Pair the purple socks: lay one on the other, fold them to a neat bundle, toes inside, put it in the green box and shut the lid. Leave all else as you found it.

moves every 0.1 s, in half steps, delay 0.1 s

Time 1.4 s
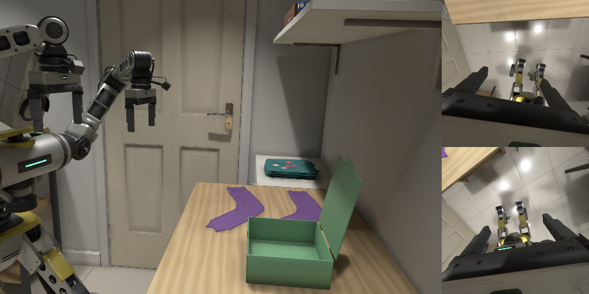C514 R403543458500600500464500407110e344514425 L436558535500600500464500407110e400522595

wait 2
L502498504498498500500
L504496510496494500500
L506492518492490500500
L509490526488488500500e489512526
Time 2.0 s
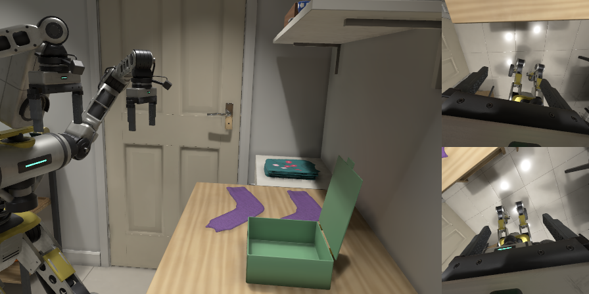C514 R403543458500600500463500407110e344514425 L436557537500600497467497406110e399523597

L511490534486486500500e485514532
L513490540482482502500e483520538
L515490544478480503500e483526542
L515490550476478505500e483534546
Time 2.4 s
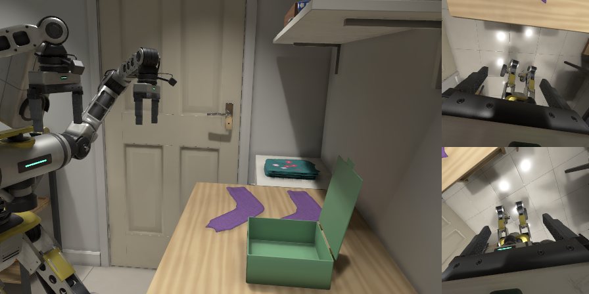C514 R403543458500600500463500407110e344514425 L439555545500599483480484403110e396527605

L515492554472476505500e483540550
L518498558470476507500e483548552
L518502558466476509500e485556552
L518508556464476511500e489566552
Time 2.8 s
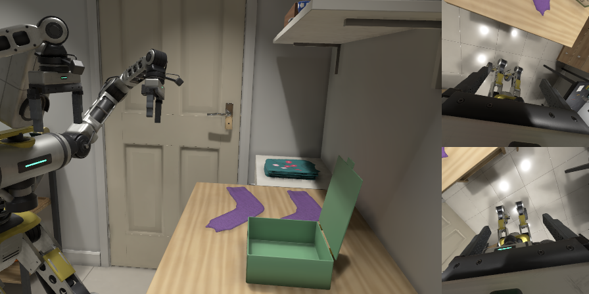C514 R403543458500600500463500407110e344514425 L443554557500592461499461408110e392538617

L519516553460478513500e493574548
L519524547458482517500e499580542
L521528537459484519500e505588536
L525534525459488521500e519590525
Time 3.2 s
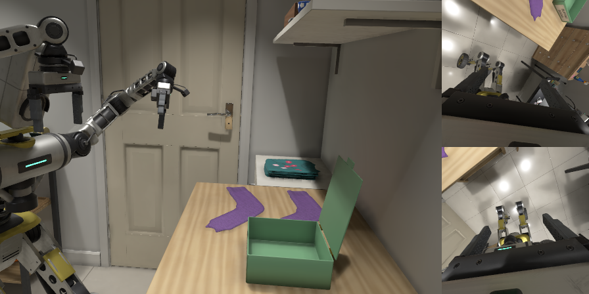C514 R403543458500600500464500407110e344514425 L447558567497575434518436426110e392556626

L526538511459494523500e526592515
L528542495459498525500e536592505
L531542477461502527500e542592493
Re500496498 L533544459465504529500e553588481
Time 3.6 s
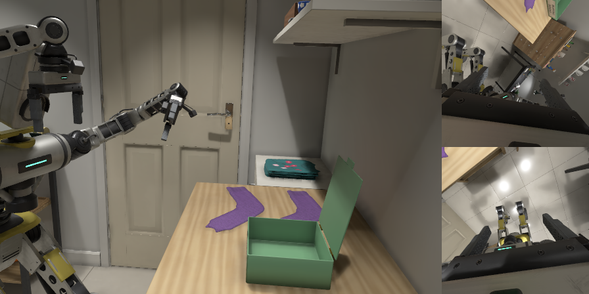C514 R403543458500600500464500407110e344514424 L453567567487550414533421449110e400576627

L534546441473506535500e561578468
L536544425483508538500e571564454
L536542415495508540500e571548446
L534546413509504542500e563528446
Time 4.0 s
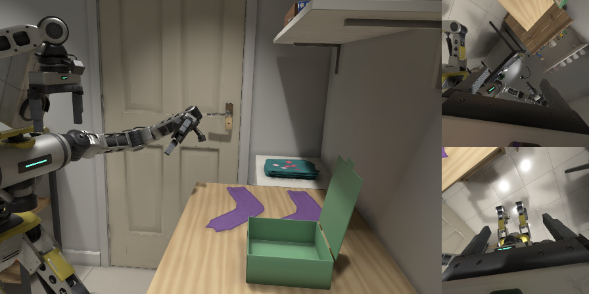C514 R403543458500600500463500407110e344514425 L461577552471531410553426457110e414590618

L532548413521500541500e559510446
L532550413529498541500e554498444
L528550411535496537500e554490440
L526552411539496531500e550486437
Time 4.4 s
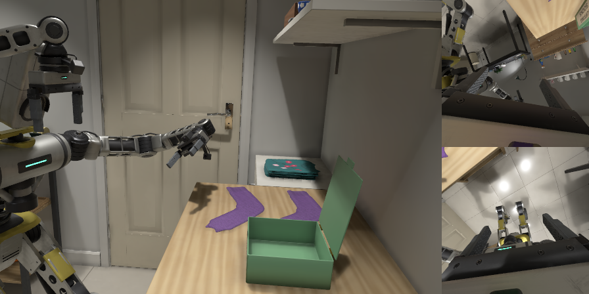C514 R403543458500600500464500407110e344514425 L468587532461539417571456446110e427591605

L522552413543496525500e552474431
L520552415547496521500e548468425
L518548421548494515500e542464423
L518546427548492507500e536460423
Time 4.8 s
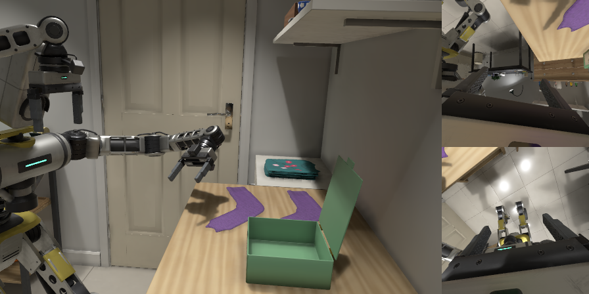C514 R403543458500600500463500407110e344514424 L472598514455558432578488438110e438584588

Re500500502 L518538437550492501500e528454423
L519532449550490495500e524450421
L523522459548488491500e514448426
L525514469546486487500e506448432
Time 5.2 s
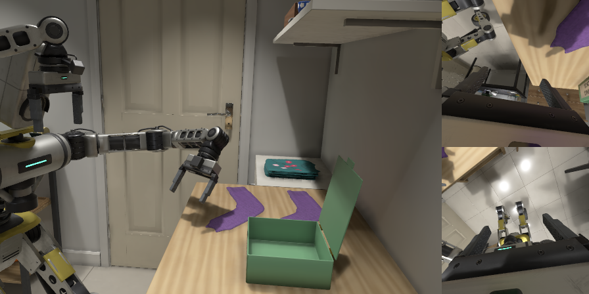C514 R403543458500600500463500407110e344514425 L476605502461580455582509444110e442574571

L527504479542486483500e500450438
L530496485539484481500e494454442
L530488491535484479500e493454446
L528482495531484477500e491456454
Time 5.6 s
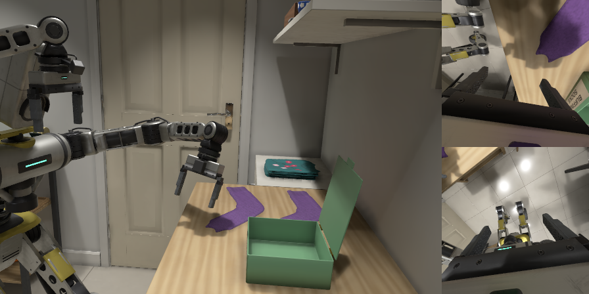C514 R403543458500600500463500407110e344514425 L483604499479596480590511459110e442563558

L528478499527486479500e487464458
L524476501523488481500e487468462
L520476503519488481500
L518478504516490484500
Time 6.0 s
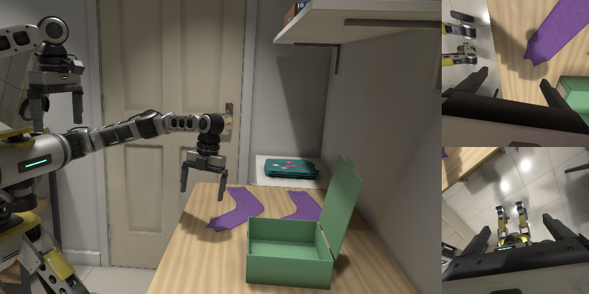C514 R403543458500600500463500407110e344514425 L488600499493600494595505468110e439556550

L514482502512492488500
L510486500508494492500
hold
L502496502502500498500
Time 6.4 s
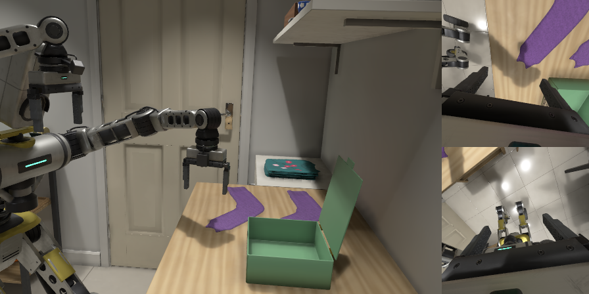C514 R403543458500600500463500407110e344514425 L490597499499600500596500473110e438554547

hold
hold
hold
B501500502
B502500508
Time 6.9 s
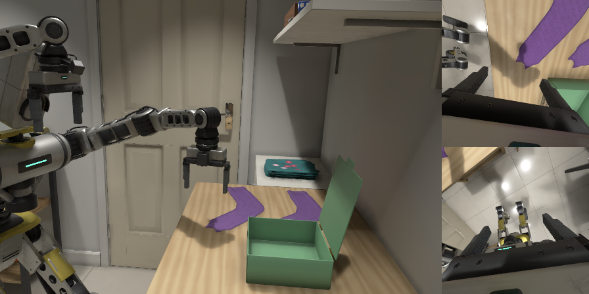C514 R403543458500600500464500407110e344514425 L490596500500600500596500472110e438554547

B505500517
L500502500 B508500526
B511500535
L500502502 B513501543
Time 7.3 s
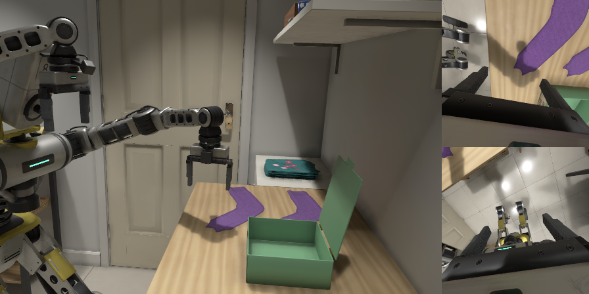C514 R410543462500600500471500404110e354514424 L494597509500600500598500480110e438554554

R502500502 B515501551
B518501557
L500500502 B520501563
B521501569
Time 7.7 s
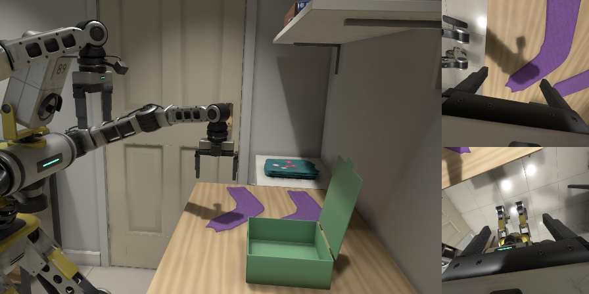C514 R425543473500600500487500401110e376514427 L499597534500600500600500496110e437554569

L500500502500498500500 B522501574
B523502577
B524502579
R500500502 B524502581
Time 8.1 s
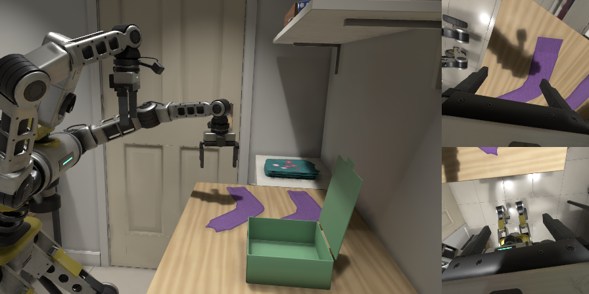C514 R441543492500600500510500401110e404514435 L499597569500600500598500520110e431554588

B525502582
B525502581
B524502579
B523502577
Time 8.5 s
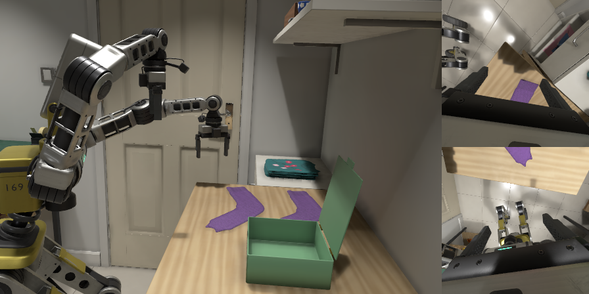C514 R453543515500600500534500406110e431514451 L491597604500600500590500544110e420554606

B522501574
B521501569
B519501564
B518501558
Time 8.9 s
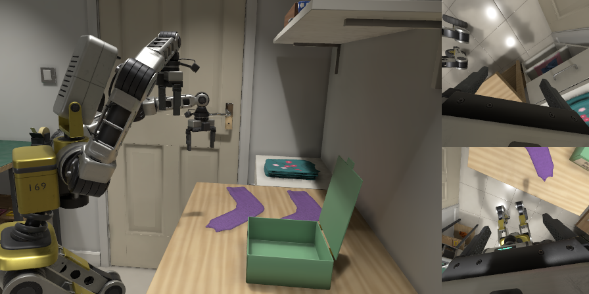C514 R459543537500600500553500415110e451514470 L477597632500600500579500562110e407554618

L500498500 B516501551
R500500498 B513501543
B510500535
L500500498 B508500527
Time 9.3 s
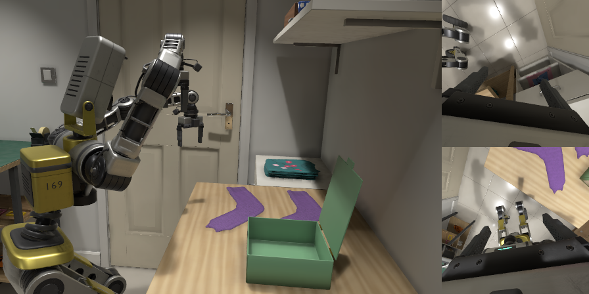C514 R460543552500600500564500423110e461514484 L465597648500600500570500572110e398554625

L502500498 B506500519
B503500509
R500500498 L502500498500502500500 B502500499
B505500488
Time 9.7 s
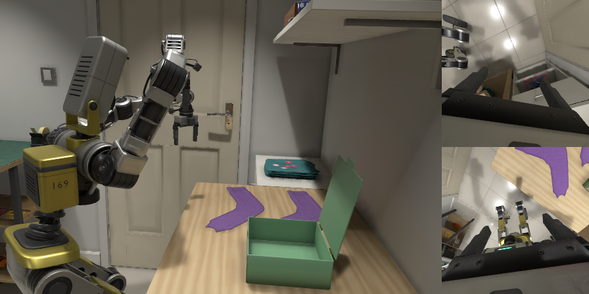C514 R460543555500600500567500426110e464514488 L463597652500600500568500574110e396554627

B510500477
B515500465
R502500498 L502500500 B520499455
R502500498 B524499445
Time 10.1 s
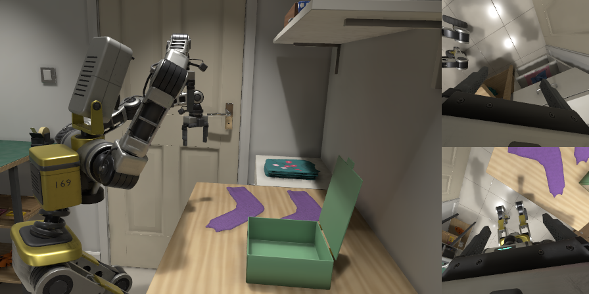C514 R468543551500600500559500419110e465514484 L480596647500600500575500566110e411554628

L504500498 B527498437
B530498431
B532498427
B534498424
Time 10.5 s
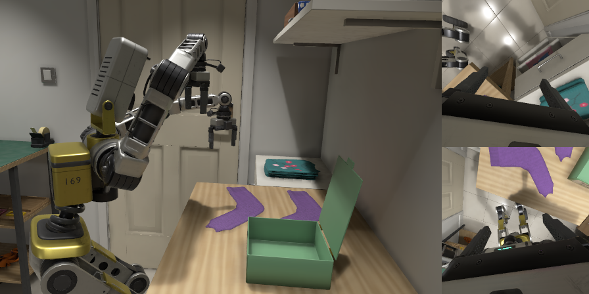C514 R483543540500600500542500409110e466514475 L514596631500600500587500550110e443554627

B534497422
R500500498 B533497423
L500500498 B532498425
B530498430
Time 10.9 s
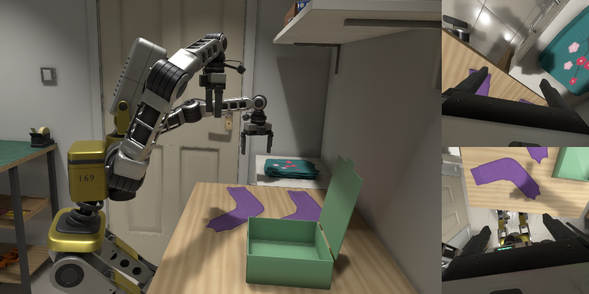C514 R496543525500600500519500402110e465514465 L548596606500600500596500528110e478554618

B528498436
B525499443
L500500502 B521499452
R500500502 B516499462
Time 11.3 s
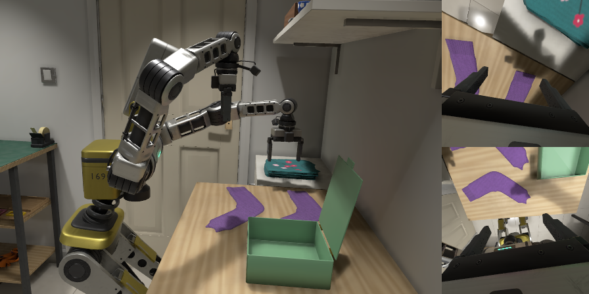C514 R504543511500600500502500400110e463514458 L570597582500600500599500511110e503554607

L498498502 B511500473
L498498502 B507500484
L498498504
R500500502 L500500502
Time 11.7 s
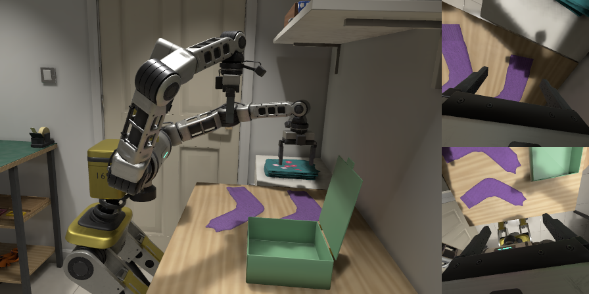C514 R506543507500600500496500400110e462514456 L575597574500600500600500506110e510554603

hold
hold
hold
hold
R516528498500492500491 L500506500498500500491
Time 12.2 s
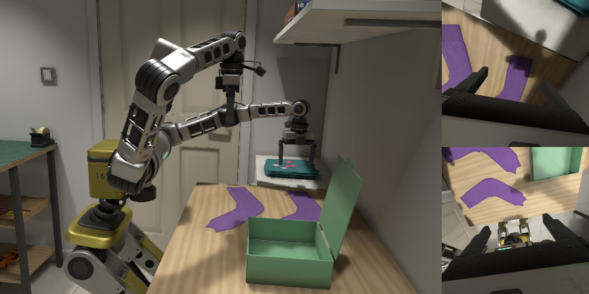C514 R506543507500600500496500400110e462514456 L575597575500600500600500506110e510554603

R534558497500482500480 L502510500494500500480
R546580495500476500500e533524481 L504516500492500500500
R550588495500474500487e538526483 L502518500492500498487
R554596493500470500500e544532483 L502518500492500498500
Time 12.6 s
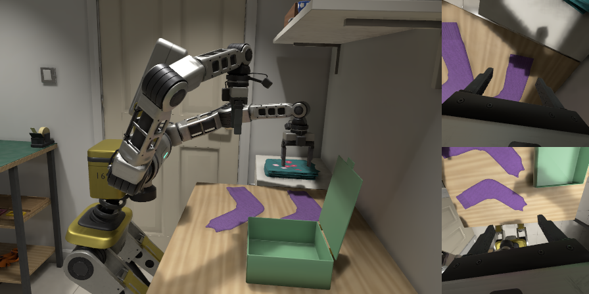C514 R514556506500600500510500401078e469519452 L575599575500600496600500506078e510556606

R558602492500468500486e550536487 L502518498490500500486
R560606492500468500500e552540491 L502520498490500500500
R560606494500468500488e552544495 L502520500490500500488
R560604492500468498500e556552492 L502520500490500500500
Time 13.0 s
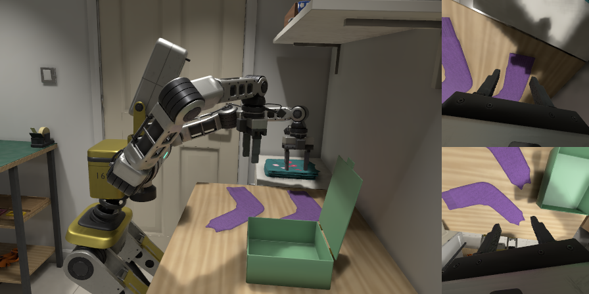C514 R526579505499600500533500406051e481528450 L576603574501599489600500506051e510558609

R558600492500470498490e558562490 L502520500490500498490
R552592495500472500500e550558495 L502518498492500498500
R546584497500476500493e540548503 L502516500492500500493
R538570495500480500500e530538505 L502512498494500500500
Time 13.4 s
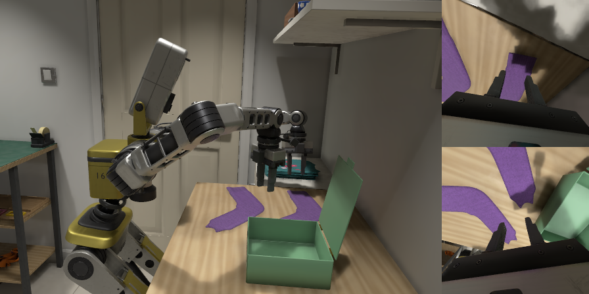C514 R538600503499600500553500415034e492540450 L576607574501598482600500506034e510561613

R530554495500484498500e524536501 L502510500496500500500
R518528498500490498500
R506508500 L500500500498500500500
hold
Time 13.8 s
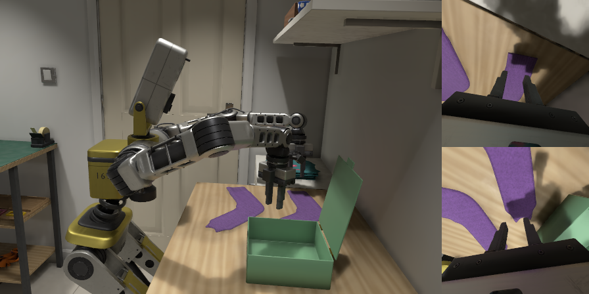C514 R544609503500600500562500421034e495545450 L577609574501598480600500506034e510562613

hold
R500528500 L500528500
R500556500 L500556502
R502568500 L500570502
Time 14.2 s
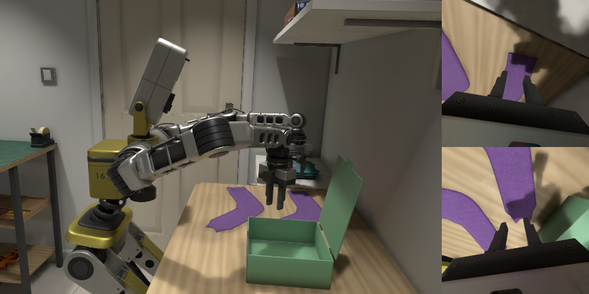C514 R543613503500600499562499421034e496547450 L577613574501598479600500506034e510565615

R502560500 L500562500
R500546500 L500548500
R500532500 L500532502
R500522500e506520494 L500520500
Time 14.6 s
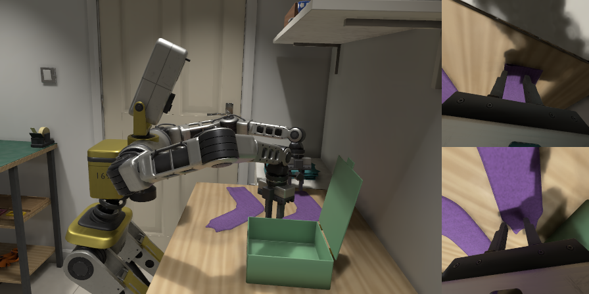C514 R544625503500600499562500421034e499552450 L577625574501598479600500506034e511570616

R500514500502500500483e506522492 L500514500500502500490
R500512498 L502512500500502500490
R500510496 L504512500500500500492
R500510498498500502491 L504512500502500500490
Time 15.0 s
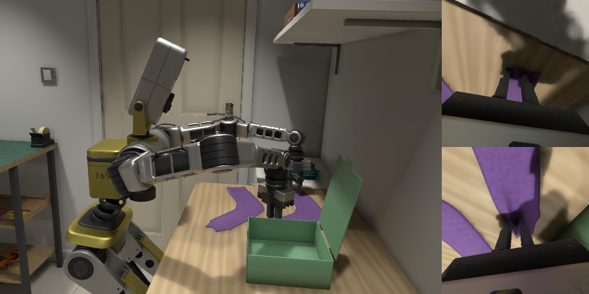C514 R544626503501600500561500421017e499554448 L577626574501598479600500505024e511570616

R500510498498500502491 L502512500502500502490
R500510500500500502495 L500510500500500502493
L500510500500500500493
hold
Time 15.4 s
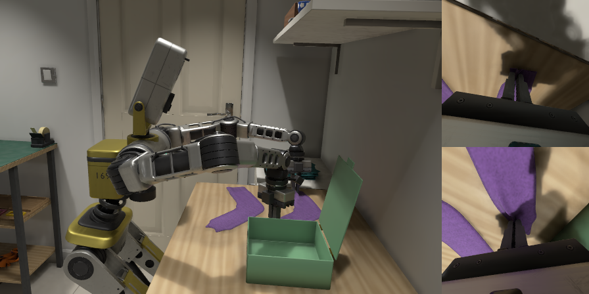C514 R544626502501600500561499421003e499554448 L577626574501598479600500505004e511570616

L500512500500500502500
hold
hold
hold
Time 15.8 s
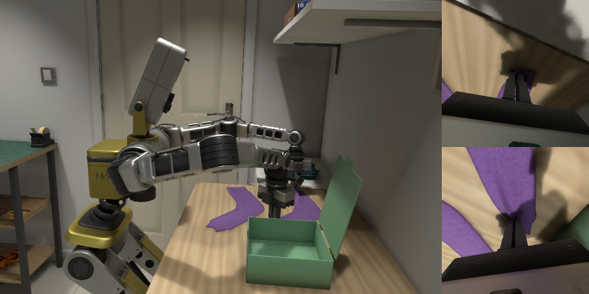C514 R544626502501600500561499421003e499554448 L577626574502598479600499505004e511570616

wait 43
R500476504500498502500 L496476496
R502440508 L490440490500498502500e492462500
R502410512500498500500 L486410486500496500500
R500404510500496500500 L482404485
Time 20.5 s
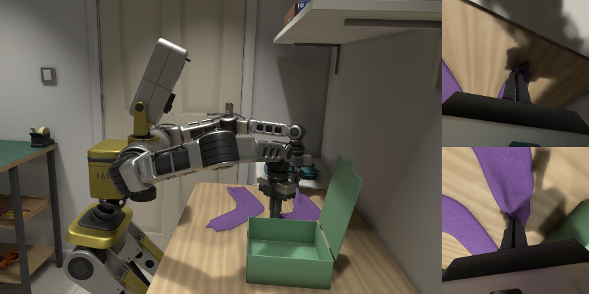C514 R544615504500600500562500422003e498550449 L575615573501598479600500506004e510564616

R498420504500494500500 L472420483500494500500
R494442496500490500500 L459440479500490500500
R486466484500486500500 L448464483500486500500
R481482475500482502500e491516468 L440482488500484500500e471474543
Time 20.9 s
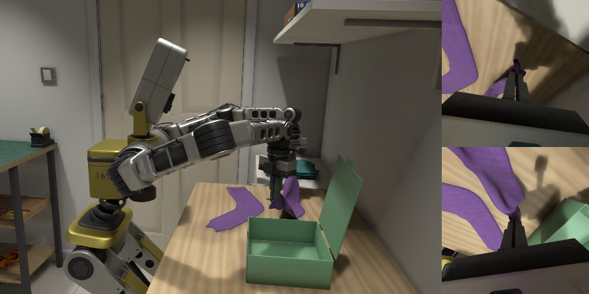C514 R543602503500600500568500426003e495546449 L567601569503598480599500513004e506557620

R477490473500480502500e507564456 L436490492500482502500
R481492473500484500500e515584460 L446492493500482502500
R493496480e507552478 L472496497
R500500494498498500500e502514496
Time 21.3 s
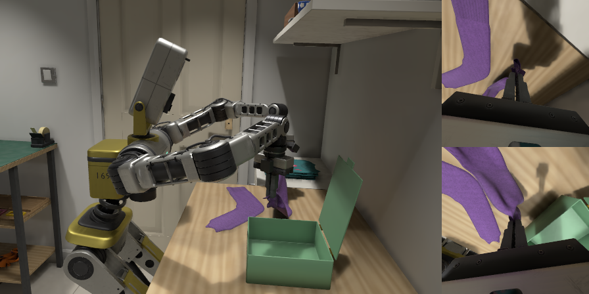C514 R539600497500600501575500434003e496558441 L556599567505598480597500524004e501553627

Re502502502
hold
hold
hold
hold
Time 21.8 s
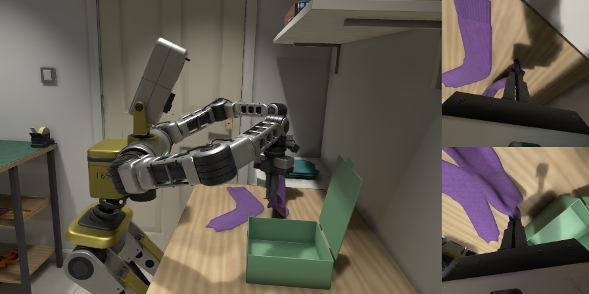C514 R539600498500600500575500434003e497559441 L556599567505598480597500524004e501553627

hold
R480520503502500502500 L482520502498500504500
R458542507506500506500 L460542509496502508500
R440552510508500510500 L442552518496502512500
R430550510510500512500 L435550522496502514500
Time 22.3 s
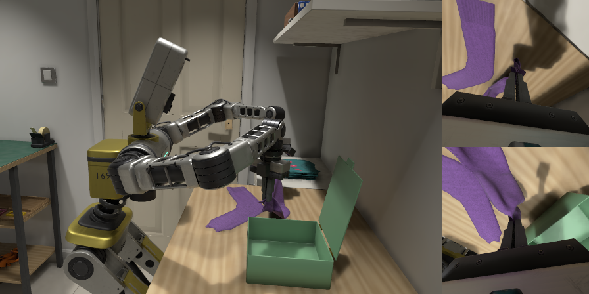C514 R534606499497600503575504434003e495562437 L551605569501598479597504523004e499557633

R420548508512500514500 L425550526496502516500
R414546508512500516500 L419546530496502518500
R414542510512500516500e477522471 L421542530494502518500
R420536510512500514500 L427536528494502518500e463516541
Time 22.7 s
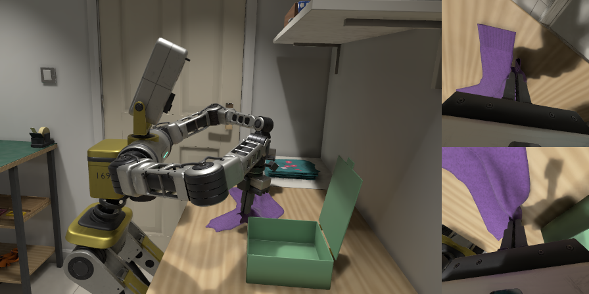C514 R514617501486598512574519435003e490569430 L532617575487596475596518521004e492563643

R432526508508500510500 L435526524498502514500e467510533
R444516506504498506500 L447516519500500508500
R458510505502498504500 L460510515500500504500
R470506503502500504517 L472506511498500502516
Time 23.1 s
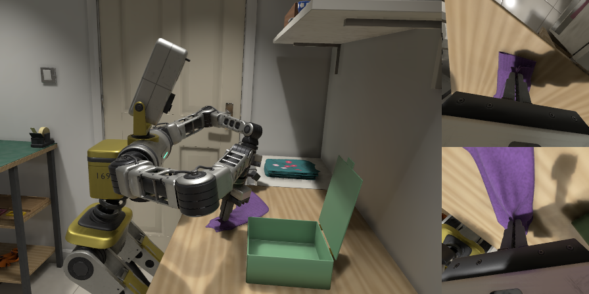C514 R502621502482597516573524437003e487571426 L521621580481595474595525521004e485565650

R484504500 L486502506
L496500502
hold
R502498500500500500522 L500500500500500500522
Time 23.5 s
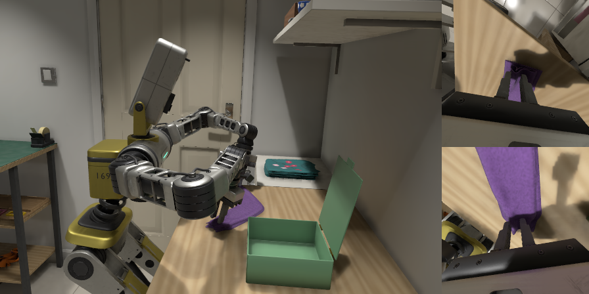C514 R499622503480597517573526437020e486572425 L518621581480594474594525521020e484566651

L500498500
R500490500 L500490500
R500464500 L500464500
R500438502500502500504 L500440500
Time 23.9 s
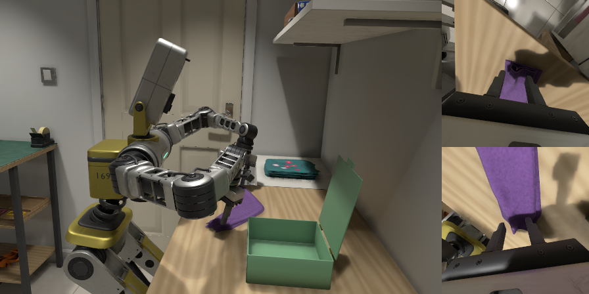C514 R499620503480597517573526437042e486570425 L518620581480594474594526521042e483565651

R504436508498506498500 L500434508502500500500
R510450518494516498506e513462522 L497440520506500498503
R523460539488536498500 L491448544510500494500
R538466563482556496507 L488454568512500490500
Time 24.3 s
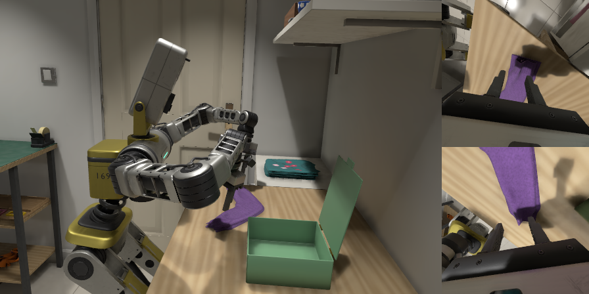C514 R501607505483597516567523429052e489562431 L518606584482595476595523521045e480561652

R548472583478574493500 L484460590516500488500
R555476593478586489507e543432607 L481462603520500485500e439506532
R555478595482590485500e529432613 L481466607522500485500e439510530
R553480591484586482504e519440614 L481470603520502487500
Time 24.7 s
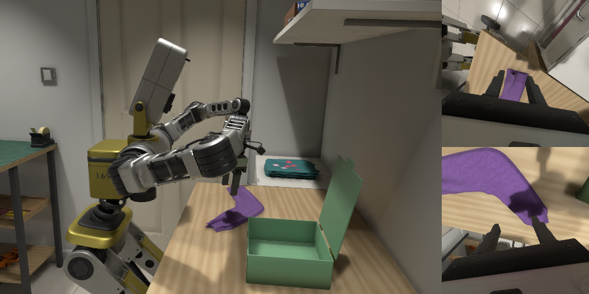C514 R512601523495600506518507402066e499549453 L514597604492599488597511524045e467563659

R546484577490574484500e509456600 L484476586518502490500
R536488559494556486500 L488480566514500490500
R521494531498532492500 L493488536510500494500
L498496512
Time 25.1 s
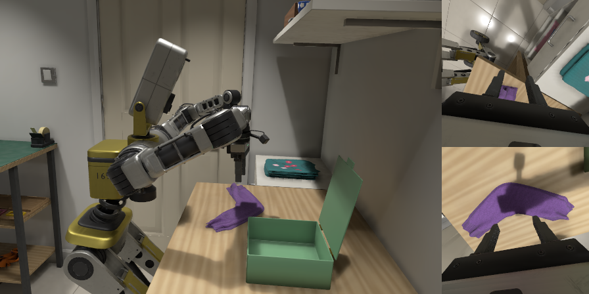C514 R520598539506600497470499405070e500542470 L511592621500600499597500524045e460567662

R502500500
hold
R502504500500500500500
R510530492500502502500
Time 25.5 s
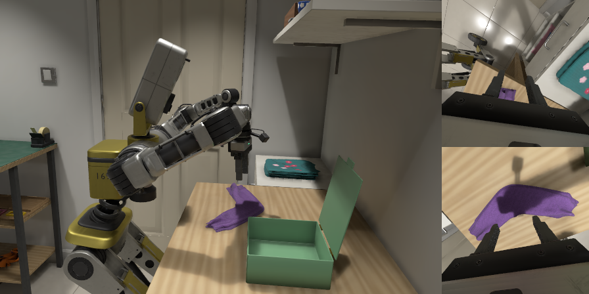C514 R521598539507600498468500405070e500542470 L511592621500600500597500524045e460566662

R520558483502502506500
R527578479502502508500
R529584479502502508500
R524580483502502506500
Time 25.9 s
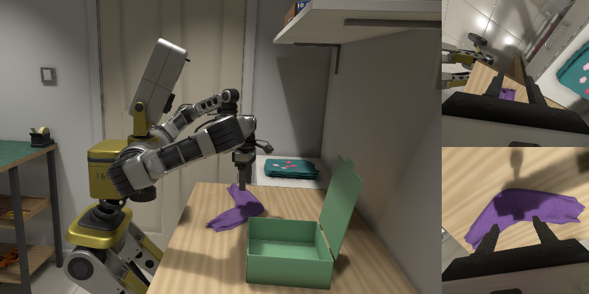C514 R525611536502600499466499406070e504551467 L511592621500600500597500524045e460566662

R518568488e512532492
R508548494e506516498
R502530498502500500500
R500520500
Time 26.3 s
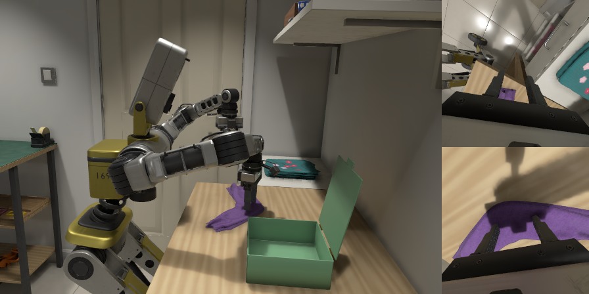C514 R528624533500600500466500406070e506556466 L511592621500600500597500524045e460566662

R500512500500500500476
R500506502
R500506502500500500490
R500504504500500500490
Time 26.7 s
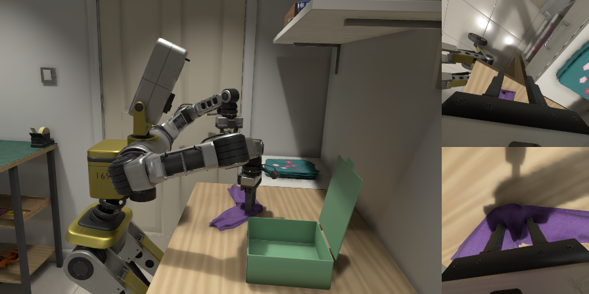C514 R528626534500600500466500406040e506557466 L511592621500600500597500524045e460566662

R500504504500500502490
R500506504500500502490
R500504502500500500490
R500504500498500500490
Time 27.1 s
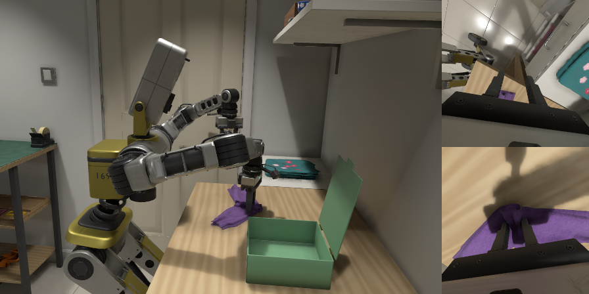C514 R529626534500600500466500406021e506557467 L511592621500600500597500524045e460566662

R500506500498500500490
R500506500500500500491
R500504498500500500494
R500504498500500502495
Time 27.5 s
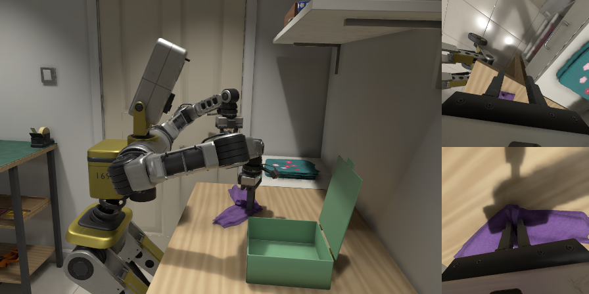C514 R529626534500600500466500406008e506557467 L511592621500600500597500524045e460566662

hold
hold
hold
R505476520
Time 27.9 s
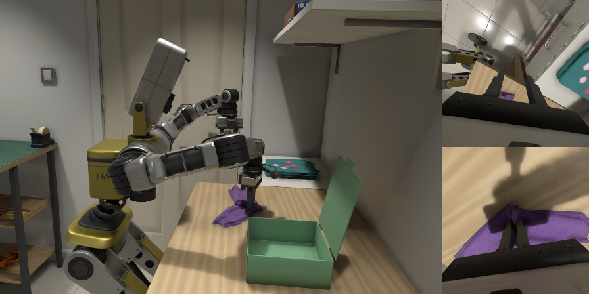C514 R529626534500600500466500406008e506557467 L511592621500600500597500524045e460566662

R513448544
R518424560
R520414565
R522410569500500498500
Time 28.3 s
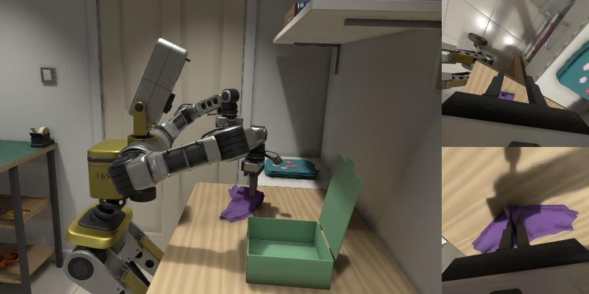C514 R532611546499600500466500406008e506553479 L511592621500600500597500524045e460566662

R522410571
R520410569
R520412567
R513422544
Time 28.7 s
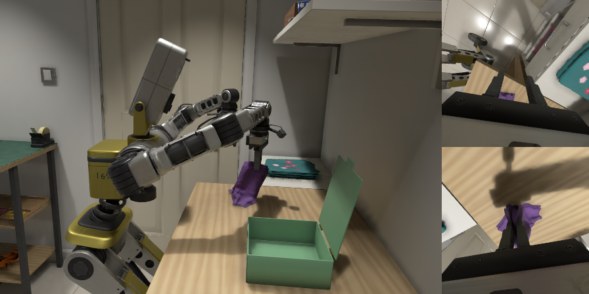C514 R537592561500600500466500406008e502548499 L511592621500600500597500524045e460566662

R506434512
R497460472506500498500
R484492442508500498500e511474402
R478524421512500498500e516484369
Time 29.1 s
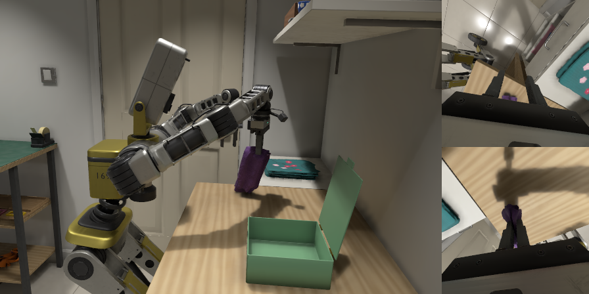C514 R536583557501600503466503406008e500543494 L511592621500600500597500524045e460566662

R474552415514500498500
R474572413516500498500
R472580415516500496500
R472584419516500496500
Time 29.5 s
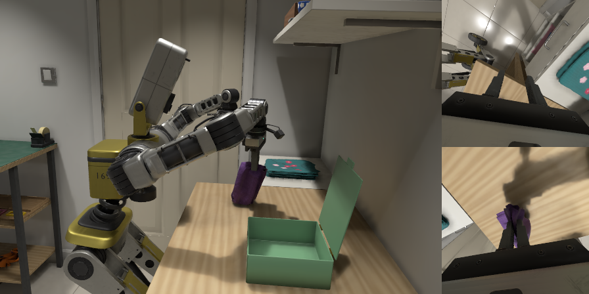C514 R530597538505599514466515407008e502547463 L511592621500600500597500524045e460566662

R474590421516500496500
R474592423516500496500
R476586429516500496500e463552405
R478574437514500498500e460544421
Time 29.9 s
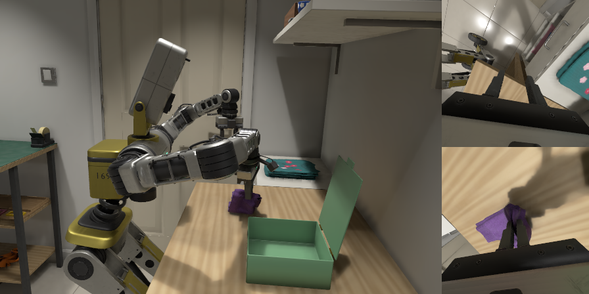C514 R524618520509596527467529410007e495559440 L511592621500600500597500524045e460566662

R483554448510500498500
R487532458506500498510
R491510468502500500508
R493498476500500500529
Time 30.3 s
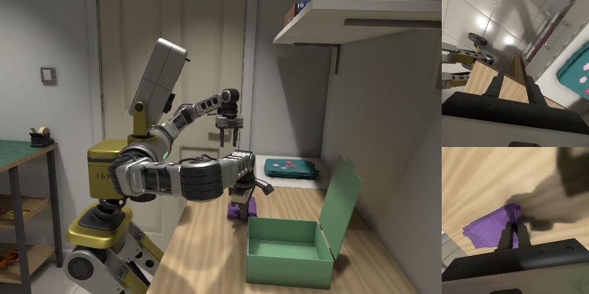C514 R522624512510594531467533412015e488565429 L511592621500600500597500524045e460566662

R496490484
R496478486496500502525
R496452486490500504500
R498432492482498504511
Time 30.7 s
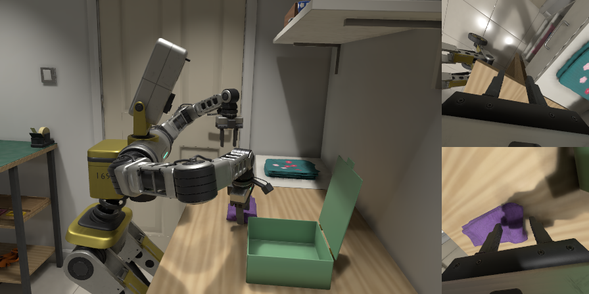C514 R521618509509596528467530411058e486563427 L511592621500600500597500524045e460566662

R500430512478492505500
R505436542476484505507e540438577
R510442582474472505500
R513448606474466503504
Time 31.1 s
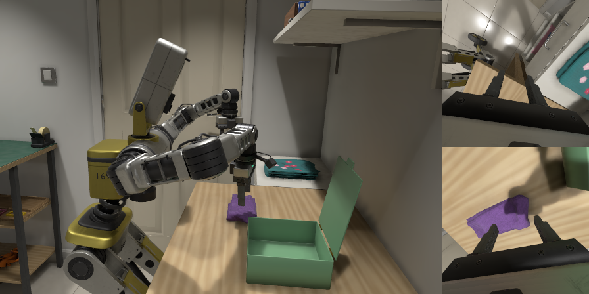C514 R522604517503599512477512403076e495550444 L511592621500600500597500524045e460566662

R513460608478466503500
R510472584484472502500
R505486544492484502500
hold
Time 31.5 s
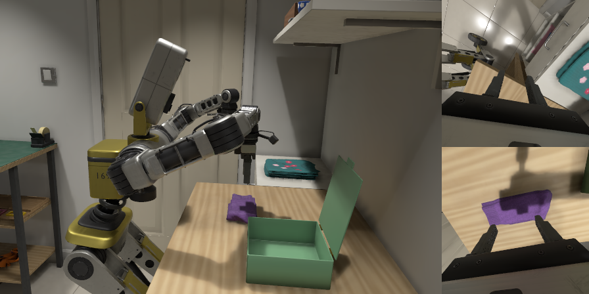C514 R524597535500600499497499400080e502546467 L511592621500600500597500524045e460566662

hold
hold
R496550494502506500500
R490596490500510500500e512532482
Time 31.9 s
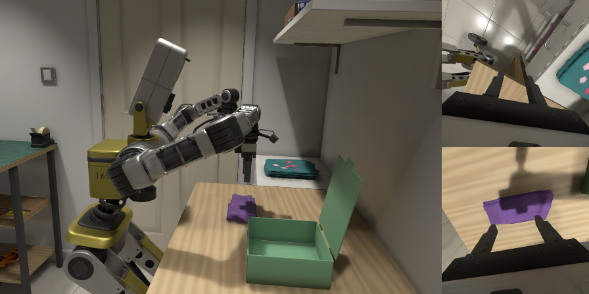C514 R523601535500600500496500400080e502548465 L511592621500600500597500524045e460566662

R488612488500510500500e514536486
R490600492500508498500
R494572496
R498540498
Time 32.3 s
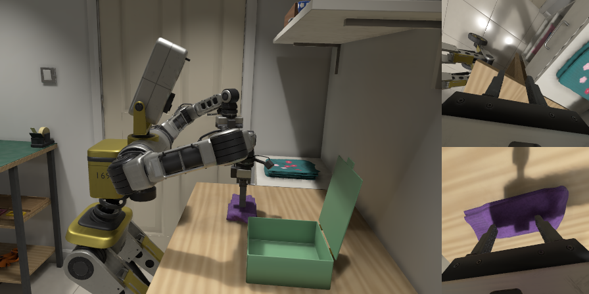C514 R521622533500600500490500401080e505555464 L511592621500600500597500524045e460566662

R498520500
R500512500500500500490
R500506498500500500490
R500504496500500502490
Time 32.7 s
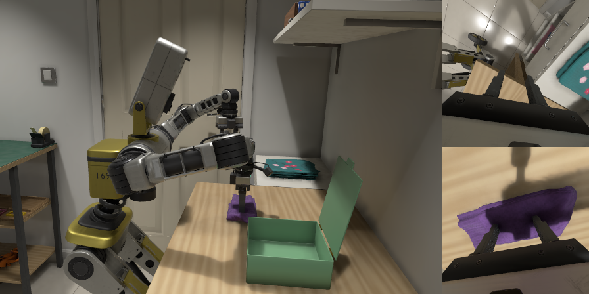C514 R521625533500600500490500401070e506556464 L511592621500600500597500524045e460566662

R500504496500500502490
R500504496500500500490
R500504496500500500490
R500504498500500500490
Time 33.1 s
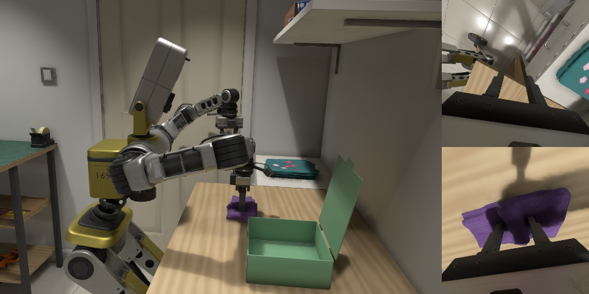C514 R521625532500600500490500401050e505557463 L511592621500600500597500524045e460566662

R500504498500500500490
R500504500500500500490
R500504500500500500490
R500504500500500500490
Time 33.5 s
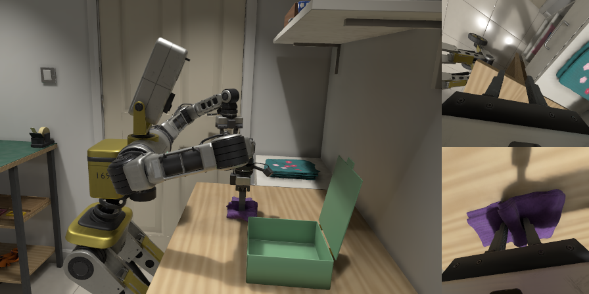C514 R521625532500600500490500401031e505557463 L511592621500600500597500524045e460566662

R500504500500500502490
R500504500500500502490
R500504500500500500490
R500504500500500500492
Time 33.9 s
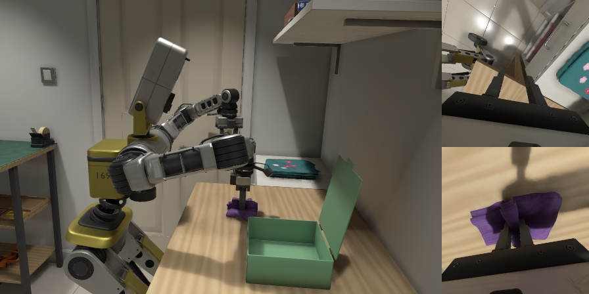C514 R521625532500600500489500401016e505557463 L511592621500600500597500524045e460566662

R500504500500500500492
R500504500500500500493
R500504500500500500493
R500504500500500500494
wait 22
R502478490
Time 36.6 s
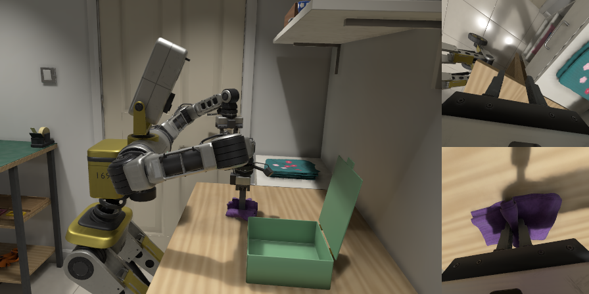C514 R521625532500600500489500401013e505556463 L511592621500600500597500524045e460566662

R505450478
R509428472
R511420470
R511424464e475468473
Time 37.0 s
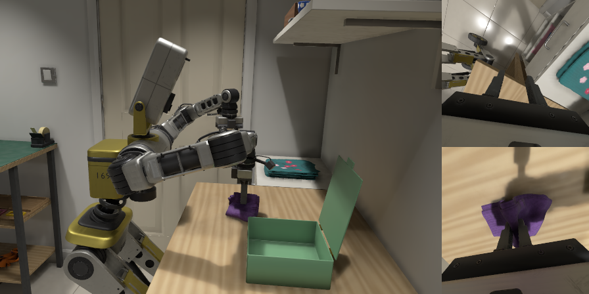C514 R523613527500600500489500401013e502551457 L511592621500600500597500524045e460566662

R513430458e475472473
R519434445e473480463
R522438433e473486457
R526442421e471492453
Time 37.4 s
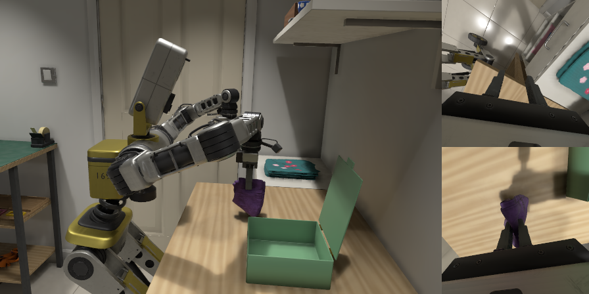C514 R526598517500600500489500401013e496547449 L511592621500600500597500524045e460566662

R528446413e469496453
R529454407e469500453
R531464403e473504457
R533478401e475510459
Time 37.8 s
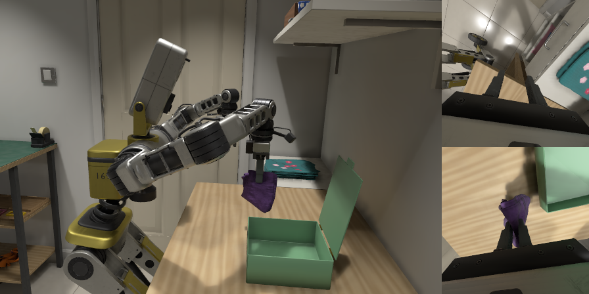C514 R532587498500600500489500401013e489547439 L511592621500600500597500524045e460566662

R533490401e477516463
R533496397e477518465
R533498395e479516469
R529498403e485512476
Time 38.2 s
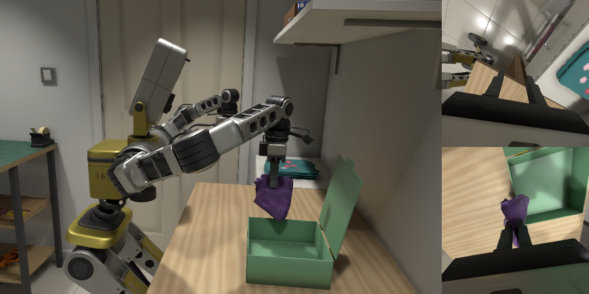C514 R539585475500600500489500401013e484550431 L511592621500600500597500524045e460566662

R526498423
R515500456
hold
hold
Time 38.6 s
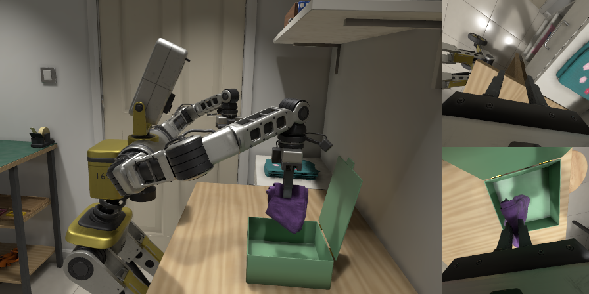C514 R543585462500600500489500401013e483552429 L511592621500600500597500524045e460566662

hold
hold
hold
R500498502
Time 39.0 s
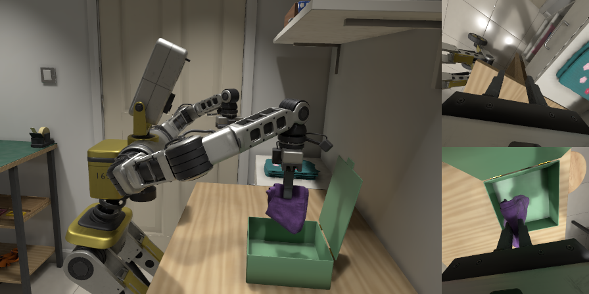C514 R543585462500600500489500401013e483552429 L511592621500600500597500524045e460566662

hold
hold
hold
hold
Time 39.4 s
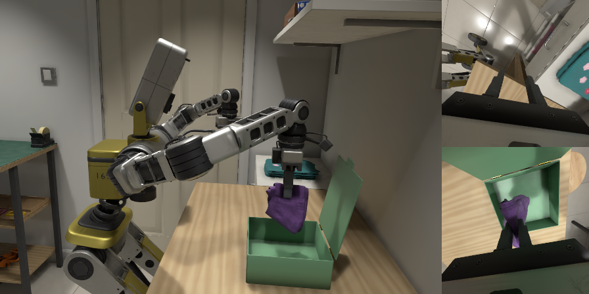C514 R543584462500600500489500401013e483552429 L511592621500600500597500524045e460566662

hold
hold
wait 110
R502530500502498500500
R502560500
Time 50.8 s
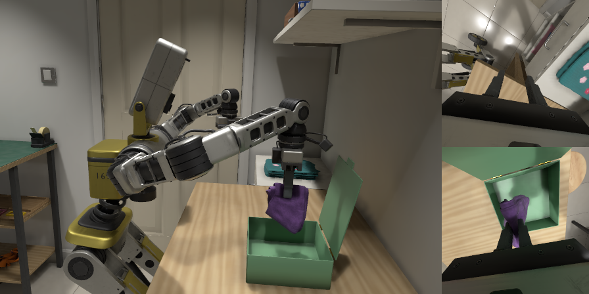C514 R544586462501600500490500401013e483553429 L511592621500600500597500524045e460566662

R502580496504500502500
R502584494506500500500
R500584482514500498500
R497582466524500497500e465546459
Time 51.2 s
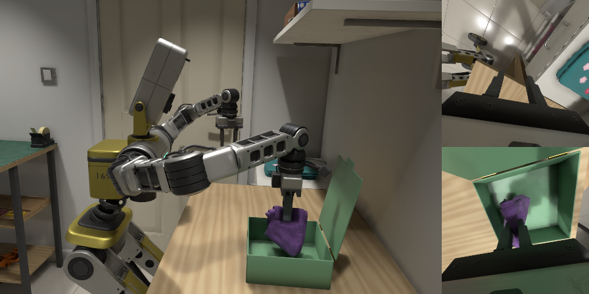C514 R544604460501600505490505401013e481561423 L511592621500600500597500524045e460566662

R495574450530500497500e455542457
R494566442530500497500
R494552442526500497500
R497538450520500497510
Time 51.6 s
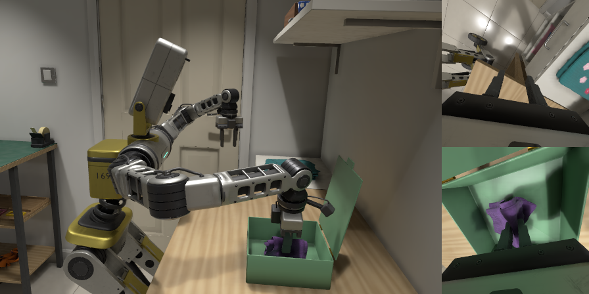C514 R543619448502596526490526404012e472570415 L511592621500600500597500524045e460566662

R497518466510500498505
R497504480500500500529
R500492488496500502500
R500484492492500502524
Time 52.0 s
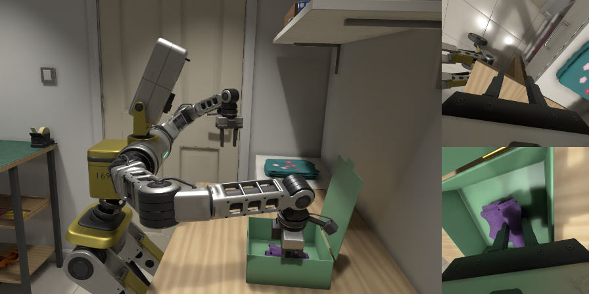C514 R542620443503595530490530405041e470572414 L511592621500600500597500524045e460566662

R500460496486500500500
R498432498480500501507
R500406500476500503500
R500394504476500503505
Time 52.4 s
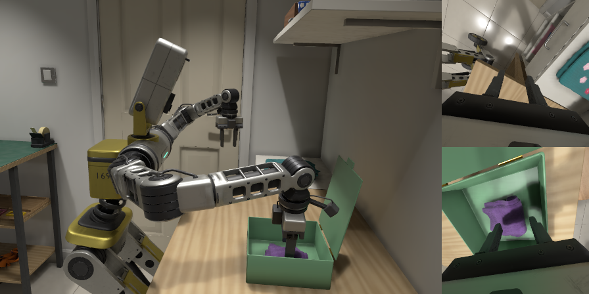C514 R542607442502599517490517402058e472566416 L511592621500600500597500524045e460566662

R500386518478500503500e527440533
R499386532482500502503e527436539
R499396538486500502500
R499418534488500502500
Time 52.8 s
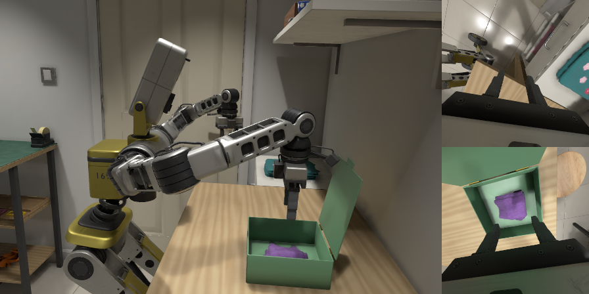C514 R542583448500600503490503401066e478554424 L511592621500600500597500524045e460566662

R499454522e511466526
hold
R500500500
hold
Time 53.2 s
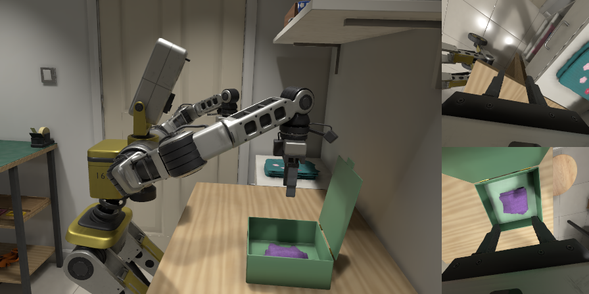C514 R542577451500600500490500400066e479549428 L511592621500600500597500524045e460566662

hold
hold
R500500498
R500502498
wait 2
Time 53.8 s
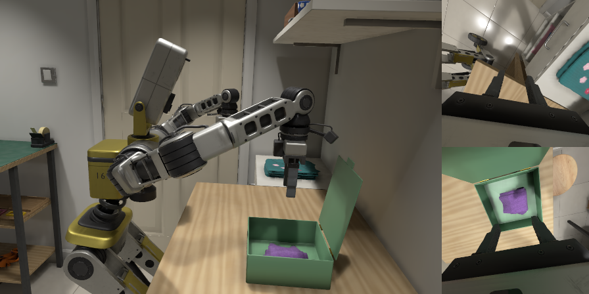C514 R542577451500600500490500400066e479550427 L511592621500600500597500524045e460566662

hold
R526478499497500480503
R556456496497500460505
R574440498495500446500
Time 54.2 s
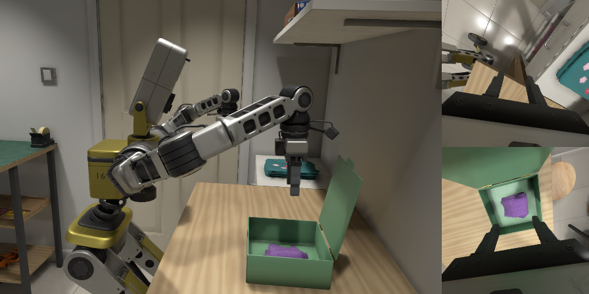C514 R547572450514599499490500401071e479548427 L511592621500600500597500524045e460566662

R582436498494500440503
R584430500494500438500
R580430498494500440500
R570438498495500448500
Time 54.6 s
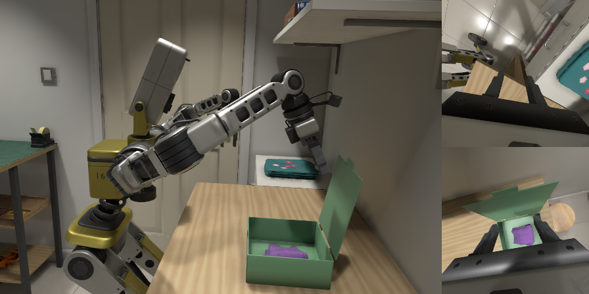C514 R567556450559581494490500401074e477547427 L511592621500600500597500524045e460566662

R554452499495500458500
R530474499497500476500
R510492500500498490503
hold
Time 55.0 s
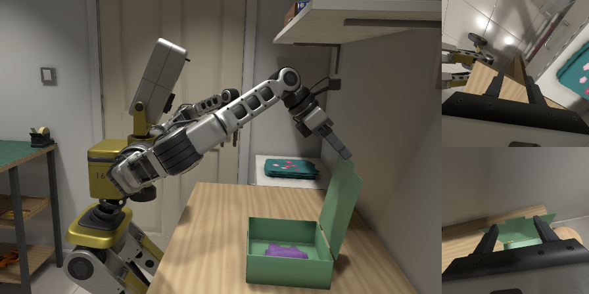C514 R572551450570571493490500400075e477548426 L511592621500600500597500524045e460566662

R500500500500500500500
hold
hold
R512514500500500500497
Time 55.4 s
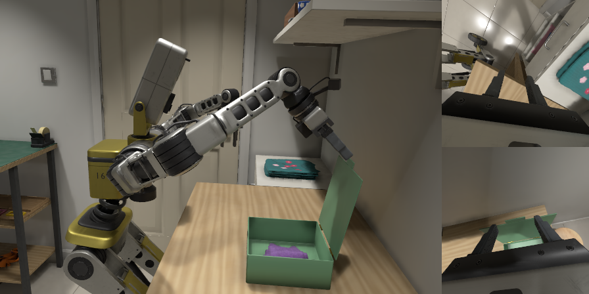C514 R572551450570571493490500400077e477548426 L511592621500600500597500524045e460566662

R524524499500498500500e506502504
R528528497500498500497
R522520497
R512514498500500500497
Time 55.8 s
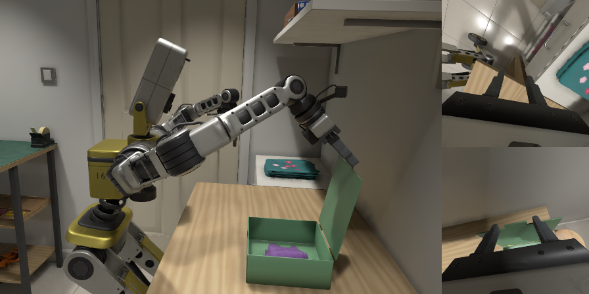C514 R578556449571571494491500400071e479549427 L511592621500600500597500524045e460566662

R504506500
hold
R500498500500500500497
hold
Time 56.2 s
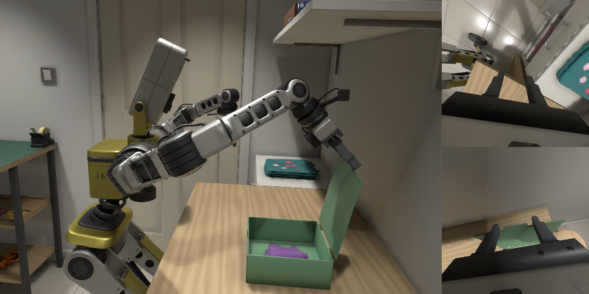C514 R578557449570571494491500400065e479549427 L511592621500600500597500524045e460566662

R500500500500500500497
hold
R500500500500500500497
hold
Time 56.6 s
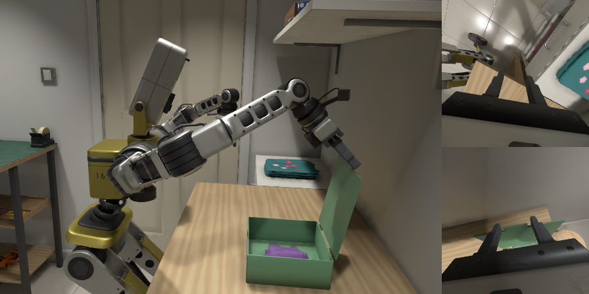C514 R578557449570571494491500400059e479549428 L511592621500600500597500524045e460566662

R500500500500500500497
hold
R500500500500500500497
hold
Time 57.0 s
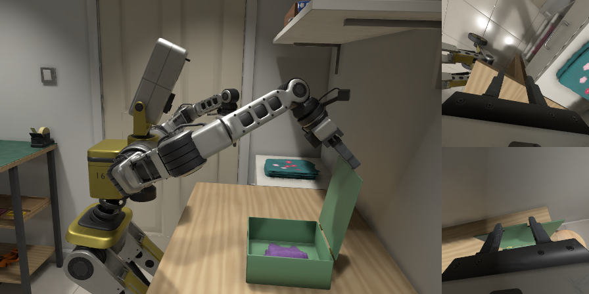C514 R578557449570571494491500400053e479549428 L511592621500600500597500524045e460566662

R500500500500500500497
hold
R500500500500500500497
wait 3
R476498503500500506500
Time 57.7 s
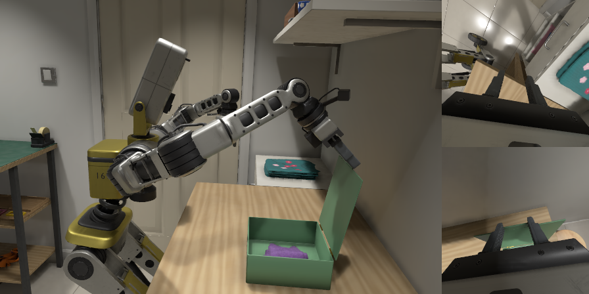C514 R578557449571571494491500400050e479549428 L511592621500600500597500524045e460566662

R450496505500500510500
R430498506500500514500
R422502506500500516500
R412512506502500518500
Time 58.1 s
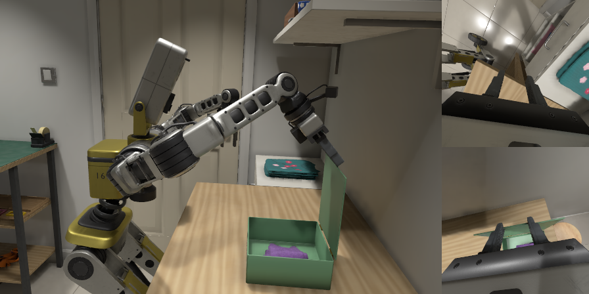C514 R565556450564577494491500400050e474549424 L511592621500600500597500524045e460566662

R406520507503498520500
R400534507503500522500
R400546507503500524500e457516471
R402560507503500524500
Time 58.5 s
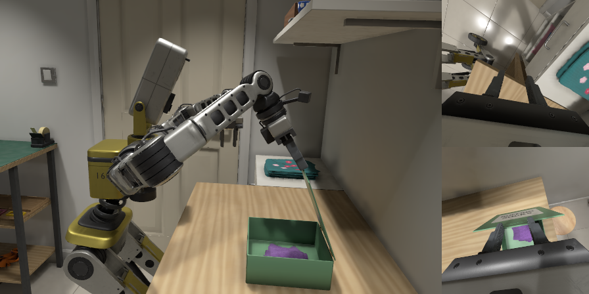C514 R541564452550586495492500400050e465552417 L511592621500600500597500524045e460566662

R408570507503500524500
R416580506503500526500
R428586508503500524500
R440590506503500524500
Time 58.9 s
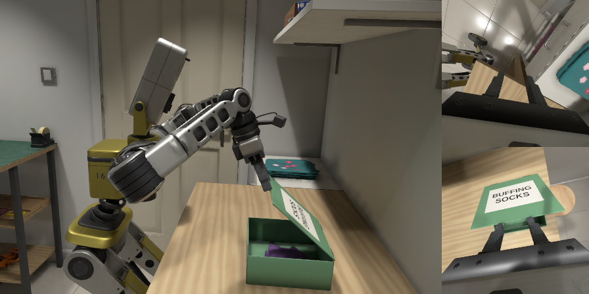C514 R524582454535594496491499400050e457560412 L511592621500600500597500524045e460566662

R452590505503500522500
R466586503503500520500
R476580503502500518500
R484570502502500514500
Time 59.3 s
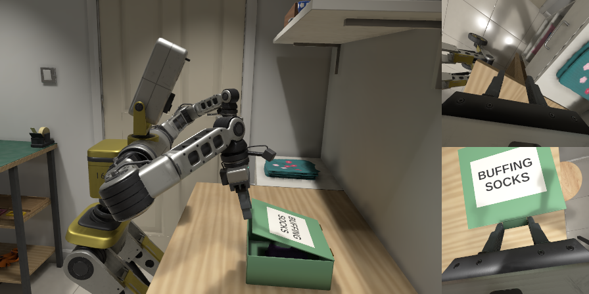C514 R517598454523597498491500400050e454567409 L511592621500600500597500524045e460566662

R490558502502500512510e496508498
R494534500
R496508500
R498488500
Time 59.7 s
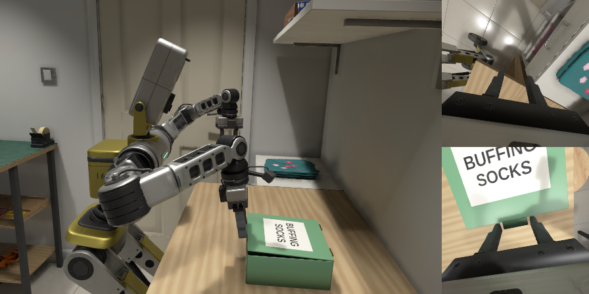C514 R515606455518598499491500400060e453568409 L511592621500600500597500524045e460566662

R506476500
R526484497
R540498497
R536506497
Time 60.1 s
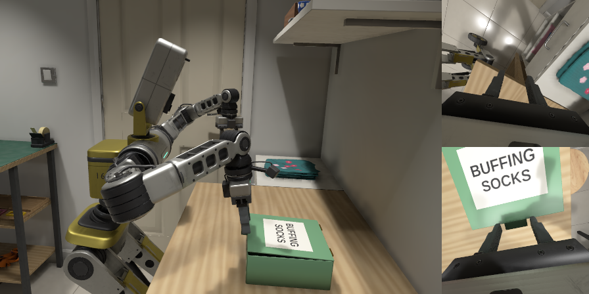C514 R521603454518598499491500400060e456566410 L511592621500600500597500524045e460566662

R524508497
R510516498
R504522500
R500524500
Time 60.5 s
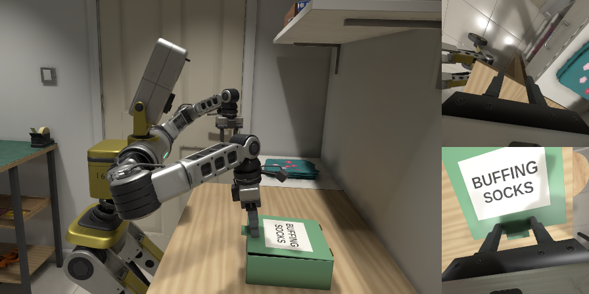C514 R523606454518598499491500400060e458566410 L511592621500600500597500524045e460566662

R500528500500500502500
hold
R500518500
hold
hold
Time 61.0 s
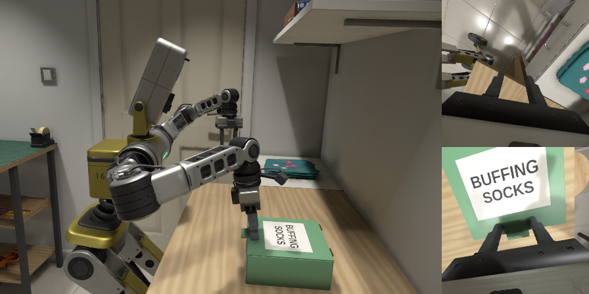C514 R523607454518598498491500400060e458566410 L511592621500600500597500524045e460566662

R490480502500500502506
R478440503500500502514
R472400503e492468504
R468388503500500498506
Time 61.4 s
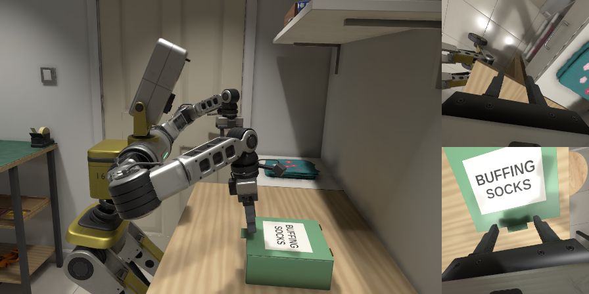C514 R519595454517599499491500400074e457563411 L511592621500600500597500524045e460566662

R472398503
R478420503
R488454500
R494486500
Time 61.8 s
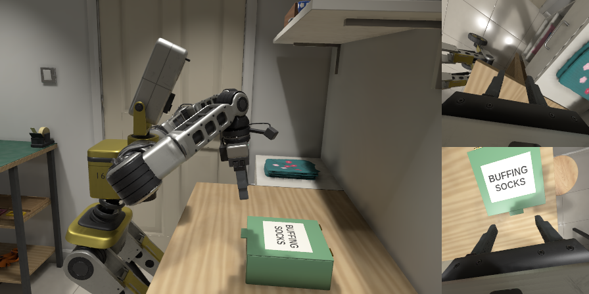C514 R515578455518598499491500400080e458558412 L511592621500600500597500524045e460566662

hold
hold
hold
hold
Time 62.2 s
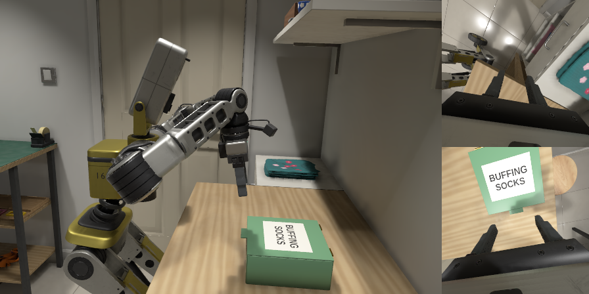C514 R514578455518598498491500400080e458558412 L511592621500600500597500524045e460566662

hold
hold
hold
hold
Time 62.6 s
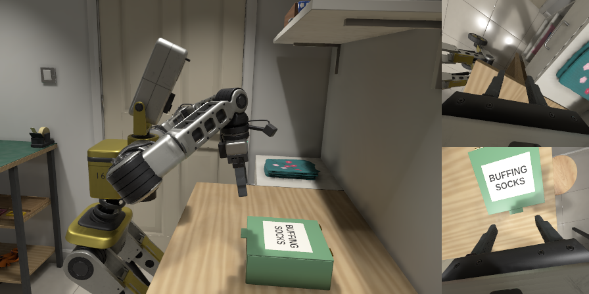C514 R514578455518598498491500400080e458558412 L511592621500600500597500524045e460566662

done
